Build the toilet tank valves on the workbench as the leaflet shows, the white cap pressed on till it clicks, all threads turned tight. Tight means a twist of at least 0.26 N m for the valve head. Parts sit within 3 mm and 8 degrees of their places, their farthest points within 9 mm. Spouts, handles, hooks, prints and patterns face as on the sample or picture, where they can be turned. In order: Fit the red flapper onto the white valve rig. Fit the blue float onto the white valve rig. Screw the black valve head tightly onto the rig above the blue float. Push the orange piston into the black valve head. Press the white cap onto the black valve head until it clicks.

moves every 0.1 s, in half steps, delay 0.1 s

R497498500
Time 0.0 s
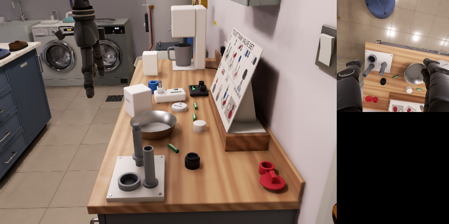C525 R441564458500600500488500599153t500408677i515590678m485590678e394459357

B501502500
B503506500
B506512500
B509518500
B512524500
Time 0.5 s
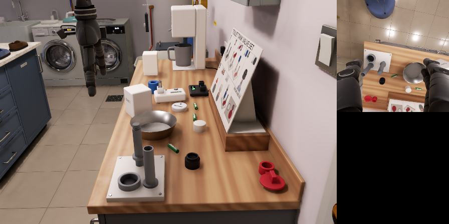C525 R442563461500600501488499599153t500408677i515590678m485590678e395459360

B514530500
B517536500
B520541500
B522545501
B524549501
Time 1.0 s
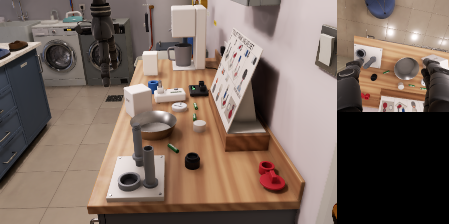C525 R449564482500600501488499599153t500408677i515590678m485590678e401459378

B526553500
B527557500
B529560500
B530562501
B531564501
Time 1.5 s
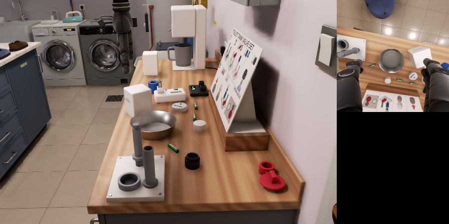C525 R460564514500600501488499599153t500408677i515590678m485590678e412459409

B531564500
B531565500
B531565501
B531565501
B531564500
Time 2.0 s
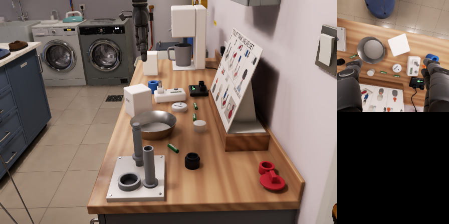C525 R472564552500600500488500599153t500408677i515590678m485590678e425459446

B530561500
B528559501
B527556501
B526552500
B523548500
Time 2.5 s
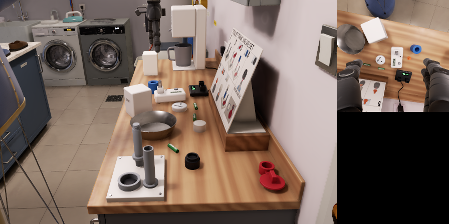C525 R484564586500600500487500599153t500408677i515590678m485590678e437458481

B521545500
B519539500
B517534500
B514528500
B511523500
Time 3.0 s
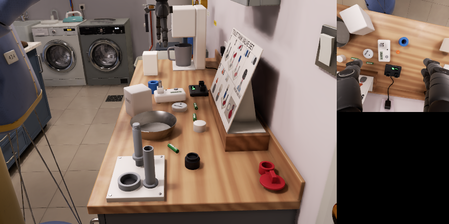C525 R492564609500600500487500599153t500408677i515590678m485590678e445458506

B508517500
B505511500
hold
hold
hold
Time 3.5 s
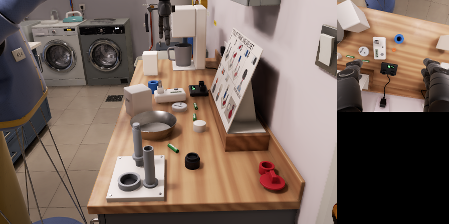C525 R494564616500600500487500599153t500408677i515590678m485590678e448458514

hold
hold
hold
hold
hold
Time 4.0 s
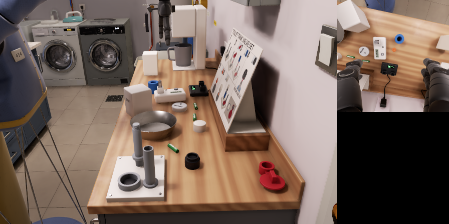C525 R494564616500600500487500599153t500408677i515590678m485590678e448459514

hold
R499500480500498500500t500507500i500493500m500493500
R504506460500496500500t500512500i500488500m500488500
R508508439500492500500t500511500i500489500m500489500
R509510423500490500500t500509499i500490499m500490499
R512512408500490500500t500507499i500489499m500489499e520492420
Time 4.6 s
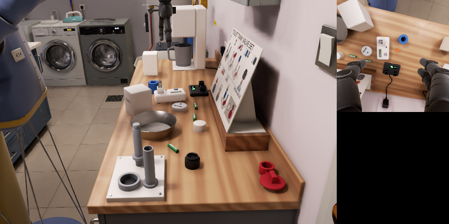C525 R495565608500600500484500599138t500419677i515579679m485579679e450458506

R515516399500488500500t500506500i500489500m500489500e517492415
R515516396500488500500t500506500i500488500m500488500e517496412
R518516396499488501500t500507500i500488500m500488500e515502413
R519514397499488501500t500508500i500488500m500488500e510500419
R521516399500488500500t500508500i500488500m500488500e507500419
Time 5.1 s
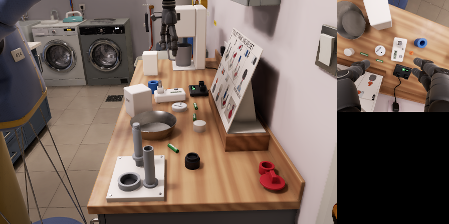C525 R500570581500600501473499596110t500430677i515562678m485562678e455456481

R521516399500486500500t500509500i500488500m500488500e504502422
R521516399499486501500t500509500i500488500m500488500e502504425
R523516399497488500500t500509500i500488500m500488500e500506426
R525516400499488499500t500509500i500495500m500495500e498506429
R526516401500488500500t500510500i500495500m500495500e496506431
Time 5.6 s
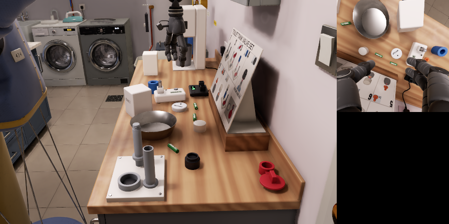C525 R507575552500600501462499592079t500443677i515544678m485544678e455455458

R526516399499488501500t500511500e496508434
R528516400499488499500t500501500i500499500m500499500e498514435
R529516401499488499500t500507499i500493499m500493499e506534423
R530514400499488499500t500504500i500499500m500499500e506538426
R533516400500488500500t500505500e501530435
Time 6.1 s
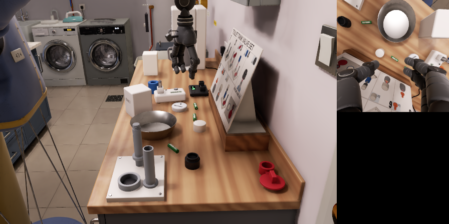C525 R515580524500600501451499587063t500453677i515539678m485539678e454458437

R533516403499488501500t500503500e503542432
R533516405499486499500i500502500m500502500e503542435
R535516404499486499500e495528446
R535514404499488499500e491516456
R535516404499488499500e494522459
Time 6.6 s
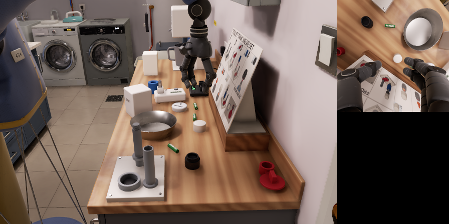C525 R525586496500600501440499580058t500459676i515539678m485539678e452467418

R538514404499488499500e503542450
R539516405499488499500e504546455
R542518405499488499500e500530467
R542516405499488499500e499520477
R541512409499488499500e499518483
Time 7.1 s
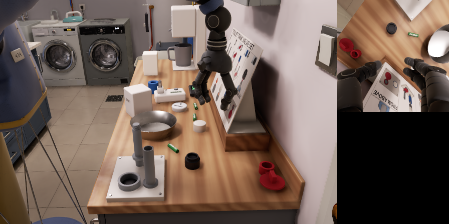C525 R537591469500600501431499573058t500459676i515539678m485539678e451474406

R535512421499490499500e504526484
R530510435499492499500e509540481
R522506453499494499500e511536485
R514504467499496499500
R507500484
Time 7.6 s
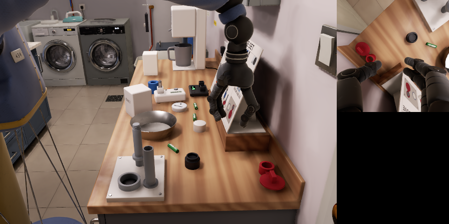C525 R546595448500600501425499566058t500459676i515539678m485539678e450480400

R500496497499498499500
hold
hold
hold
hold
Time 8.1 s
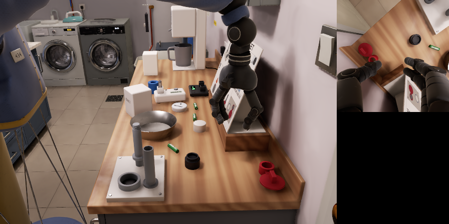C525 R548595446500600500424500565058t500459676i515539678m485539678e450481399

R496494504
hold
R496494504
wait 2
R508506497500500497500t500502500i500498500m500498500
R524516492t500504500i500497500m500497500
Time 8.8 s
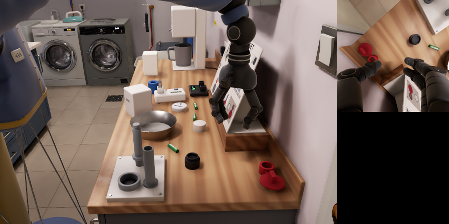C525 R547595446500600500424500565058t500459676i515539678m485539678e450481399

R538528486500500494500t500501500i500498500m500498500
R548536484501500490500e524558495
R552542480500502489500
R554548477500502489500e523564496
R555552483500500486500e524568498
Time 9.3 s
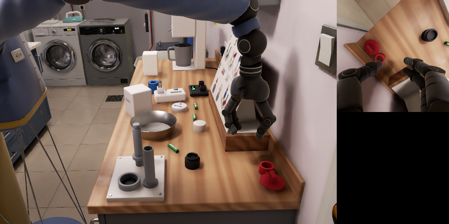C525 R559604442506600500425504565054t500461676i515537678m485537678e455490400

R549556483500500486500e521566498
R538552489
R525544496e520552511
R516532501e516548507
R506522500500500497500e511538502
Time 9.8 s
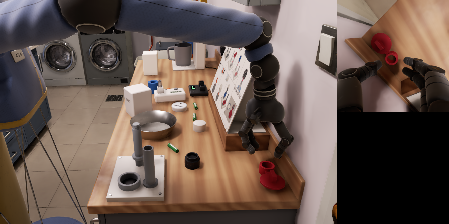C525 R571618438513599500425509566054t500461676i515537678m485537678e460504400

R501508501e507526501
Re506512505
hold
hold
hold
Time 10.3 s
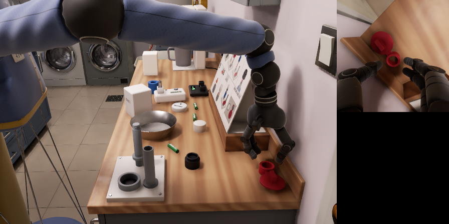C525 R573622437514599500425510566054t500461676i515537678m485537678e461508400

hold
R499498501
R499502501
R500506503
R503508503
R501508501
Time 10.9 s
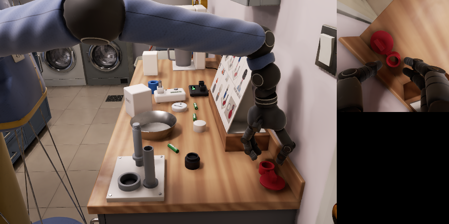C525 R573623438514599500425510566054t500461676i515537678m485537678e461509400

R499506501
R497506503
R497506503
R497506503
R497506503
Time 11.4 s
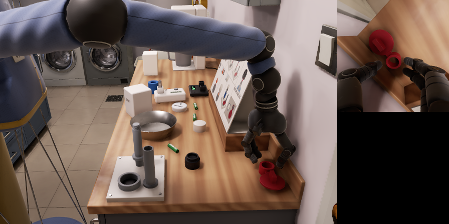C525 R574626438514599500425510566054t500461676i515537678m485537678e462510401

R496506502
R496508502
R497508500
R499506501
R497506503
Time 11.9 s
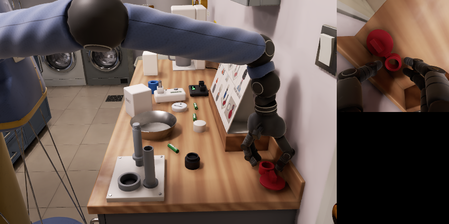C525 R574629438514599500425510566054t500461676i515537678m485537678e462512401

R497508503
R499510501
R499496501
hold
hold
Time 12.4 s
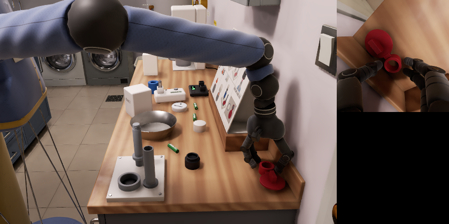C525 R574630438514599500426511566054t500462676i515537678m485537678e462513401

Rt500499501
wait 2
Rt500499500
R496498502
R493500502
R493504502
R494506500
R496504502t500501500
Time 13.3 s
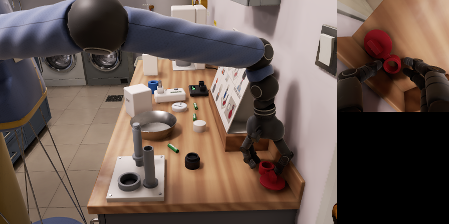C525 R573632438514599500425510566055t500460677i515537678m485537678e462513400

hold
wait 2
R497496500
hold
R496496499
hold
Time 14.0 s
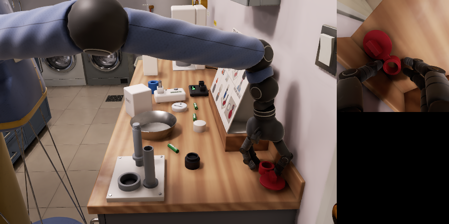C525 R573632437514599500425510566054t500461677i515537678m485537678e462514400

hold
hold
R499496504t500506500i500495500m500495500
R500498506
Rt500506500i500495500m500495500
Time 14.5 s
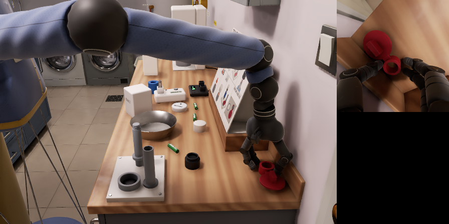C525 R573632437514599500425510566049t500464677i515535678m485535678e462514400

R500500503t500506500i500495500m500495500
R497498503t500506500i500495500m500495500
R496494502t500506500i500495500m500495500
Rt500507498i500496499m500496499
R497490503t500518493i500487496m500487496
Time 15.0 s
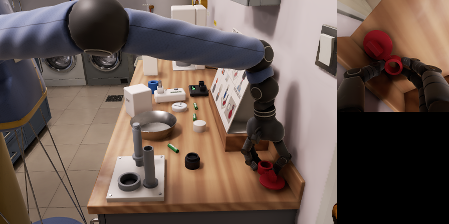C525 R573632438514599500425510566038t500470678i515530678m485530678e462514400

R496478502t500529487i500478492m500478492
R492460500500502500500t500531486i500475491m500475491
R483444498500510500500i500474491m500474491
R470434497499520501500
R453432495496538502500
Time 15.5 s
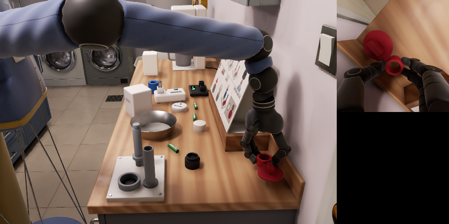C525 R571624437514599500429510570035t500473676i515530678m485530678e460511398

R439436492496554502500e479472478
R425446490496562502500e478476474
R419456490496562504500e478464482
R416464487496564504500e478452491
R415466489496564504500e478456491
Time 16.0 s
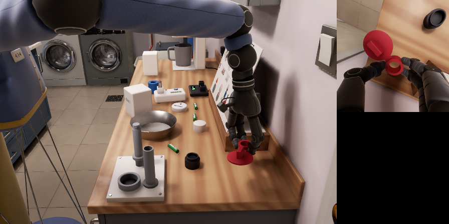C525 R553610434510599490472512595035t500473676i515530678m485530678e453501390

R413466490497564506500e479456494
R413466487499562507500e476452494
R413466487499564507500e473450494
R413466487499564507500e473462488
R415466486499564507500e470464485
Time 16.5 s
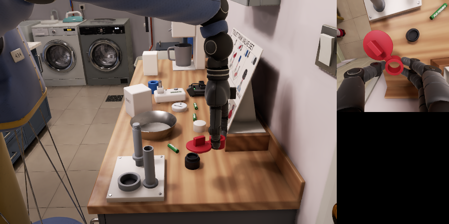C525 R530601430500599486530513594035t500473676i515530678m485530678e443487385

R415466486499560507500e465474476
R410464488499538504500e458488460
R406466486499514504500e449496449
R403464486500504503500e444498448
R403464486e440490453
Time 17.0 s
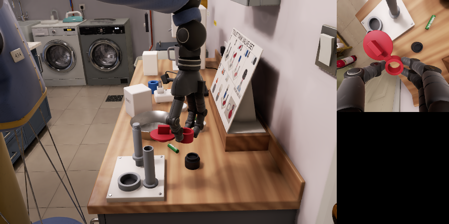C525 R506593426493599487561515578035t500473676i515530678m485530678e430480374

R408472488e441482461
R415484489e446486466
R432504491e462504470
R450520495e481518477
R473526497e495516487
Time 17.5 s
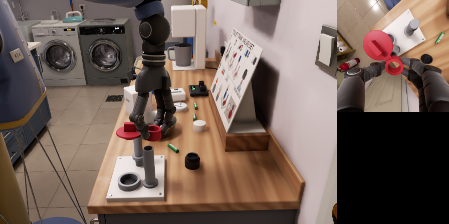C525 R485590422493599487561514578035t500473676i515530678m485530678e415478363

R489520500e503514494
hold
R497500503
hold
R496496502
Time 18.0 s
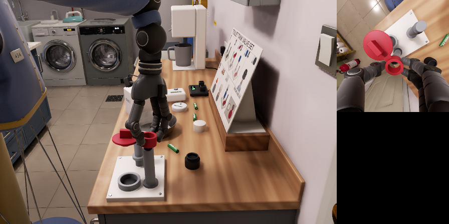C525 R483594422492599487561515578035t500473676i515530678m485530678e414480361

hold
hold
R499498504
hold
hold
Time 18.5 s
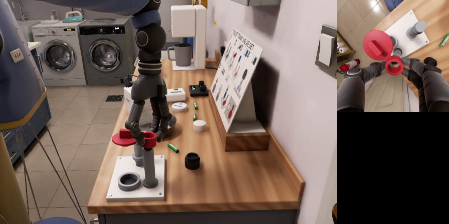C525 R482594422492599487561515578035t500473676i515530678m485530678e414480361

R497496503t500529488i500473490
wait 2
R496498502501502499500
R494502500504504493500
R492506500507506487500
R490508499508508486500
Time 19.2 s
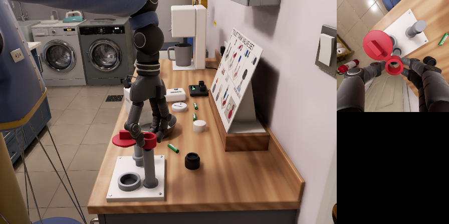C525 R482595422495599489563511577035t500473676i515530678m485530678e412482359

R492508500507506490500
R497506503
R499504504501502499500
R499504504
R496506502
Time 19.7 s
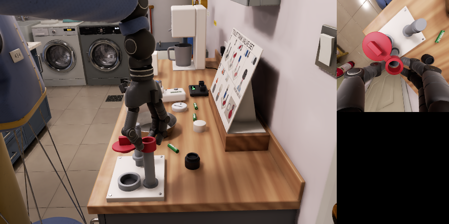C525 R482597422501600494567504575034t500473676i515529678m485529678e407487353

R496506502
R497504500
hold
hold
R497496503
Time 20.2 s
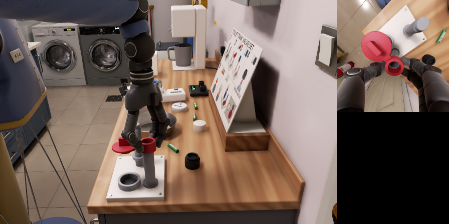C525 R482599422501600494567504575034t500473676i515529678m485529678e407488353

hold
R497500503
R497506503
R497516503
R497528500e506510500
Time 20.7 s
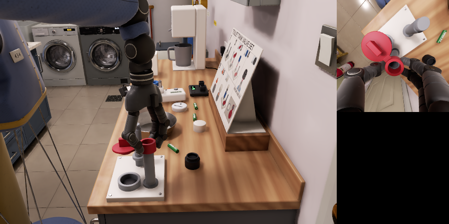C525 R482600422501600494567504575034t500473676i515529678m485529678e407489353

R497538500
R497546503
R497552503
R497556503
R497554503
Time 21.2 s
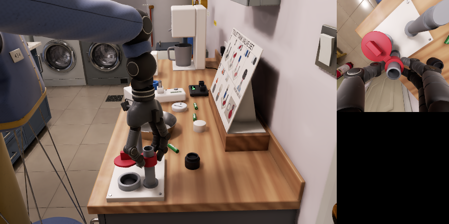C525 R482612422501600494567504575034t500473676i515529677m485529678e410492353

R496554504e514540494
R496550502e511546491
R496542502e508536494
R497530503
R497516503
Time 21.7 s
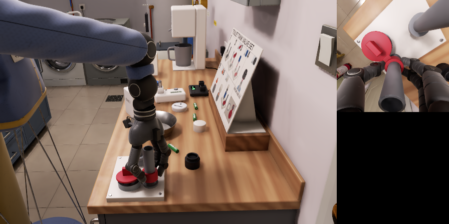C525 R482625422500600493567505575034t500473676i515529677m485529678e414500352

R497508503
hold
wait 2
Rt500518494i500484495m500484495
R497496503t500503499i500497499m500497499
Rt500499500i500501500m500501500
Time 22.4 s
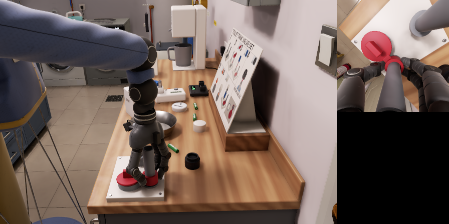C525 R482627422501600494566504575034t500472676i515529677m485529678e414502352

R496494502t500498500i500502500m500503500
Rt500497500i500503500m500504500
R497490503t500493500i500506500m500506500
R499474501t500483500i500516500m500514500
R499458501t500481499i500513500m500512500
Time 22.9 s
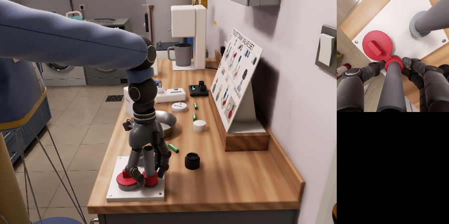C525 R481626422501600494566504575044t500467676i515533677m485534678e414502352

R497438503t500488500i500508501m500508500
R497420503t500497500e481476496
R497406503t500502500e480466501
R497396503t500502500e480466501
R497392509e485462505
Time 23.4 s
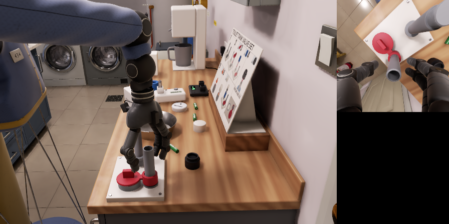C525 R482609422501600494567504575071t500452676i515545678m485545678e409496351

R498396520e492456512
R497412547e508442529
R497432574e520422549
R495460594e536430558
R495484605501500501500e546454556
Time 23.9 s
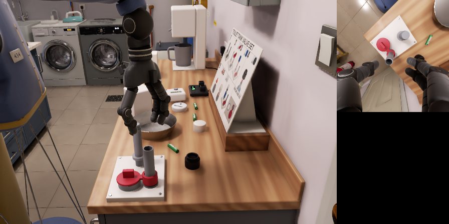C525 R481585431501600494566504575070t500453676i515545678m485545678e409480358

R494500606e553472555
R494506604e554480556
R494506606e556482560
R494508609503500500500e556484563
R494506609e556488563
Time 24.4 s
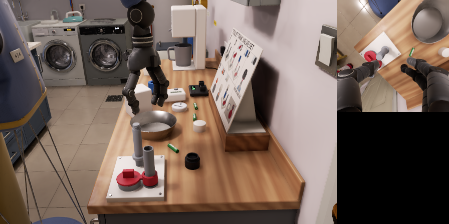C525 R480584459501600494567504575070t500453676i515545678m485545678e424468377

R494506609e556492566
R494508609504500498500e552494568
R494506609e551494572
R495506608504500501500e549498573
R495506608e547500576
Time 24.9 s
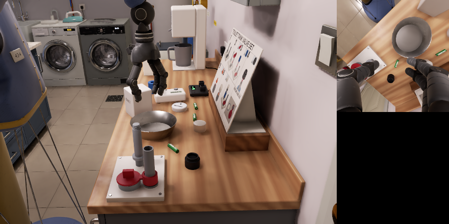C525 R479586489501600495567503575070t500453676i515545678m485545678e439463399

R497506609e545500580
R494506609e544502579
R494506609504500498500e540506581
R494506606e537508581
R494506606e538514582
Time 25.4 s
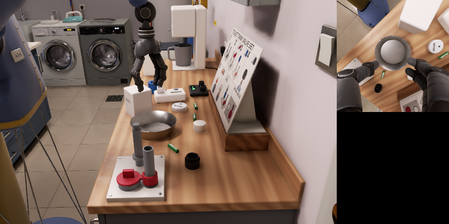C525 R478588518500600496567503575070t500453676i515545678m485545678e451462423

R494504606e540526581
R494506606e535526582
R495506608503498500500e529518587
R494506609e523514590
R492506608e517514590
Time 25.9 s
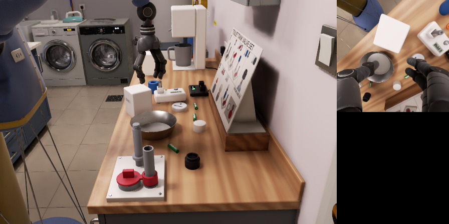C525 R477591547500600497566502575070t500453676i515545678m485545678e460465449

R492506608e514516590
R494504606503500500500e512516590
R494506606e507518592
R494508606e503520593
R495506608503500497500e500520593
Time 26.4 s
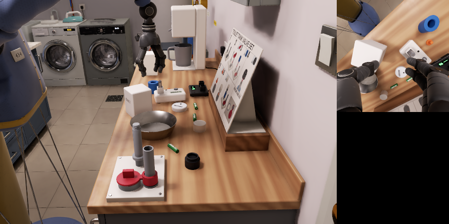C525 R476593576499600498566502575070t500453676i515545678m485545678e463469476

R495504608e496520592
R492506608e492522594
R492510608503500500500e488524595
R494520604e489532594
R495536594e492542588
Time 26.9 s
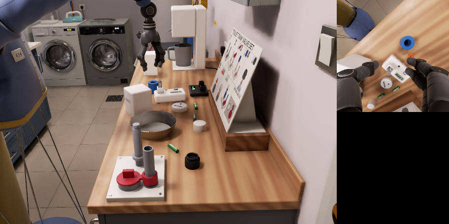C525 R475595606500600499566501575070t500453676i515545678m485545678e461473503

R495558572e497552574
R497572550e505558551
R499570524e510552531
R497558506
R497540500
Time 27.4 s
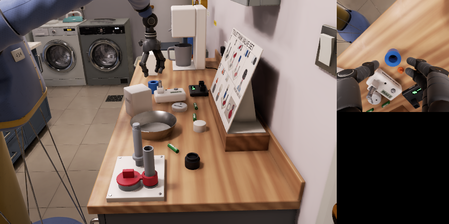C525 R475611623499600499566501575070t500453676i515545678m485545678e460486521

R497526497
hold
R499502499
hold
hold
hold
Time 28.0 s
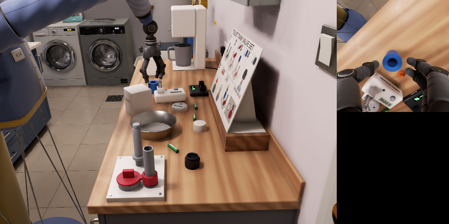C525 R475618623500600500566500575070t500453676i515545678m485545678e461490522

hold
R497498497
hold
R499498499
R499498499
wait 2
R497500500
R496504499
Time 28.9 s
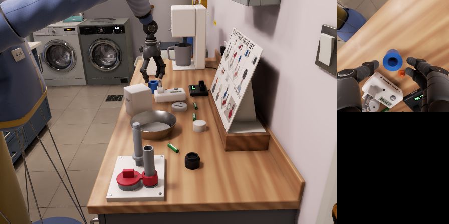C525 R475618623500600500566500575070t500453676i515545678m485545678e462490521

R496508496
R497508497
R499508499
R497508500
R497508500
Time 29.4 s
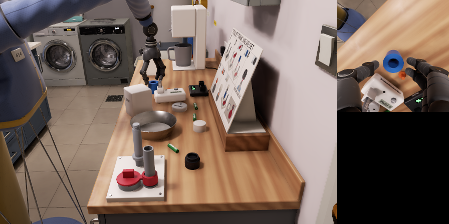C525 R475620622500600500566500575070t500453676i515545678m485545678e462492521

R497506500
R497508500
R497508500
R499508499
R499508499
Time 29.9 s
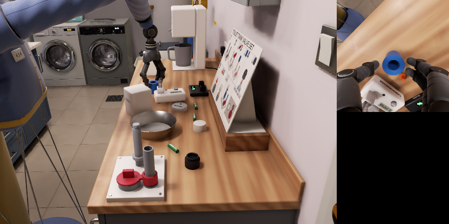C525 R474623622500600500566500575070t500453676i515545678m485545678e463494522

R497508500e500506503
R497508500e500506503
R497506500e501508501
hold
hold
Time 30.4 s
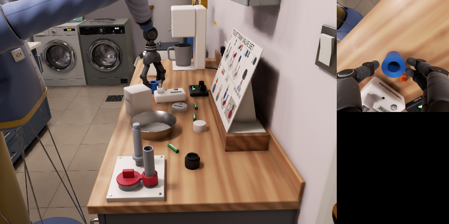C525 R475626622500600500566500575070t500453676i515545678m485545678e463495522

hold
R497498500t500505500i500495499m500495500
R497500500
Rt500505500i500495500m500495500
R499500501t500505500i500495500m500495500
Rt500505500m500495500
R497496500t500504500i500495500m500495500
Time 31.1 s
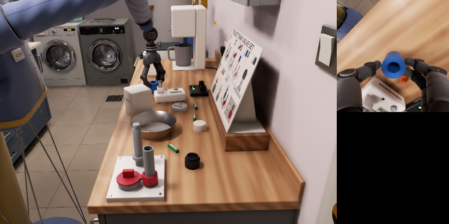C525 R475626622500600500566500575059t500458676i515540678m485540678e463495522

R499494499t500505500i500495500m500495500
R499490499t500499500m500499500
R497476500t500511498i500493499m500492499
R497460500t500523493i500484496m500483496
R497438500t500533488i500477493m500476493e491466492
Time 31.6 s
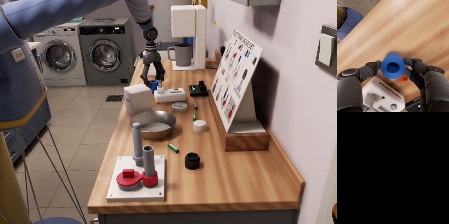C525 R475624622500600500566500575052t500461677i515535678m485535678e463494522

R499422499t500531489i500476493e487454491
R497408494t500531489i500474492m500474492e484446485
R497400489e484444479
R497404468e490444458
R498416443e498446438
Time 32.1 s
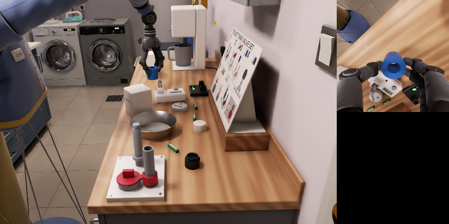C525 R474603621500600500566500575048t500465676i515535678m485535678e459480517

R497440418e507458419
R498464402e514472406
R496482395e516482400
R498488394e515486399
R496490395e512488399
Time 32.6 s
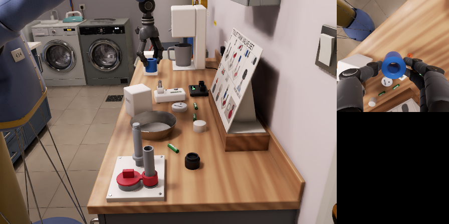C525 R474589599501600501566499575048t500465676i515535678m485535678e461469494

R494490396e506490399
R495490397500500500500e502492401
R495492397e499494401
R495490397e495494403
R496490398e491496404
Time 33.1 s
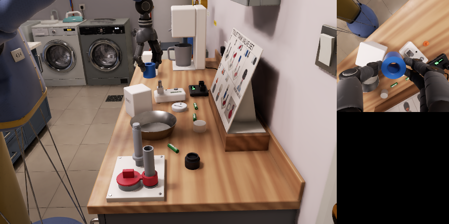C525 R474587570501600501566498575048t500465676i515535678m485535678e462465465

R496490398e487496403
R495492397e482498402
R495490397e480500402
R496488398e475502400
R496490398e471502402
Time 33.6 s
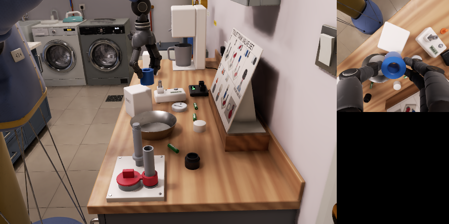C525 R473585541501600502566498575048t500465676i515535678m485535678e457464437

R495492397e467506401
R496488398e463506402
R496488398e460510402
R495490397e456512404
R494490398e451514405
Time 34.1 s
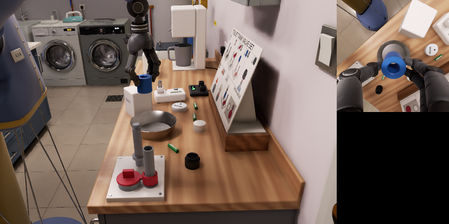C525 R473582512501600502566498575048t500465676i515535678m485535678e447465409

R495490400e449516408
R496488398e446520409
R496490398e444524410
R496488398e440526412
R496490398e438528417
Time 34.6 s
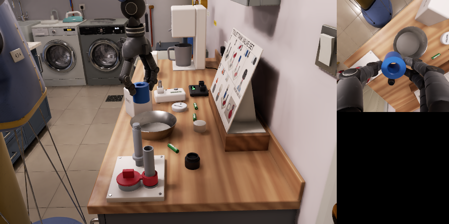C525 R472580483501600502566498575048t500465676i515535678m485535678e432470384

R495490400e436530422
R497492404e439532427
R497494410e444532437
R497500427e452516455
R497508445e459504467
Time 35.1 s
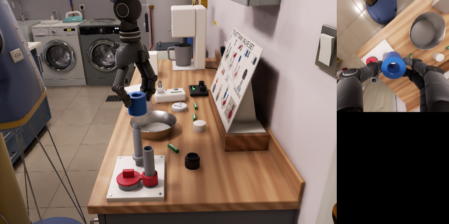C525 R472579456501600502566498575048t500465676i515535678m485535678e415478363

R497510468e475504480
R498512487e490510485
R500508497e497508492
Re498504496
hold
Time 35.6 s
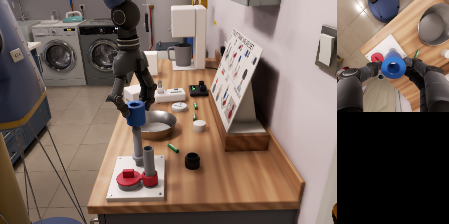C525 R472582447501600501566499575048t500465676i515535678m485535678e410479359

R496494502
R496496502
R493498504501500499500
R492502506500500497500
R493504504500500497500
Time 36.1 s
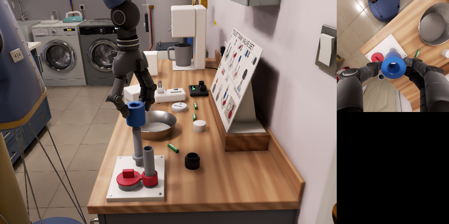C525 R472582447501600501566499575048t500465676i515535678m485535678e409479359

R494506503
R499506501
R499506501
hold
hold
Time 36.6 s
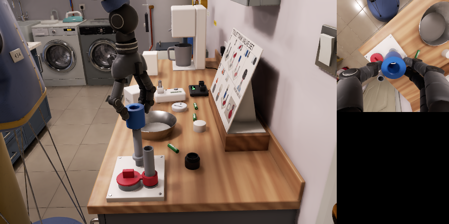C525 R471585447502600501566498575048t500465676i515535678m485535678e410480358

hold
hold
hold
R496496504
hold
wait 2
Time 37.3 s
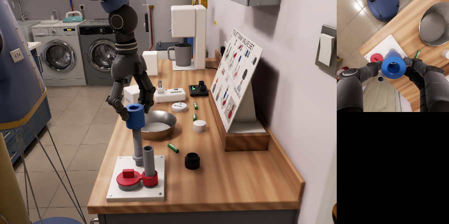C525 R471585447502600501566498575048t500465676i515535678m485535678e410480358

R497506503
R497518503
R497532503
R497542503e510520495
R497554503e510524493
R497560503e514530494
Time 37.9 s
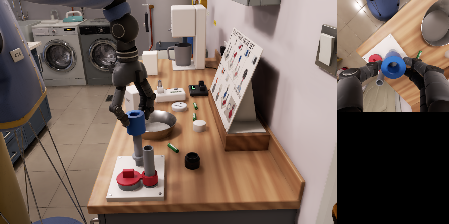C525 R471592447502600501566498575048t500464676i515535678m485535678e412483358

R496564504e514532494
R496560504
R496550504
R494538503
R494524503
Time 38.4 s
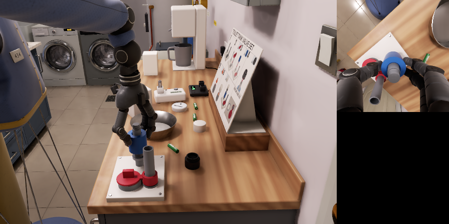C525 R471609447502600501566498575048t500464676i515535678m485535678e417489359

R496512504
R496504504
hold
hold
Rt500523494i500480495m500480495
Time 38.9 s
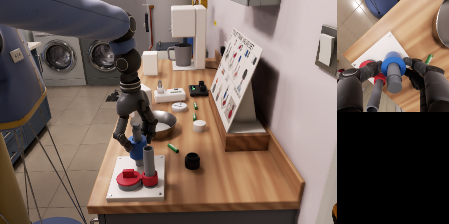C525 R471613447502600501566498575048t500464676i515535678m485535678e418491359

R496496504t500508499i500493499m500493499
R496494504t500499500i500501500m500501500
R494494503t500498500i500502500m500502500
R494494503t500498500i500503500m500503500
R494490503t500497500i500504500m500504500
R499474501t500492500i500508500m500509500
R503460503500494500500t500493500e487484496
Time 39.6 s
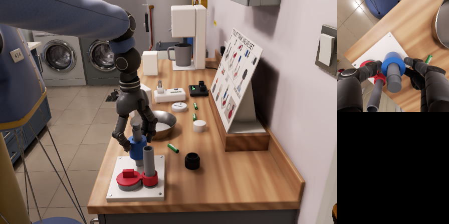C525 R471612447502600501566498575056t500460676i515538678m485538678e418491358

R513456504500472500500t500496500m500505500e492478503
R523458505500448500500m500501500e499480510
R540472504499430501500e510484515
R554488504499418501500e525490523
R561506505499414501500e534492529
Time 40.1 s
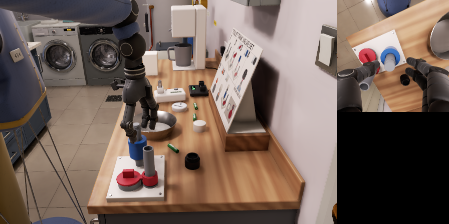C525 R476602448501600502536498593069t500454676i515545678m485545678e417485361

R560518506500414500500e535492530
R555522505499416499500e535496530
R554524507500414497500e535500530
R554526507500414497500e537498534
R555524505500416497500e537498537
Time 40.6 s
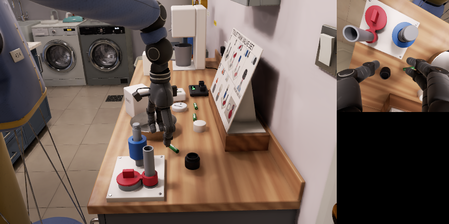C525 R493608449499600501457498590069t500454676i515545678m485545678e427482370

R554524504499416499500e538522524
R553524505500418497500e537540516
R550526505500422497500e536558506
R545526504500426497500e534568502
R538528503500442497500
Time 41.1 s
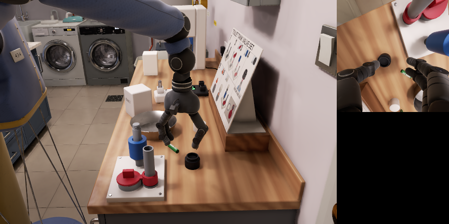C525 R509615450499600500406499534069t500454676i515545678m485545678e438488377

R531524505500462497500
R520520505499480499500
R510516504
R503508503
R499502501501500499500
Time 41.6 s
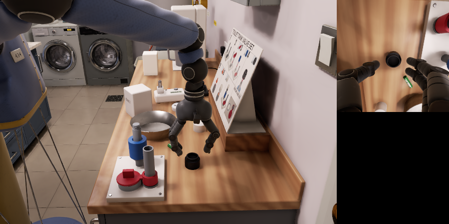C525 R517622450499600500400499503069t500454676i515545678m485545678e444495381

hold
hold
Rt500503500i500497500m500497500
R496500502t500505500i500496500m500496500
R494504500t500502500i500498500m500498500e501520493
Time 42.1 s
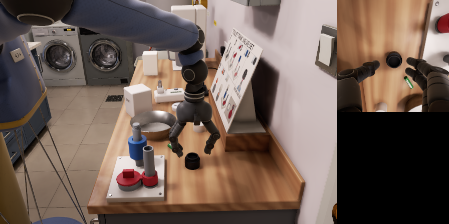C525 R517623450500600500400500502068t500455676i515544678m485545678e443495380

R494506497t500507499i500495499m500494499e501532487
R496508499t500499500i500499500m500499500e502532489
R497508503e506522497
R497508503t500497501
R499506504
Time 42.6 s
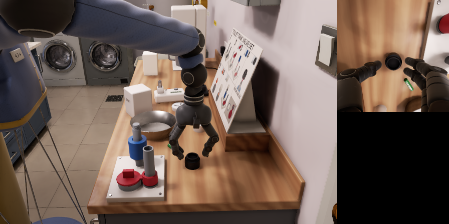C525 R516626449500600500400500503060t500458676i515541678m485541678e444500378

R497506503
R496508502
R497508500
R499508501
R497508503
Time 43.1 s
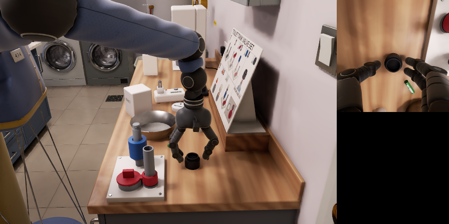C525 R516628450500600500400500503062t500457677i515541678m485541678e444502378

R497508503
R497506503
R497506503
R499508501
R499506501
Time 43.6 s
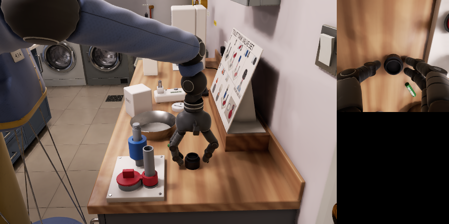C525 R516631450500600500400500503062t500457677i515541678m485541678e445504379

hold
hold
Rt500501500i500499500m500499500
Rt500505500i500495500m500495500
R499498501t500505500
R499500501t500505500i500495500m500495500
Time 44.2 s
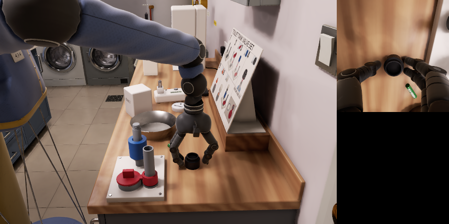C525 R516633450500600500400500503057t500460677i515539678m485539678e445504379

Rt500505500i500495500m500495500
Rt500505500i500495500m500495500
R496496502t500505500i500495500m500495500
R496494502t500506500i500495500m500495500
R497490503t500502500i500499500m500499500
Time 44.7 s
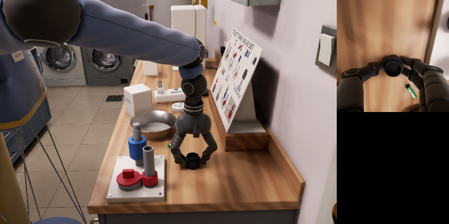C525 R516633450500600500400500503045t500466677i515533678m485532678e445504379

R497476503t500513496i500491497m500491497
R496462502500496500500t500525491i500482494m500481494
R494450500500480500500t500533487i500475492m500475492
R490444502500460500500t500531487e490468502
R485440502499440501500t500531487i500475492m500475492e487460502
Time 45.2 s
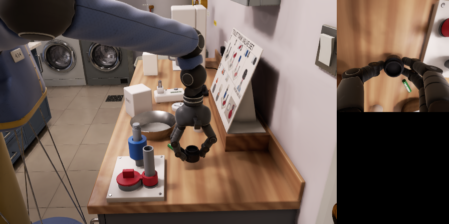C525 R516625449500600500400500492040t500469676i515531678m485531678e443501378

R480436501499426501500e483458501
R473438502500422500500m500474492e479464494
R466440501500420500500e474464490
R459444500499422501500e473466488
R453448500499422501500e471470487
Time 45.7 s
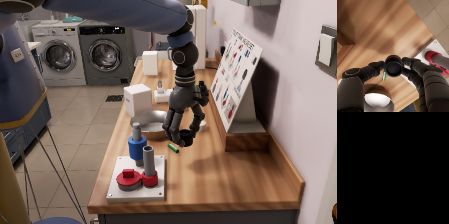C525 R509609449500600500429500429040t500469676i515531678m485531678e437490376

R449454499499420501500e468472484
R448456500499420501500e468476481
R446458502499422501500e467478480
R445458501500422503500e465480479
R443458499500422503500e462482479
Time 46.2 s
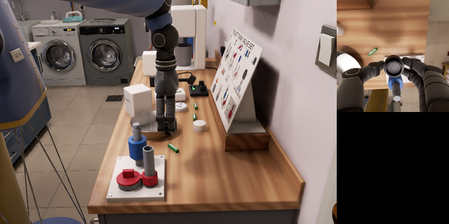C525 R495597449501600499496499400040t500469676i515531678m485531678e428481371

R445458501499420501500e464482480
R445460501499420501500e462486476
R445460501499422501500e462490476
R445466501499426501500e462494473
R448474500499434501500e467498474
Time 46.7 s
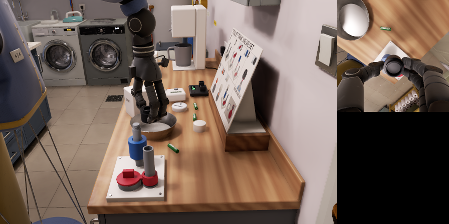C525 R481587448502600499565498424040t500469676i515531678m485531678e417476365

R453492500500452503500e474506475
R460510501500474503500e485514481
R476518502500490500500e494518486
R489518503500498500500e500514492
R496510502
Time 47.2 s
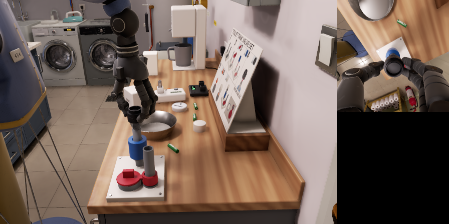C525 R471588448502600499585498448040t500469676i515531678m485531678e411477361

hold
hold
hold
R497498503
R497502503501500499500
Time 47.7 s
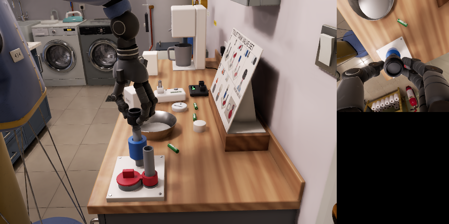C525 R471589448502600500585498448040t500469676i515531678m485531678e411477361

R497506503
R496508502
R497508503
R497508503
R497508503
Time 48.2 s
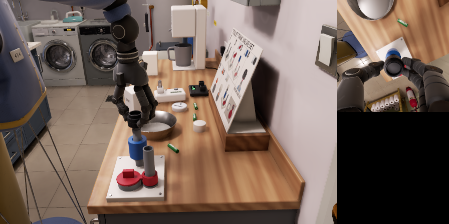C525 R471592448502600500585498448040t500469676i515532678m485531678e412479360

R496510502
R497508503
R497496503
hold
hold
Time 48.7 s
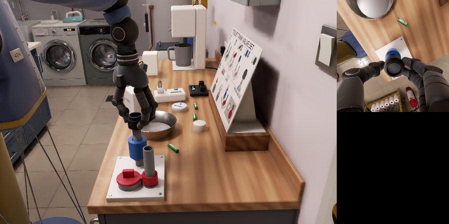C525 R471593448502600500585498448040t500469676i515532678m485531678e412480360

hold
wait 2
R499496504500522500500
R499498504501548501500
R499498504501572501500e501508496
R499498501501588501500
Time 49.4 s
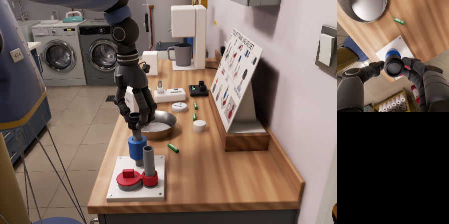C525 R471593448502600500575499434040t500469676i515532678m485531678e412481360

R499498501501596501500e501510499
R499498501500596503500
R499498501500596503500
R497498500501596501500e498512493
R497498500500598500500
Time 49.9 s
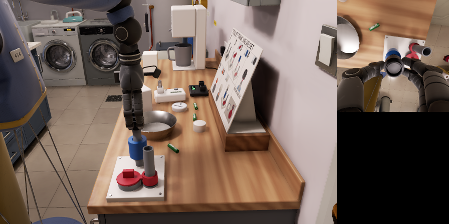C525 R472593448500600500498500400040t500469676i515532678m485531678e414482360

R497498500500598500500
R496498502500596500500e498512493
R494498500500596500500
R493498502500596500500e495512490
R493498502501596499500
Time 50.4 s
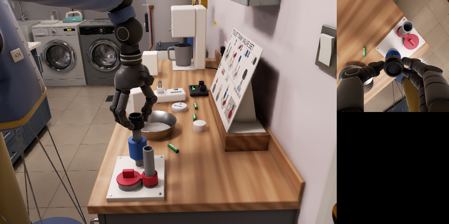C525 R472593447500600500419500441040t500469676i515531677m485530678e414483360

R493498502500596500500e497512492
R494498503500596500500
R493498504500596500500e498510493
R493498504500596500500e497508494
R493498504500596500500e497510494
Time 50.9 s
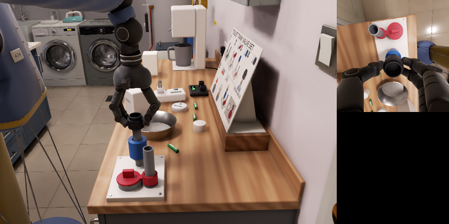C525 R472593447500600500404500528040t500468676i515530677m485530678e414485359

R495498506499596499500e498514490
R495498506499596499500e501514493
R495498506500596500500e498512493
R496498504500596500500e497508494
R496498504500596500500
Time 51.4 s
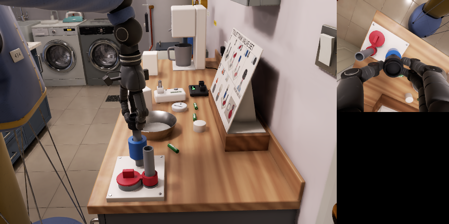C525 R472593447500600500463500593040t500468676i515530677m485529678e415486359

R496498507499596499500
R497498506499596499500e500510494
R497498506500596500500
R497496506500596500500e498508496
R497496506500598500500
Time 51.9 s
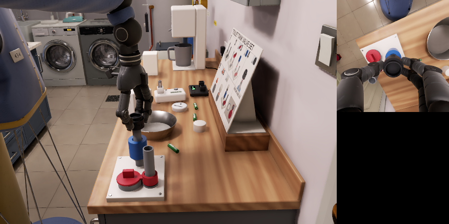C525 R472593447500600500551500586040t500467676i515530677m485529678e415488358

R497498506499598499500e498508493
R497496506499596499500
R497496506500590500500e498508496
R499498504500580500500
R499496504500554500500
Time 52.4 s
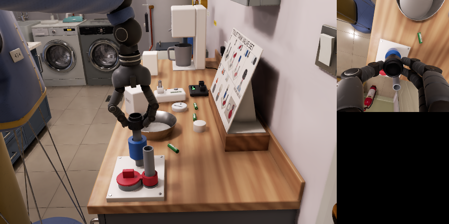C525 R471593447500600500599500513040t500468676i515530677m485529678e415489358

R499496504500524500500
hold
hold
R497496503500500500500
hold
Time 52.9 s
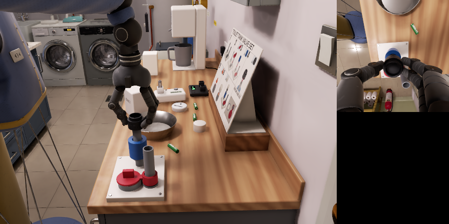C525 R471593447500600500599500488040t500468676i515530677m485529678e415490358

hold
hold
R497496503500500500500
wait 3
R497496503500494500500t500528490i500479494m500478492e497498500
R499496504500488500500t500513497i500490498m500490497e496486504
R500498503500486500500t500499500i500501500m500500501
R500498503500486500500t500498500i500502500m500502500e496488504
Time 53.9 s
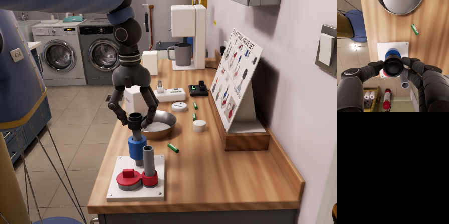C525 R471593447500600500600500492041t500467676i515530677m485530678e415488358

R500498503500478500500t500498500i500503500m500503500
R499498501499464499500t500498500i500504500m500504500
R497498500500440500500t500494500i500507500m500508500
R497496500500416500500t500493500e496498499
R497496503500406500500t500496500i500504500
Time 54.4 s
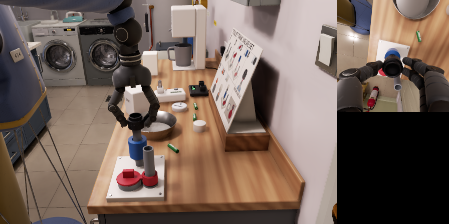C525 R472593447500600500597500523051t500462676i515535678m485535678e414486358

R496496504500404500500t500499500i500502500e497498500
R497498503500404500500t500501500
R497496503500404500500e497500497
R496498502500406500500
R497498503500404500500e497496500
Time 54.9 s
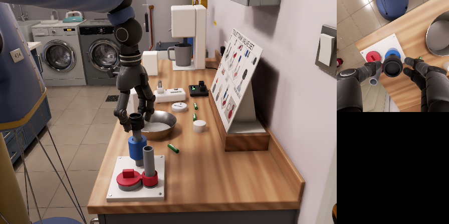C525 R472593447500600500542500591059t500458676i515539678m485540678e414484359

R497498503500404500500
R497496503500404500500e496498499
R496496502500404500500
R499496501500404500500e497498497
R497498503500404500500
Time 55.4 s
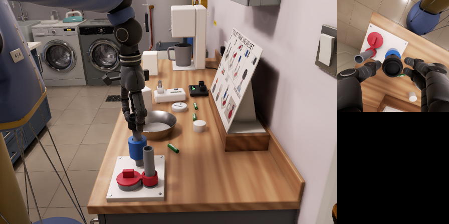C525 R472593447500600500454500589059t500458676i515539678m485540678e413482360

R497498503500404500500e499498499
R497498503500406500500
R497496503500408500500
R497496503500408500500
R497496503500406500500
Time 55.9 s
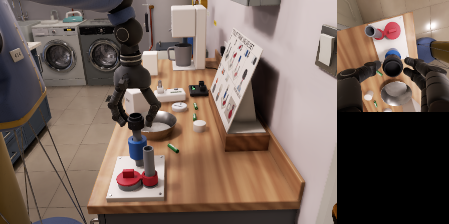C525 R472593447499600500402499520059t500458676i515539678m485540678e414481360

R496498502500404500500
R496498502501404499500e493502496
R497496503501404499500
R497496503500404500500e496498499
R497498503500404500500
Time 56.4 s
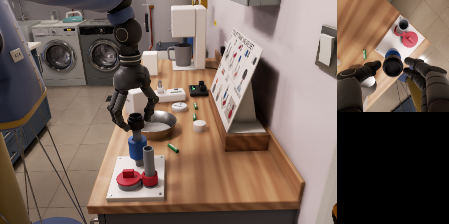C525 R472593447500600500424500435059t500458676i515539678m485540678e413481360

R497496503500404500500e497500497
R499496501500406500500
R499496501500406500500e497496500
R496498502500404500500
R496496502500404500500e496498499
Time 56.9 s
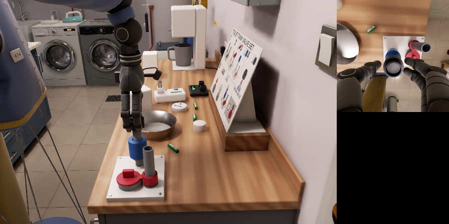C525 R472593447500600500504500400059t500458676i515539678m485540678e413479361

R497498503500404500500
R497498503500410500500e497496500
R497498503500420500500
R497496503500442500500
R497496503500474500500
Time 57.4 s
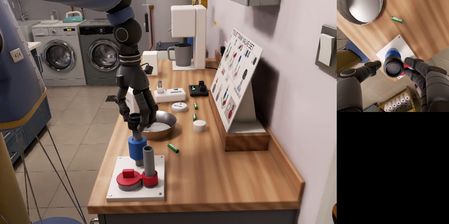C525 R471593448500600500578500438059t500458676i515539678m485540678e413477362

R497496500500494500500
hold
R497498503
hold
hold
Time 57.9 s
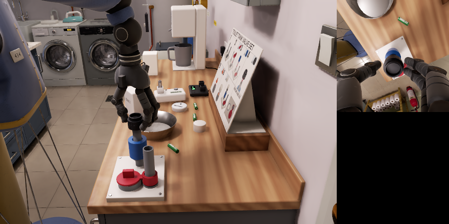C525 R471593447500600500585500448059t500458676i515539678m485540678e413477362

R497498503
R497498503
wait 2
R499496501500504500500t500505501i500496501m500495500
R499496501500508500500t500505501
R499498501500512500500t500505500i500495500m500495500
R497498500500516500500t500506500i500495500m500495500
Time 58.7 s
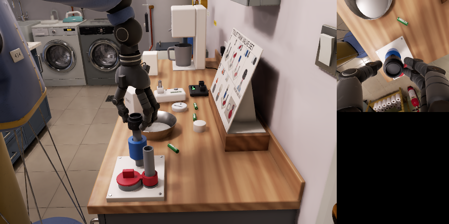C525 R472593448500600500584500445053t500462677i515537678m485536678e413478362

R497498500500530500500t500506500i500494500m500495500e497504494
R499498501500548500500t500501500i500495500m500495500
R499496501499568499500i500495500m500499500
R499498501499586499500t500514496i500492498m500491498e498512493
R497498503500594500500t500527491i500484495m500483495
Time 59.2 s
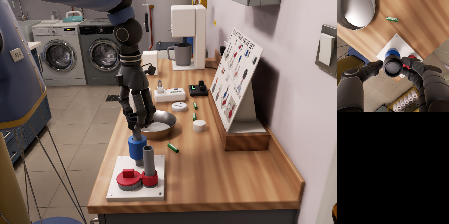C525 R472593447500600500558500418045t500464677i515531678m485532679e413479361

R497496503500594500500t500535486i500477492m500476492e498510493
R499496501499596499500m500476492
R496496502499596499500t500533487i500476492m500475492e498510493
R496496502500596500500
R496496502500594500500e497512492
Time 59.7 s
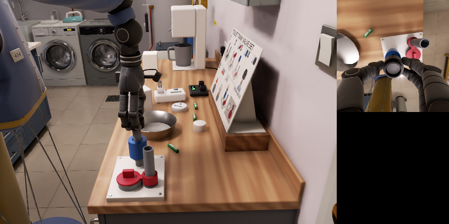C525 R472594447500600500472500404040t500468676i515529678m485530678e414480361

R496494502500594500500
R496494502499594499500e498510493
R496496502499596499500
R496496504500596500500e498510493
R496494504500594500500
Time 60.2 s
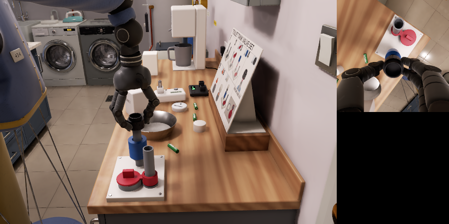C525 R472594447500600500407500462040t500468676i515529678m485530678e414482360

R496494504499594499500e498510493
R496494504499594499500e497508494
R496494504499596499500
R496494504500594500500e498510493
R496494504501594499500
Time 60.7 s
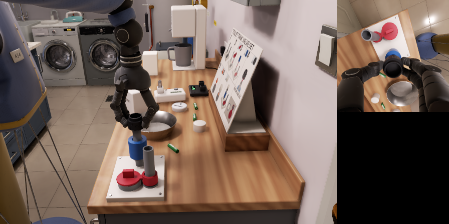C525 R472594447500600500413500549040t500468676i515529678m485530678e414484360

R496494504499594499500e498510493
R497494506499596499500
R497494506499596499500e500506497
R497494506500594500500
R497494506500594500500e500506497
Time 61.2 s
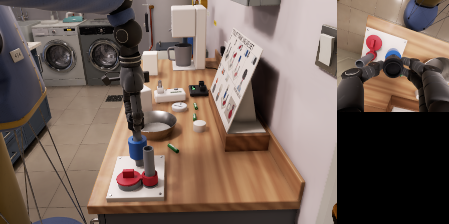C525 R472594447500600500484500599040t500468676i515529678m485530678e414485359

R497494506499596499500
R497494506499596499500e501508499
R499494504500594500500
R499494504500594500500e500506500
R500494506499594501500
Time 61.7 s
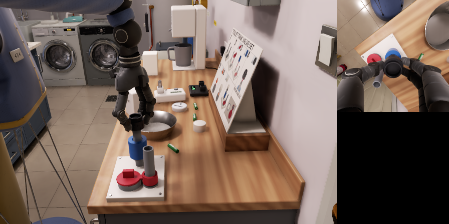C525 R472594447500600501567499574040t500468676i515529678m485530678e414487358

R500494506497596500500
R499494504499590499500e500506497
R499494504500578500500
R499494504500554500500
R499494504500524500500
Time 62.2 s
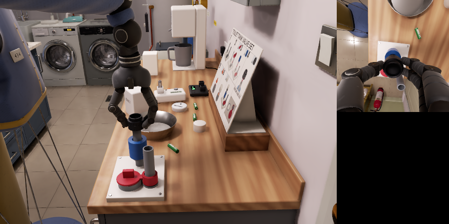C525 R472594447500600500600500499040t500468676i515529678m485530678e415488358

hold
hold
R499494504500494500500t500524492i500483495m500482495
R499494504500490500500t500507498i500495499m500495499
R500494503500488500500t500499500i500501500m500501500
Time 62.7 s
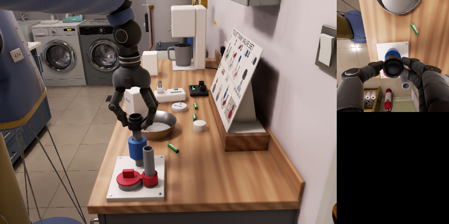C525 R472594447501600500599499489040t500467676i515529678m485530678e415488358

R500494503501484501500t500498500i500502500m500502500
R499496504501476501500t500498500i500503500m500503500e497498500
R499496501500464500500t500497500i500505500m500505500
R499496501500438500500t500493500i500508500m500508500
R497498500500416500500t500493500i500507500e496500499
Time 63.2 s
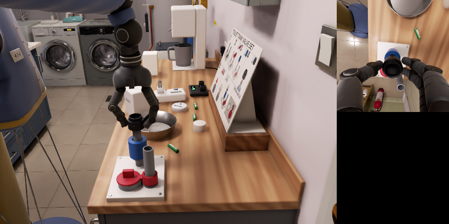C525 R472594448500600500600500509049t500463677i515533678m485534678e415487358

R497498500500406500500t500497500
R497496503500404500500
R497496503500402500500t500502500e499500499
R497496503500404500500
R496496502500404500500e496498499
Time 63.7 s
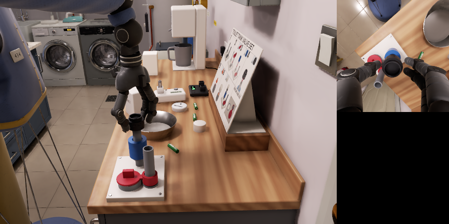C525 R472594447500600500558500581060t500458677i515539678m485540678e415486358

R496498502500404500500
R497498503500404500500e497500497
R497498503500404500500
R499496501500404500500e496498499
R499496501500404500500
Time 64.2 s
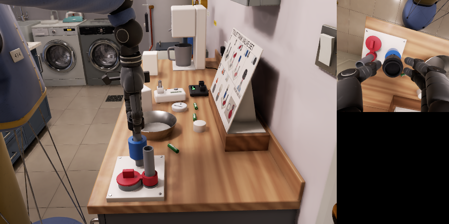C525 R472594447500600500471500596059t500459677i515540678m485540678e415485359

R497496503500404500500e496498496
R496498502500406500500
R496498502500404500500e496500496
R496498502500404500500
R497496503500404500500e496498496
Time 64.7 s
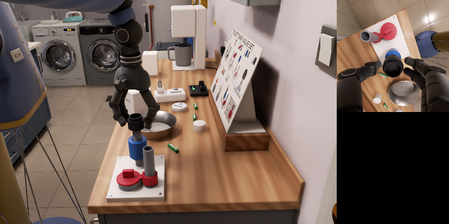C525 R472594447500600500407500536059t500459677i515540678m485540678e414483360

R497496503500404500500
R497496503500404500500e494498495
R499498501500404500500
R499496501500406500500e496500496
R496498502500404500500e494496497
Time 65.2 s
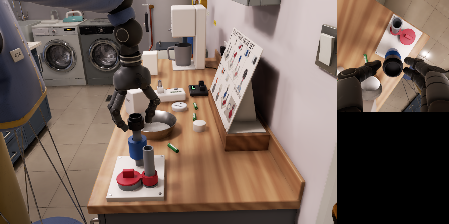C525 R472594447500600500414500448059t500459677i515540678m485540678e414482360

R496496502500404500500
R497496503500404500500e496496499
R497498503501404501500
R497496503500404500500e496500496
R497496500500404500500
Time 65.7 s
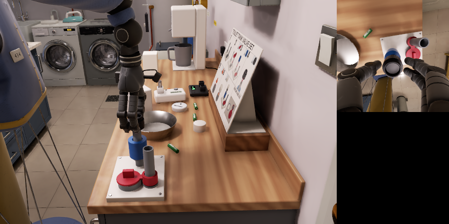C525 R472594447500600500488500401059t500459677i515540678m485540678e413480361

R497496500500404500500e494498497
R497498503500404500500
R497496503500412500500e496498499
R497498503501420501500
R497498503500446500500
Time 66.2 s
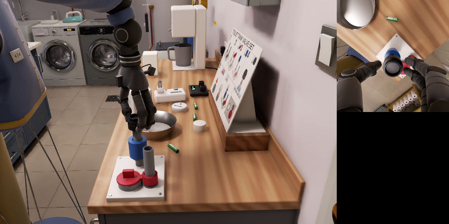C525 R472594447500600500570500428059t500459677i515540678m485540678e413478361

R499498501500478500500
hold
R496496502500500500500
Rt500501500i500499500m500499500
R497496503500502500500t500506500i500495500m500495500
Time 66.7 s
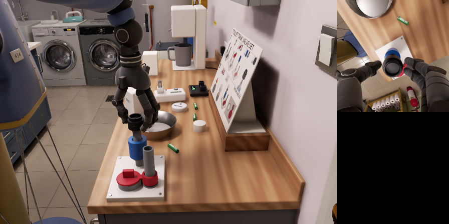C525 R472594447500600500585500448059t500459677i515540678m485540678e413478361

R497498503500508500500
R497498503500510500500t500506500i500495500m500495500e497500497
R497498503500512500500t500506500i500495500m500494500
R499496501499524499500t500501500i500495500m500494500
R499496501499540499500i500495500m500494500
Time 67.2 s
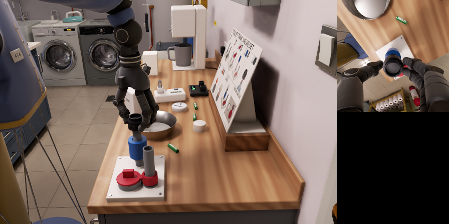C525 R471594447499600500581501442047t500465677i515534678m485534678e413478362

R499496501500562500500i500494500m500494500
R497498503500582500500i500500499m500499500e498510493
R497498503500592500500t500515496i500491497m500491497
R497496503499594499500t500527491i500483494m500483494e500510494
R497498503499594499500t500535486i500476492m500476491
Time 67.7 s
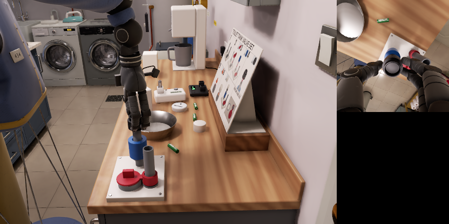C525 R472594447499600500532500405042t500465677i515530678m485529678e413479361

R499496501499596499500t500533487e500510494
R499494501500596500500i500476492m500476492
R499494501500594500500e498510493
R499494501499594499500
R499494501499596499500e497508492
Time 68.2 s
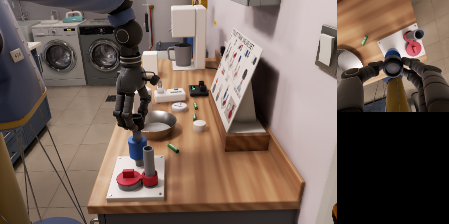C525 R472594447499600500446500416039t500467676i515529677m485528678e414481360

R499494501500596500500
R497494500500594500500e496508493
R497494500499594499500
R497494500499596499500
R497494500499596499500e498510493
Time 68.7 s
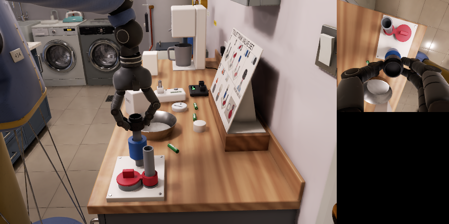C525 R472594447500600500401500490039t500467676i515529677m485528678e414483360

R497494500499596499500
R497494500499594499500e497506494
R497494500500594500500
R497494500500594500500e497508494
R497494500499596499500
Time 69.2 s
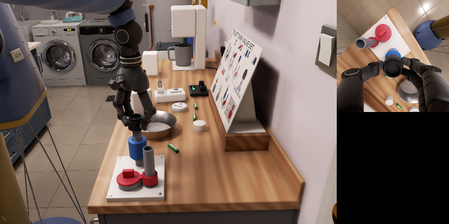C525 R472594447500600501430499571039t500467676i515529677m485528678e414485359

R496494502499596499500
R497494503499594499500e500508497
R497494503499594499500
R497494503497594500500e503506497
R497494503499596501500e501504499
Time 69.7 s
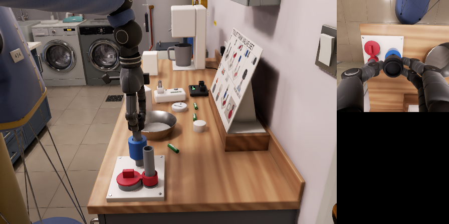C525 R472595447500600500513499599039t500467676i515529678m485528678e414486358

R497494503500596500500
R497494503499594499500e500506497
R497494503497594500500
R499494504499596501500e503508497
R499494504500592500500
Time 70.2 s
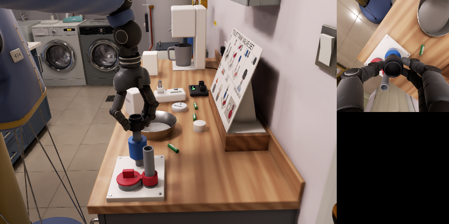C525 R472595447500600500585500552039t500467676i515529678m485528678e415487358

R500494503500582500500e500504500
R500494503500566500500
R500494503500536500500
hold
hold
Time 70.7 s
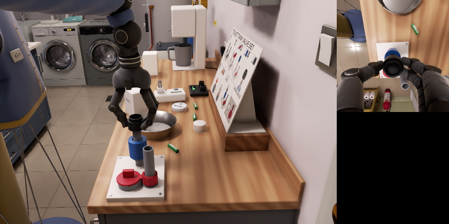C525 R472595447501600500599499489039t500467676i515529677m485528678e415488358

R497498503500500500500
hold
hold
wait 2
R497498503500500500500
hold
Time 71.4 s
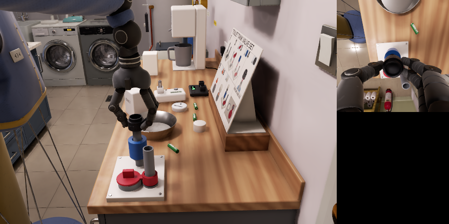C525 R472595447501600500599499488039t500467676i515529677m485528678e415488358

hold
hold
R500496503500494500500t500520494i500485496m500485496
R502494504500490503500t500503499i500497499m500497499
R500494506500488503500t500499500i500501500m500501500
R499494504500486500500t500498500i500503500m500503500
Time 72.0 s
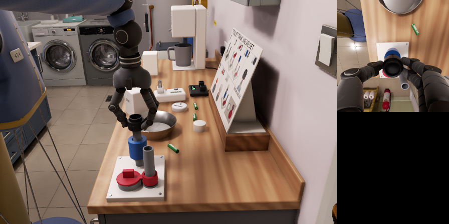C525 R472595447500600500600500492042t500465677i515529678m485528678e415488358

R499494504500478500500t500498500i500504500m500504500
R497496503500464500500t500496500i500507500m500509500
R497496503500438500500t500493499i500508500m500510500e497500497
R497496503500416500500t500494500m500507500
R497496503500406500500t500499500e496498499
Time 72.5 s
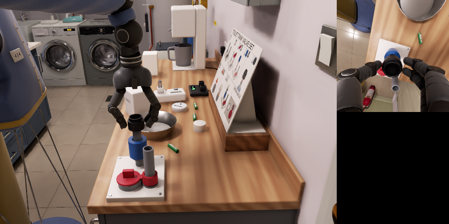C525 R472594447500600500595500531057t500458676i515537678m485538678e415488358

R496498502500404500500
R496498502500404500500e496498499
R496498502500404500500
R497496503500404500500e497500497
R499498501500404500500
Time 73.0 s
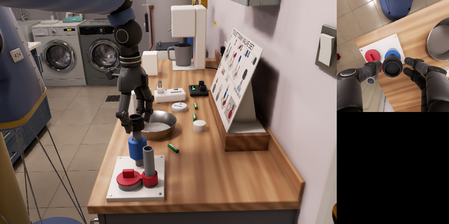C525 R472594447500600500534500594059t500458677i515539678m485540678e415486359

R499496501500404500500e496498499
R496498502500404500500
R497496503500404500500e497500497
R497496503500404500500
R497496503500404500500e497496500
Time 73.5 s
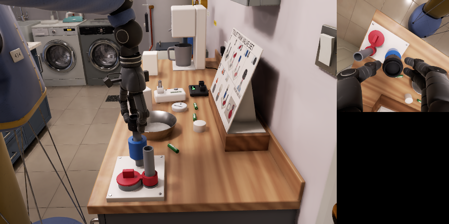C525 R472594447500600500446500584059t500458677i515539678m485540678e415485359

R496498502500404500500
R497496500500406500500e496498499
R497498500500406500500
R497498503500404500500e497500497
R497498503500404500500
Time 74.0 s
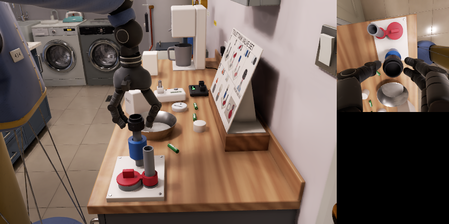C525 R472594447500600500400500510059t500458677i515539678m485540678e414484359

R497496503500404500500e494498495
R497496503500404500500
R497496503500404500500e494498495
R496498502500404500500
R497496500500404500500e494498497
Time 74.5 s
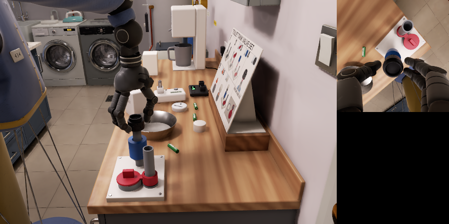C525 R472594447500600500431500427059t500458677i515539678m485540678e414482360

R499496501500404500500
R497496503500404500500e497500497
R497498503500404500500e497496500
R497498503500404500500
R496496502500404500500e494498497
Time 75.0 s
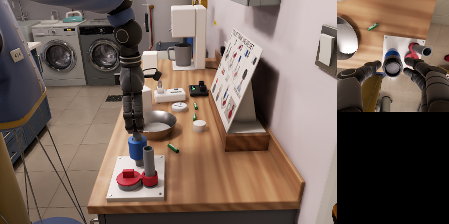C525 R472594447500600500515500401059t500458677i515539678m485540678e414480361

R497496500501404501500
R499496501501410501500
R497498503500420500500e497500497
R497498503500446500500
R497498503500476500500
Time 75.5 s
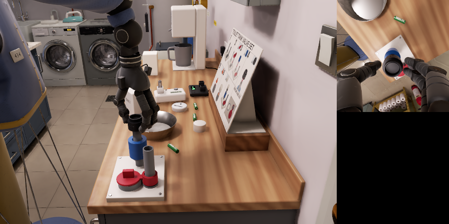C525 R472594447500600500582500443059t500458677i515539678m485540678e413479361

hold
hold
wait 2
R496496502
hold
R497496500
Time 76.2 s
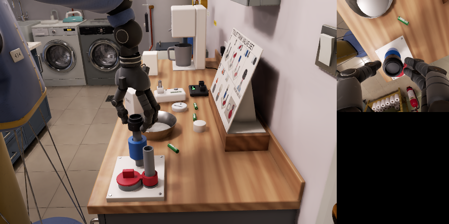C525 R472594447500600500585500448059t500458677i515539678m485540678e413479361

hold
hold
Rt500501500m500499500
R497496503500504500500t500505500i500496500m500495500
R499496504500510500500
R499498504500512500500t500505500i500496500m500495500
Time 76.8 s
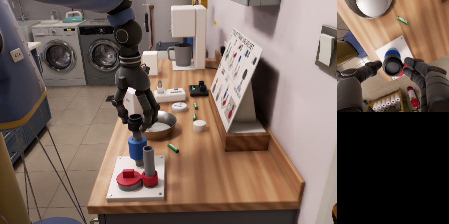C525 R472594447500600500584500446054t500461677i515538678m485537678e413479361

R497498503499514499500t500505500i500496500m500495500
R497498503499530499500t500505500i500496500m500495500
R497496503500548500500t500499500i500496500m500495500e498504496
R499496504500568500500t500499500i500496500m500495500
R499498504500584500500i500496500m500495500e500510494
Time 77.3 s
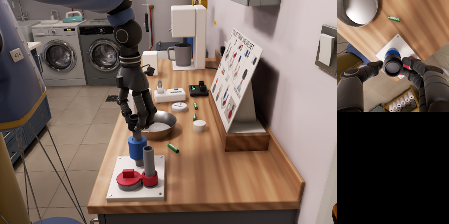C525 R472594447500600500564500423046t500464677i515532678m485531678e413479361

R497498503500590500500t500501500i500501500m500499500
R497496503499592499500t500512497i500493499m500492498e498512493
R497498503499594499500t500524492i500484495m500482494
R497496503499594499500t500533488i500476492m500474491e498510493
R497496503500594500500t500531488
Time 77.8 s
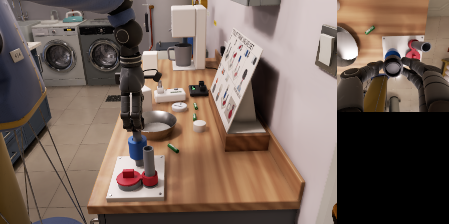C525 R472594447500600500483500402041t500466676i515530677m485530678e414481361

R497496503500592500500t500532488i500477492m500473491e498510493
R496496502500592500500t500531488
R496496502499592499500e498508493
R497496503499594499500
R497496503500594500500e497508494
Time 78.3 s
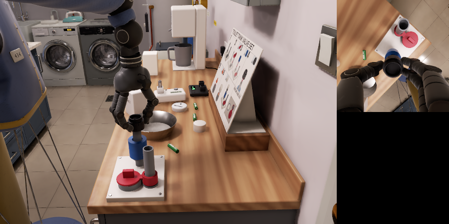C525 R472594447500600500413500451041t500467676i515529677m485529678e414482360

R497496503500592500500
R497496503499592499500
R497496503499594499500e498510493
R497496503500594500500
R497496503500592500500e498510493
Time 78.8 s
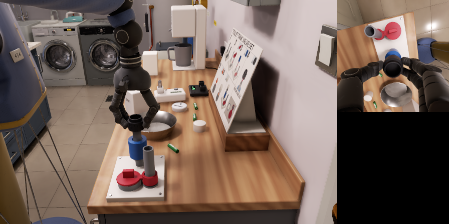C525 R472595447500600500407500536041t500467676i515529677m485529678e414484359

R497496503499594499500
R497496503499594499500e498508496
R497496503500592500500
R497496503500592500500e498510496
R497496503499594499500
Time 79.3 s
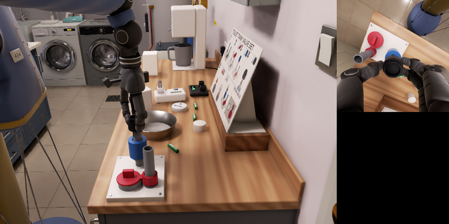C525 R472595447500600501468499595041t500467676i515529677m485529678e414486359

R499496504499592499500e501508496
R499496504500584500500
R499496501500574500500
R499496501500562500500e497504497
R499496501499552501500
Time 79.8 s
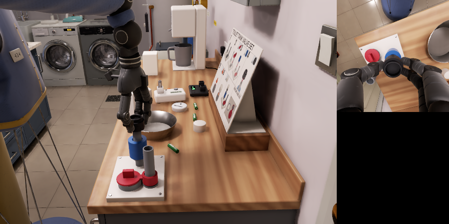C525 R472595447500600501544499590041t500467676i515529677m485529678e415487358

R499496501499546501500
R499496501499546499500
R499496501499546499500
R499496501500546500500e499504499
R499496501500546500500
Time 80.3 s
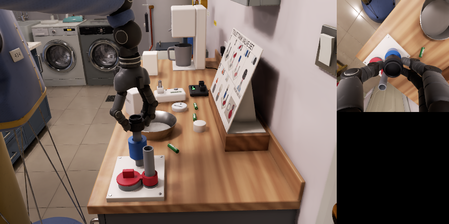C525 R472595447500600500579500562041t500467676i515529677m485529678e415488358

R499496501500544500500
R499496501499546501500
R499496501499546501500e499500499
R499496501500546500500
R499496501500546500500
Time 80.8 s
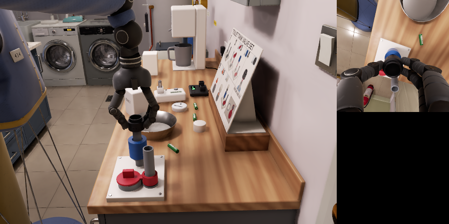C525 R472595447500600500597500523041t500466676i515529677m485529678e415488358

R499496501500544500500
R499496501500542500500
R499496501500528500500
hold
R499496501500502500500
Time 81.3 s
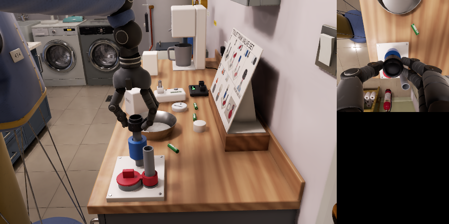C525 R472595447500600500599500489041t500466676i515529677m485529678e415489358

hold
hold
R499496501500494500500t500525491i500481494m500478493
R499496501500490500500t500510497i500493498m500492498e497496500
R499496501500488500500t500499500i500501500m500501500e497496500
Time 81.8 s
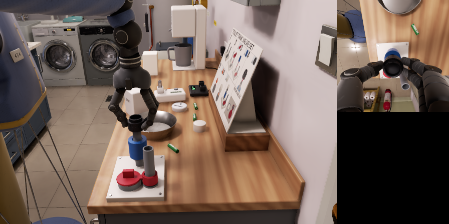C525 R472595447500600500600500491041t500466676i515529677m485529678e415489358

R497496500500484500500t500498500i500502500m500502500
R497496500500476500500t500498500i500503500m500503500
R497496500500464500500t500497500i500504500m500504500
R497496503500440500500t500494500i500508500m500509500
R497498503500418500500e497498500
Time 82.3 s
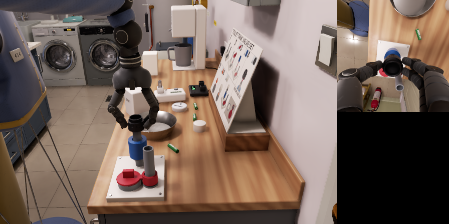C525 R472595447500600500599500516050t500462676i515533677m485533678e415488358

R497498503499408501500t500498500m500505500
R497496503500404500500e497498500
R497496503500404500500
R496496502500406500500i500501501e496502496
R496498502500406500500
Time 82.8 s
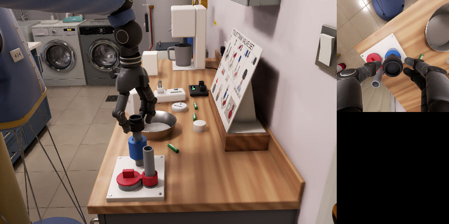C525 R472595447500600500551500586059t500458676i515539678m485540678e415487358

R497498500500406500500e496500499
R499498501500406500500
R497496503500404500500e497496500
R497496503500404500500
R497496503500406500500e497500497
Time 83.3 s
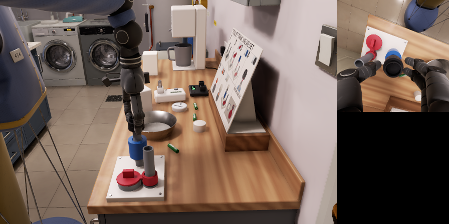C525 R472595447500600500464500593059t500458676i515540678m485540678e414486359

R497498503500406500500
R497496503500404500500e497500497
R496498502500408500500
R496496502500420500500e494498497
R497498503500438500500
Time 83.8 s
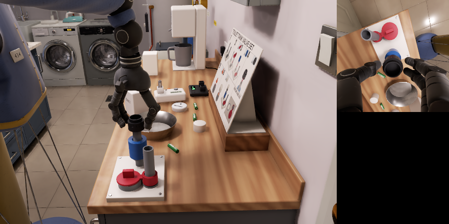C525 R472595447500600500405500532059t500458676i515540678m485540678e414485359

R497496503500468500500
hold
hold
R499498501500504500500t500502501i500497500m500497500
R499498501500508500500t500505501i500494500m500495500
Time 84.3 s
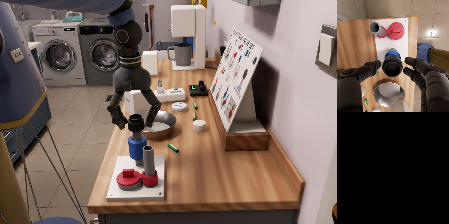C525 R472595447499600500401499512059t500458676i515540678m485540678e414484359

R497498503500512500500t500505500m500495500
R497496503499516499500t500506500i500494500m500495500
R497496503499526499500t500506500i500494500m500495500
R497498503500538500500t500502500i500494500m500495500e497504494
R497498503500546500500t500500499i500494500m500495500
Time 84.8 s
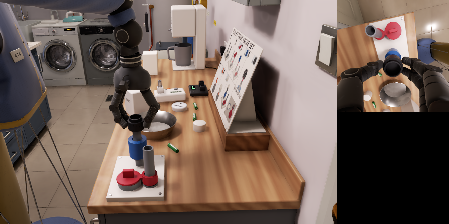C525 R472595447500600500404500529045t500465677i515532678m485532678e414484359

R497498503500546500500i500499500m500499500
R497498503500546500500t500514496i500491497m500492497
R500496503500546500500t500527492i500483494m500483495e497506494
R500496503499546499500t500535487i500475491m500476492
R497496503499546499500
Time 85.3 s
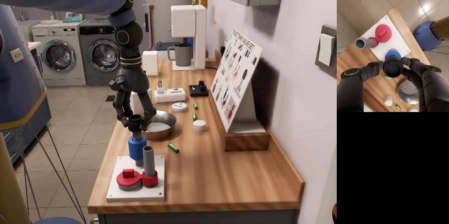C525 R472595447499600500426499567041t500467676i515530678m485530678e415485359

R497496503501546499500t500532488m500476492e494506495
R497496503501546499500
R497496503499546499500
R497498503500498500500
hold
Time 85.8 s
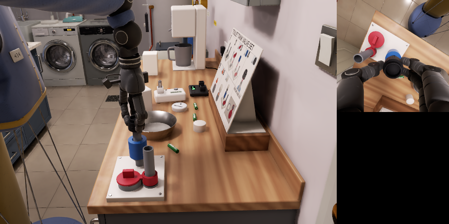C525 R471595447500600500456500590040t500468676i515528678m485531678e414485359

hold
hold
hold
R502496504499510499500e497498497
R502496504499520499500
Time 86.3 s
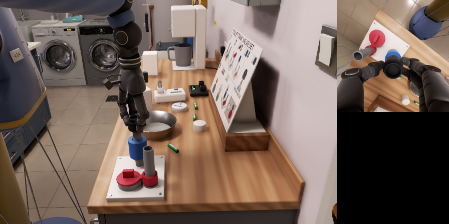C525 R471595447500600501450499587040t500468676i515528678m485531678e414486358

R502496504500516500500
hold
hold
Rt500524492i500482494m500480494
R502494504t500508498i500494499m500493499
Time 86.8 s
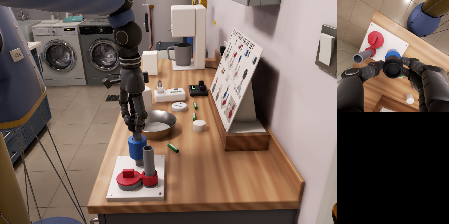C525 R471595447499600501457499590040t500467676i515528678m485531678e414486358

Rt500499500i500501500m500501500
R502492504t500498500i500502500m500502500
Rt500497500i500503500m500503500
R497490503t500497500i500503500m500504500
R497474503t500492500i500510500m500507500
R496458507t500494500i500510499
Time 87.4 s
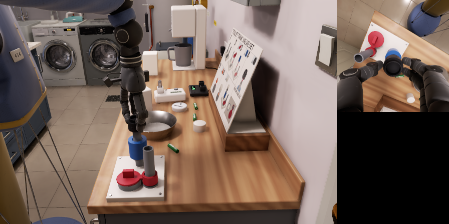C525 R472594447499600501458499591049t500463677i515533678m485535678e414485359

R496442519t500497500i500506500e495472512
R496436534e501462520
R495446564e521460536
R493466589i500499500e542460555
R492490602e555466565
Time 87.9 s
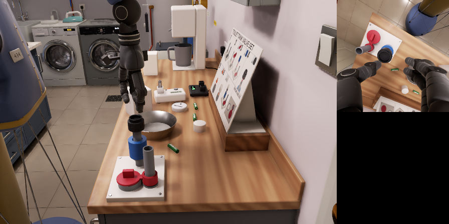C525 R471580457500600501458500591060t500458676i515541678m485540678e415476364

R492506605e559476566
R492514605e560482570
R492514605501500499500e559488572
R492514605e559492574
R494516606e559494577
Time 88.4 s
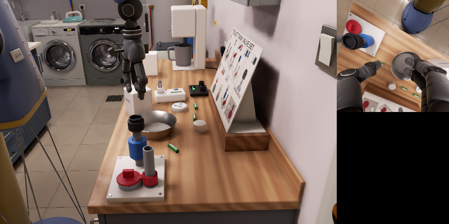C525 R470582485500600499458501591060t500458676i515541678m485540678e432467386

R495516605e557496580
R497516603e554500583
R499514606e551502586
R502514606e550506587
R504514605e546508589
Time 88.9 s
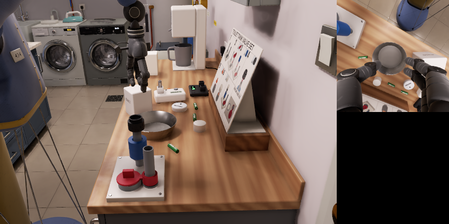C525 R469587514500600499458500591060t500458676i515540678m485540678e447464412

R508514606e543510589
R509516604503496500500e539512591
R512516604501492499500e534512592
R515516604501488499500e530514594
R518514604501482499500e525514594
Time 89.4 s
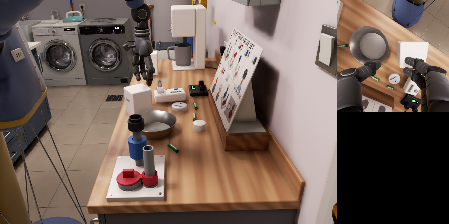C525 R472592542500600500454500589060t500458676i515540678m485540678e459465439

R521514601501476499500e522514594
R522514600501476499500e519516594
R526514601501478499500e513516594
R529516601501476499500e509518596
R530516599501476499500e506520596
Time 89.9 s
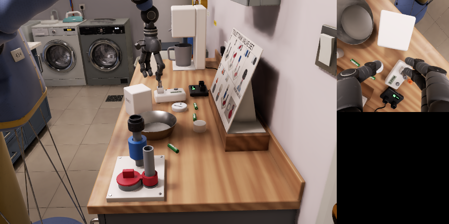C525 R479596570499600500437500578060t500458676i515540678m485540678e463468467

R530514599501478499500e502520598
R532514598501478499500e496520598
R533514599501476499500
R532514598501476499500
R532518598503478497500
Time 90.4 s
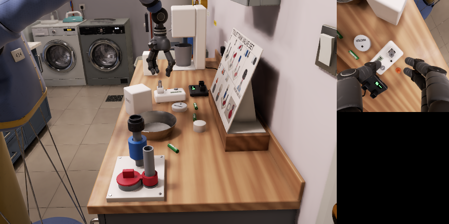C525 R489601597499600500421499562060t500458676i515540678m485540678e463473495

R532530592501478496500e485536601
R528546584500478497500e485544598
R521562566501480499500e493554578
R516574542503482497500
R508570518
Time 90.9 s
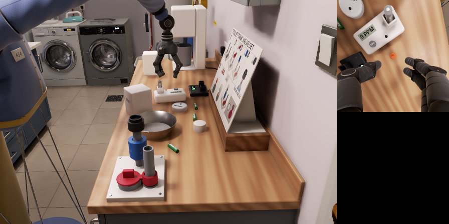C525 R496614619499600499411500545060t500458676i515540678m485540678e459483521

R502556504e523564505
R500540497501500499500e523556496
R498526496e513534498
R499510499e504516501
Re502510504
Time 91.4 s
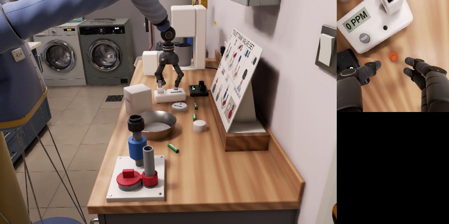C525 R497626621500600500409500542060t500458676i515540678m485540678e462495524

hold
hold
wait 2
R497498497
R498498496
hold
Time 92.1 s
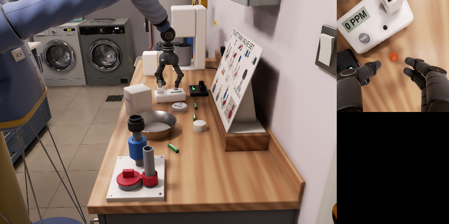C525 R497626621500600500409500542060t500458676i515540678m485540678e463496524

hold
hold
R497500500t500508500i500491500m500492500
R494504500t500512500i500488500m500488500
R493506499t500512500i500487500m500488500
R494508500t500512500i500487500m500488500
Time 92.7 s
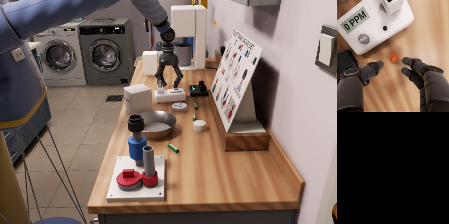C525 R497627620500600500409500542043t500467677i515532678m485532678e463496524

R497508500t500502499i500497499m500498499
R499506499t500511496i500491497m500491497
R499506499t500504500i500496500m500495500
R497506500t500510497i500492498m500492498
R497508500t500518493i500485495m500486495
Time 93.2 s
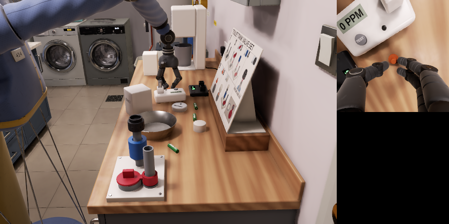C525 R497630620500600500409500542020t500479675i515520677m485521677e463498524

R497508500t500498501i500501500m500501500
R497506500t500500501i500499500m500499501
R497498500t500496502i500501501m500503502
Rt500501501
Rt500501500i500498500m500499500
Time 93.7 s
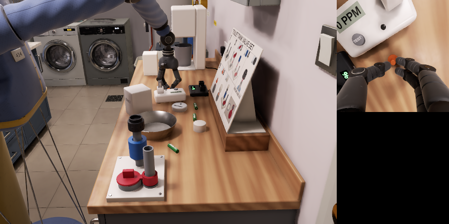C525 R497631620500600500409500542010t500484674i515516676m485516676e464499524

Ri500499500
Rt500502500i500498500m500498500
hold
R497496500t500500501m500500501
R497484500t500499501i500499501m500501501
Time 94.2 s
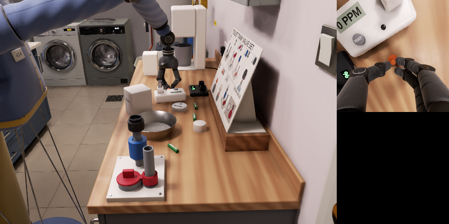C525 R497631620500600500409500542008t500485675i515516677m485515676e464499524

R497468500
R499464499m500501501
R499470499t500499500
R499482499
Rt500496500i500504500m500503500
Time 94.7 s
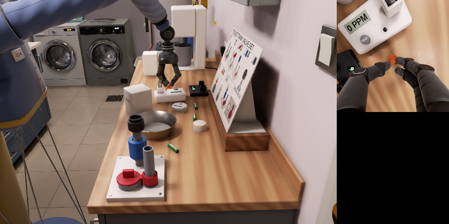C525 R497624620501600500409500542011t500483676i515515678m485517678e463495523

hold
Rt500497501
Rt500498501i500503501m500502501
R497498500t500498501
Ri500501500
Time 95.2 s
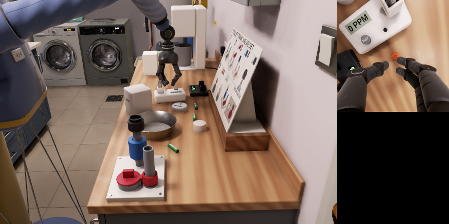C525 R497624620500600500409500542019t500479676i515520678m485520678e463495523

Rm500501500
R497498500
R494500500
R492500500
hold
hold
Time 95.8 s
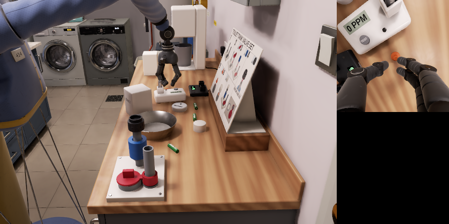C525 R496625620500600500409500542020t500478677i515520678m485521678e463495523

hold
R497496500
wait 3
R497500500
R492502500
R489504500
R490506502
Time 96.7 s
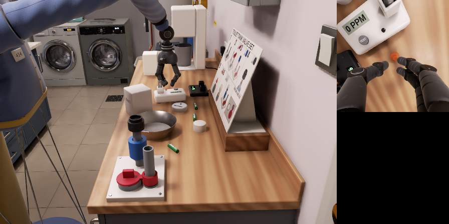C525 R495625620500600500409500542021t500478677i515520678m485521678e463495523

R494508500
R496508499
R499508499
R497508500
R497508500
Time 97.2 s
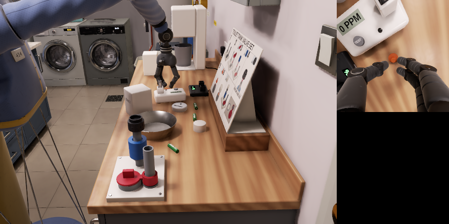C525 R494628620500600500409500542021t500478677i515520678m485521678e463497523

R497508500
R499510499
R499510499
R497510500
R497508500
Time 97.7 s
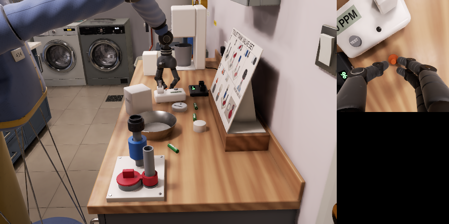C525 R494631620500600500409500542021t500478677i515520678m485521678e464499523

hold
hold
hold
Rt500505500i500495500m500494500
R497500500
Rt500505500m500494500
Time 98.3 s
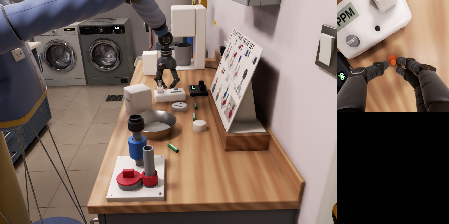C525 R494632620500600500409500542016t500480677i515518678m485518678e464500523

Rt500505500i500495500m500494500
Rt500505500i500495500m500494500
Rt500501500i500501500m500494500
R499496499t500502499i500499499m500499499
R499492499t500506497i500495498m500497498
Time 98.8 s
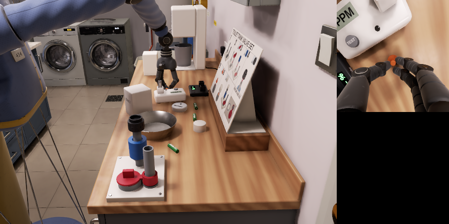C525 R494632620500600500409500542006t500484677i515516679m485510679e464500523

R499478501t500510496i500491497m500495497
R497460500t500512495i500488496m500493497
R497438500t500510496
R497422500499500501500e485456502
R497408497i500487495e480444498
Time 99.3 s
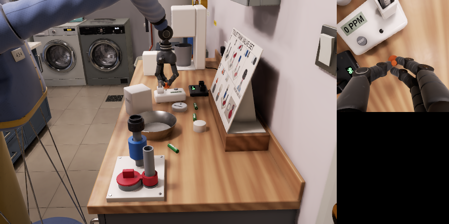C525 R494622620500600500409500542000t500488676i515516678m485504675e463495522

R495402490
R495404468
R492416446
R489438421
R487458406500500503500e511462412
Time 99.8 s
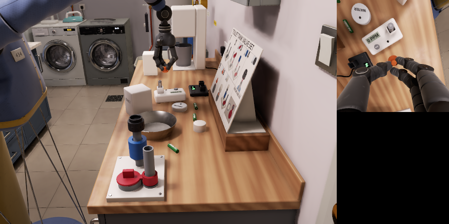C525 R493598612500600500409500542000t500488676i515516678m485503675e460478513

R486476397499500504500e512472408
R484484397e512480408
R484488397e511484403
R485488399e507486405
R484488397e502486407
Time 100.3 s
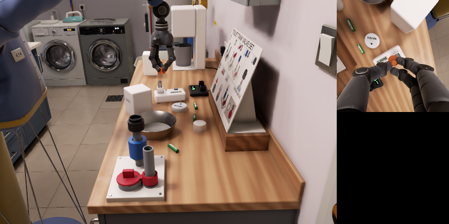C525 R490593584499600500409499542000t500488676i515516678m485503675e463469486

R484488397497500503500e498488405
R485486399499500504500e495490405
R485488399e491490407
R485486399e488490407
R484488400e484492409
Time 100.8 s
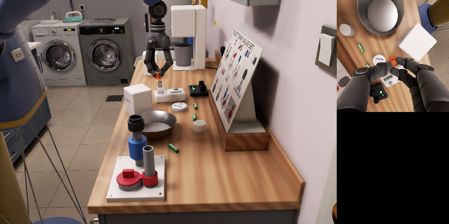C525 R486590555498600500409498542000t500488676i515516678m485503675e461465458

R484486400497500503500e480494410
R484486400e477496407
R485486399e474496408
R487486400499500501500e468496408
R485486401e466500411
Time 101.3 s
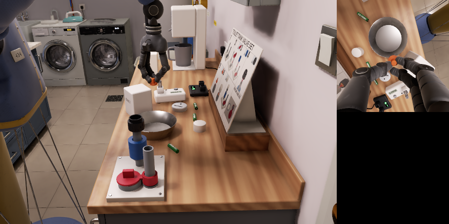C525 R482587527497600500409497542000t500488676i515516678m485503675e455462431

R484486400497500503500e463502411
R484486400e460502411
R485486401e457506411
R484486400499500501500e453508412
R484486400e449510414
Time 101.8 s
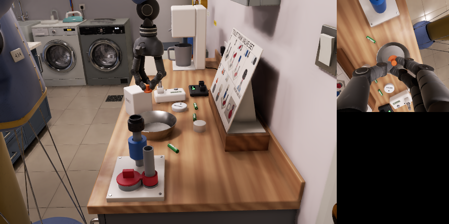C525 R479584499496600500409496542000t500488676i515516678m485503675e443462406

R485486401499500501500t500508497i500486495e448512418
R484486400497500503500e446514420
R485486399e445518421
R485486401e442520424
R487488406e442522430
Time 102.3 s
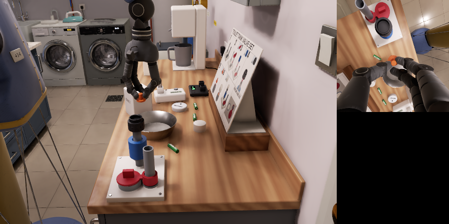C525 R475581470494600500410495542000t500488676i515515678m485503675e428465382

R486492413e448524438
R488498428e460526449
R492506446e472524463
R496510466e485518478
R497512486
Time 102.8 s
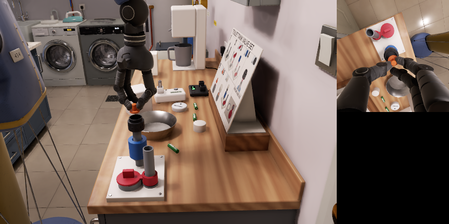C525 R473581450494600500410495542000t500487676i515515678m485503675e414472366

R497506497
hold
hold
hold
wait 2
R497498506
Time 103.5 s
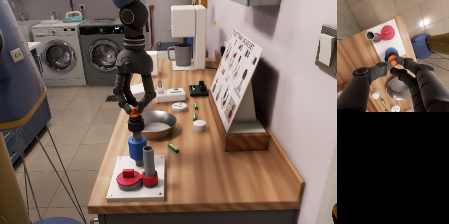C525 R472583448494600499410495542000t500487676i515515678m485503675e414473365

hold
hold
R497496503
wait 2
R500500503497500500500
R502502504494500500500
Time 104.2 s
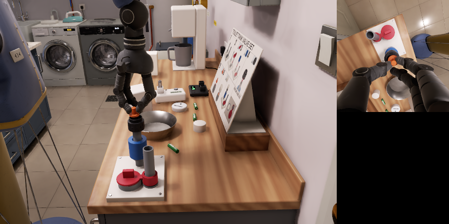C525 R472583449494600499410495542000t500487676i515515678m485503675e414473365

R502506504
R499506504
R496506502
R496506502
R497508500t500508497i500486494
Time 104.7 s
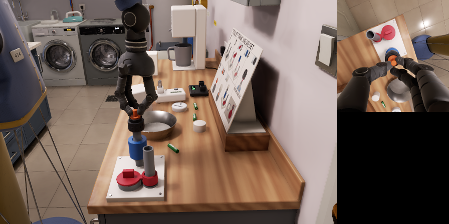C525 R473585449494600497410496543000t500487676i515515678m485503675e416472367

R497508503
R497506503
R499498501
hold
R497498503
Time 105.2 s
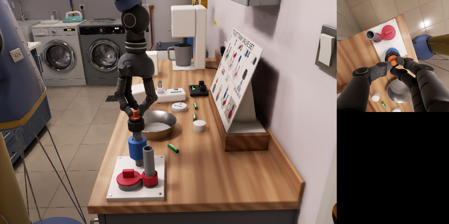C525 R473585449494600497410496543000t500488676i515515678m485503675e416473367

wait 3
Rt500506498i500488495
R497496503t500503499i500495498
Rt500499500i500501500m500501500
R497494503t500498500i500502500m500502500
R497490503t500497500i500503500m500504501
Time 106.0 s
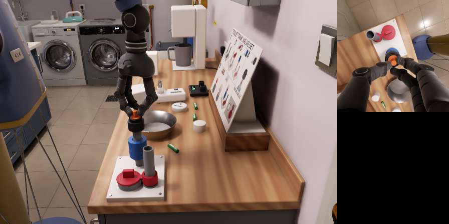C525 R473585449494600497410496542002t500486677i515516679m485503675e416473367

R497488503t500496500i500503500m500505501
R499480501t500494500i500505500m500511502
R501474501i500503500m500512502
R510478501i500501500m500510502
R517488502m500506501
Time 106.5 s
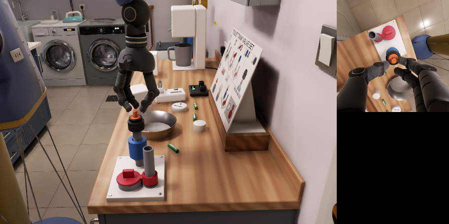C525 R474581449494600497410496542017t500480677i515521679m485515677e416472367

R517496502t500499500
R513498501
R504498501i500499499m500501500
hold
hold
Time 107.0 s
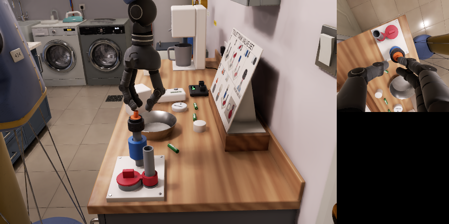C525 R478580449494600497410496543020t500478677i515521678m485520678e417471369

R499496501
R499498501
R497502503
R497504503
R497506503
R497510503i500500501
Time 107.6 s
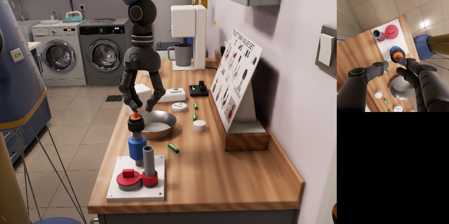C525 R478581449494600497410496542019t500478677i515520678m485520678e417471369

R496510502e501506499
R496510502e500504497
R499514501i500502502
R499518501i500503502
R500522500i500504503
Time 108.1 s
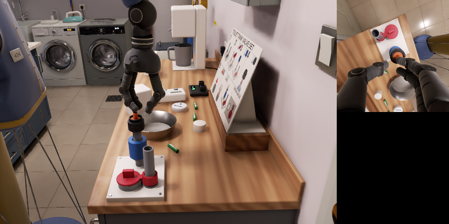C525 R477583449493600497410495543018t500478677i515518676m485520678e418471369

R500526500i500505504
R500528500
R501532499i500506506
R501498499500500497500i500508507
Ri500508509
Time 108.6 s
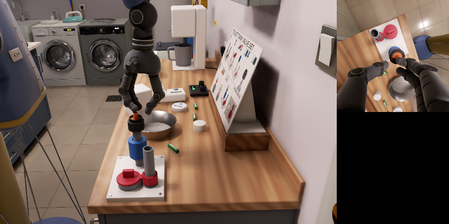C525 R477584449492600496410494543018t500478677i515517673m485520678e419472370

R499504501i500508506
Ri500507505
hold
hold
R505498510t500492500i500517503m500508500
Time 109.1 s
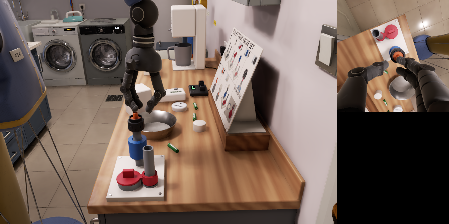C525 R478582449492600496410495543019t500478677i515519679m485520678e419471370

R513492521t500484500i500529502m500516500
R525500537t500479500i500533499m500521500
R536512553i500516497m500516500e542494540
R545526564i500501497e556498552
R551538569i500494498e564508557
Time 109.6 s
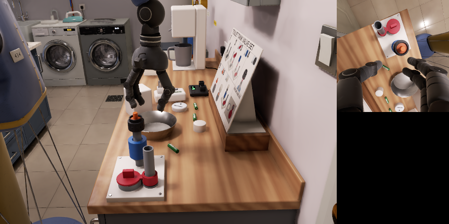C525 R484583456493600496410495543064t500459677i515549680m485539678e425469377

R552544570i500495499e566516559
R552546568e563518561
R552546568e562522563
R551546569i500499500e560526562
R552544570501506496500e557530559
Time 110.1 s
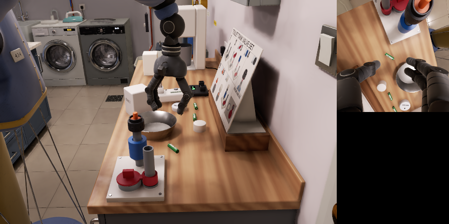C525 R498595474493600496410495543065t500456677i515544678m485542678e443472396

R552544570503514494500e553536555
R553546569503520494500e550540552
R552546568504524493500e547542555
R553544569503524491500
R552544568501522493500
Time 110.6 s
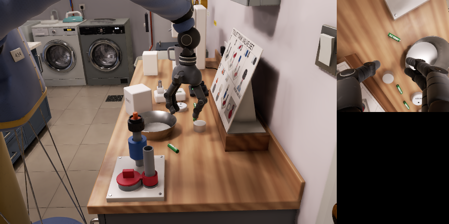C525 R513609493495600498416497555065t500456677i515543678m485542678e457480413

R548544566503522494500
R543544559503522494500
R536538547503516494500
R527532536501508496500
R515524522500504497500
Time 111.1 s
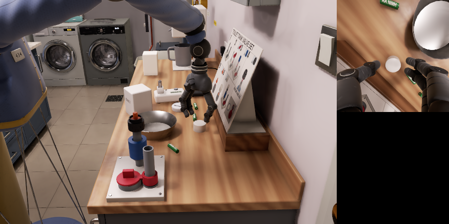C525 R526621509499600500428499569065t500456677i515543678m485542678e468491428

R506518511
R502508504
hold
hold
R496498502
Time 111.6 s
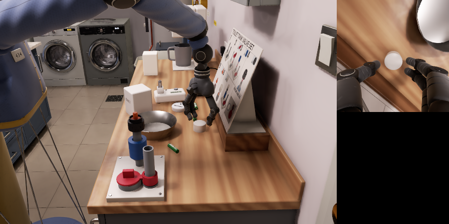C525 R529626512499600500429500571065t500456677i515543678m485542678e470494431

Re502500504
hold
R497498500
R496502499501500499500
R496506499
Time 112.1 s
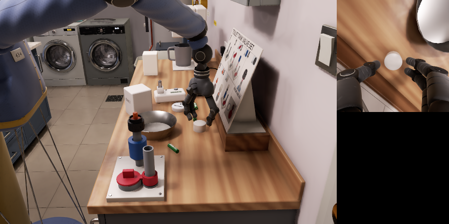C525 R529626512500600500429500571065t500456677i515543678m485542678e470494432

R496508499
R499508501
R499506501
R497506503
R497508503
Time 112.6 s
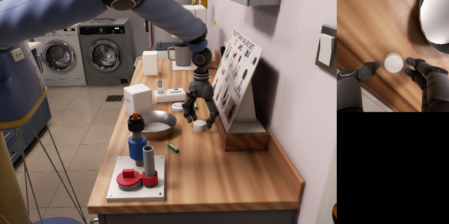C525 R528629511500600500429500571065t500456677i515543678m485542678e470495430

R497508503
R497508500
R497508500
R499508501
R497506503
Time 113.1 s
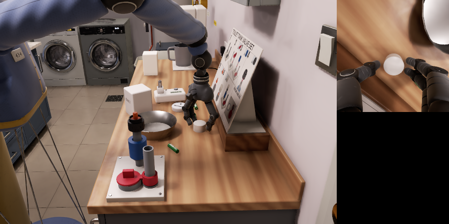C525 R528632511500600500429500571065t500456677i515543678m485542678e471497430

hold
hold
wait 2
Rt500502500i500498500m500499500
R499500501t500505500i500495500m500495500
Rt500505500
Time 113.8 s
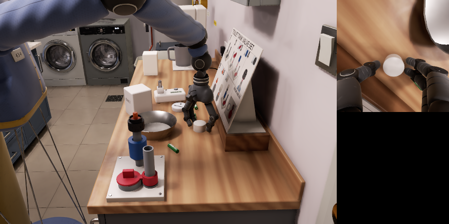C525 R528633511500600500429500571064t500456677i515543678m485542678e471498431

Rt500505500i500495500m500495500
Rt500505500i500495500m500495500
Rt500505500i500495500m500495500
R496494502t500506500i500495500m500495500
R496490502t500506500i500495500m500495500
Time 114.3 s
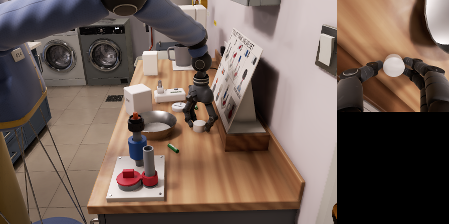C525 R528633511500600500429500571049t500464677i515535678m485535678e471498431

R497478500t500501500i500499500m500499500
R496460499t500513496i500491498m500491498
R488442492t500524491i500482495m500482495e487468491
R481432482t500532487i500475492m500475492e479460478
R468426467i500475492e472458460
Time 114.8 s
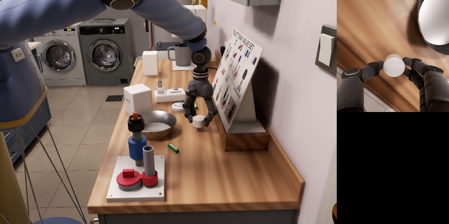C525 R527625510500600500429500571044t500468676i515534678m485533678e469493429

R454426452t500530488i500473492m500474492
R446434441
R441444437
R438452434
R438452434e449476425
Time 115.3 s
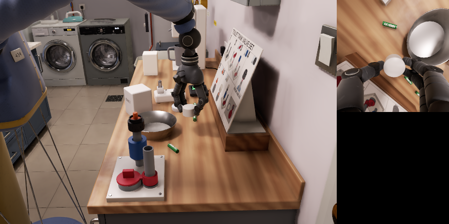C525 R516608497501600501429500571042t500468676i515533678m485533678e458482411

R438452434e447478428
R438452434e444480428
R437452433
R437450433500500503500
R437452433
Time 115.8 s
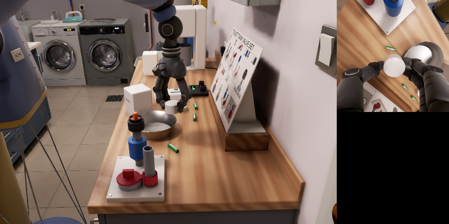C525 R499595478501600501429500571042t500468676i515533678m485533678e442476390

R438452431e434496430
R438452434e431496436
R438452434e431502436
R440460436e433510437
R444468440e437516441
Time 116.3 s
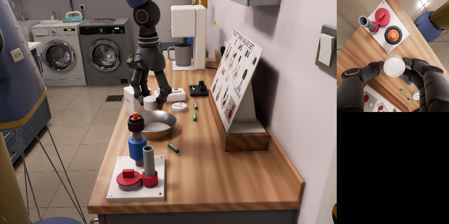C525 R483582459501600502429499571042t500468676i515533678m485533678e422475370

R453490451e452524452
R465510464
R480520481
R491518495
R497510500
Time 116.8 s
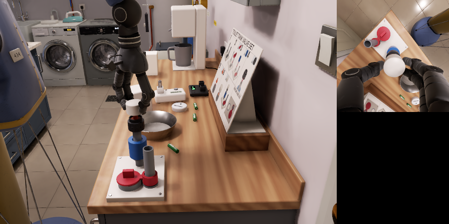C525 R472581447500600502429499570042t500468676i515533678m485533678e411480359

hold
R496496502
hold
hold
hold
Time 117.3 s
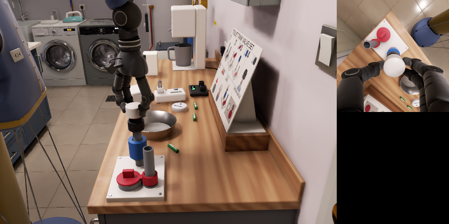C525 R472583447500600501429499571042t500468676i515533678m485533678e411481358

R499500501501500501500
R500502503502500504500
R499504501
R499506501501500501500
R497508503
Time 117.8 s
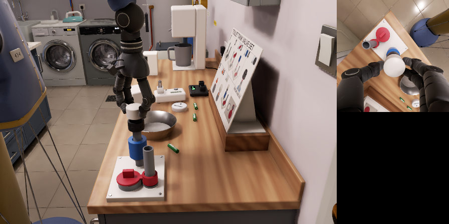C525 R472584447498600502429497571042t500468676i515533678m485533678e412481359

R497508503
R497508503
R497506503
R497506503
R497508503
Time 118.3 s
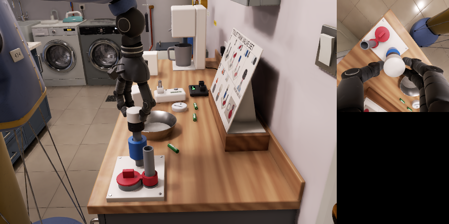C525 R473587447497600503429496571042t500468676i515533678m485533678e412483358

R496508502
R496510502
R497514503
R497518503e501506499
R497522503t500531488i500475492m500475492
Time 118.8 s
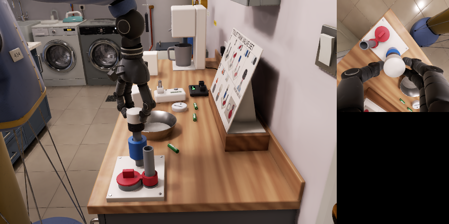C525 R473588447498600503429497571042t500469675i515533678m485532678e413484358

R496524502
R497528500
R496532502
R499498501500500500500
hold
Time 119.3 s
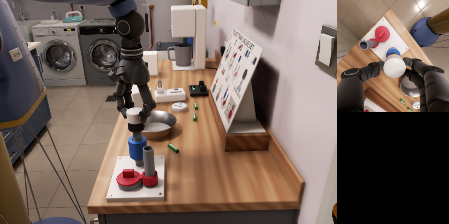C525 R473588447498600503429497571042t500469675i515533677m485533677e413483358

hold
R496500504
hold
hold
R496496504
R496494504
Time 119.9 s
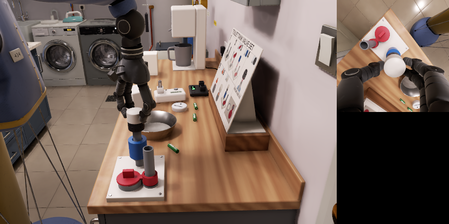C525 R473588447498600503429497571042t500469675i515534677m485533678e412483358

R497494503
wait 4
R497492503t500516495i500487497m500487497
Rt500499500i500499500m500499500
R497492503t500499500i500501500m500501500
R497490503t500498500i500503500m500503500
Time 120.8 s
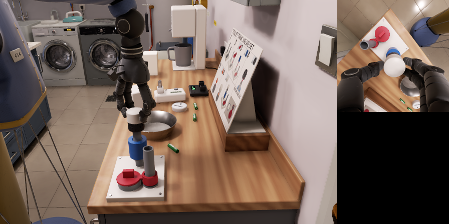C525 R473587447498600503429497571045t500467676i515535678m485534678e412483358

Rt500498500i500503500m500503500
R496492502t500491500i500508500m500508500
R494482503t500488501m500508500
R492466503499500499500t500491501
R483448501e482480499
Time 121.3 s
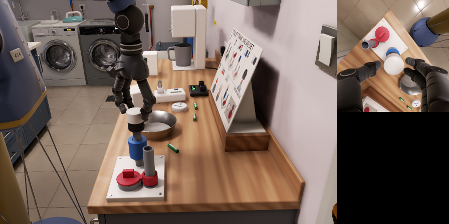C525 R472584447498600503429497571063t500457676i515543678m485542678e411483358

R472434501499500499500
R456430503497500497500
R443436502e460476490
R443450502497500500500e457470493
R449464502e463478493
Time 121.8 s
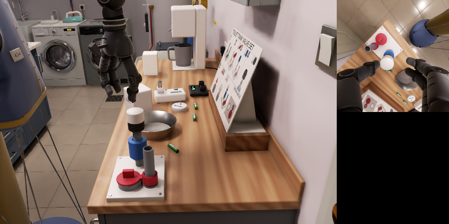C525 R462568447501600501429500571067t500455677i515544678m485544678e403476356

R462476503e473490491
R476486502e481496494
R487494502499500501500
hold
hold
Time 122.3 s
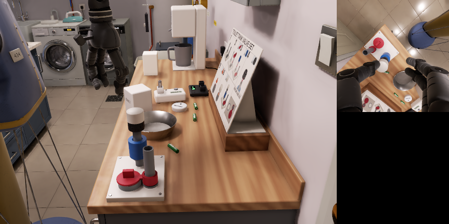C525 R455564447500600500429500571067t500455677i515544678m485544678e397471356

hold
R496496502
hold
hold
R497498503
hold
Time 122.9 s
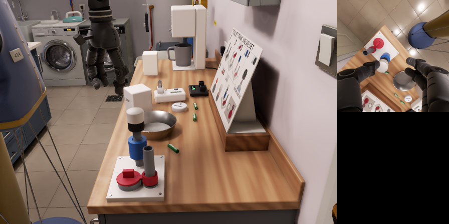C525 R455563446500600500429500571067t500455677i515544678m485544678e397471356

hold
hold
hold
hold
hold
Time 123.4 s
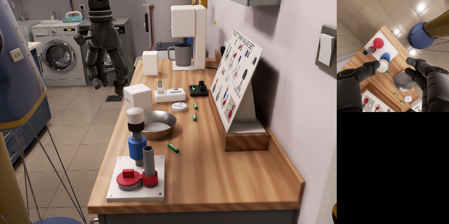C525 R455564446500600500429500571067t500455677i515544678m485544678e397471356

done
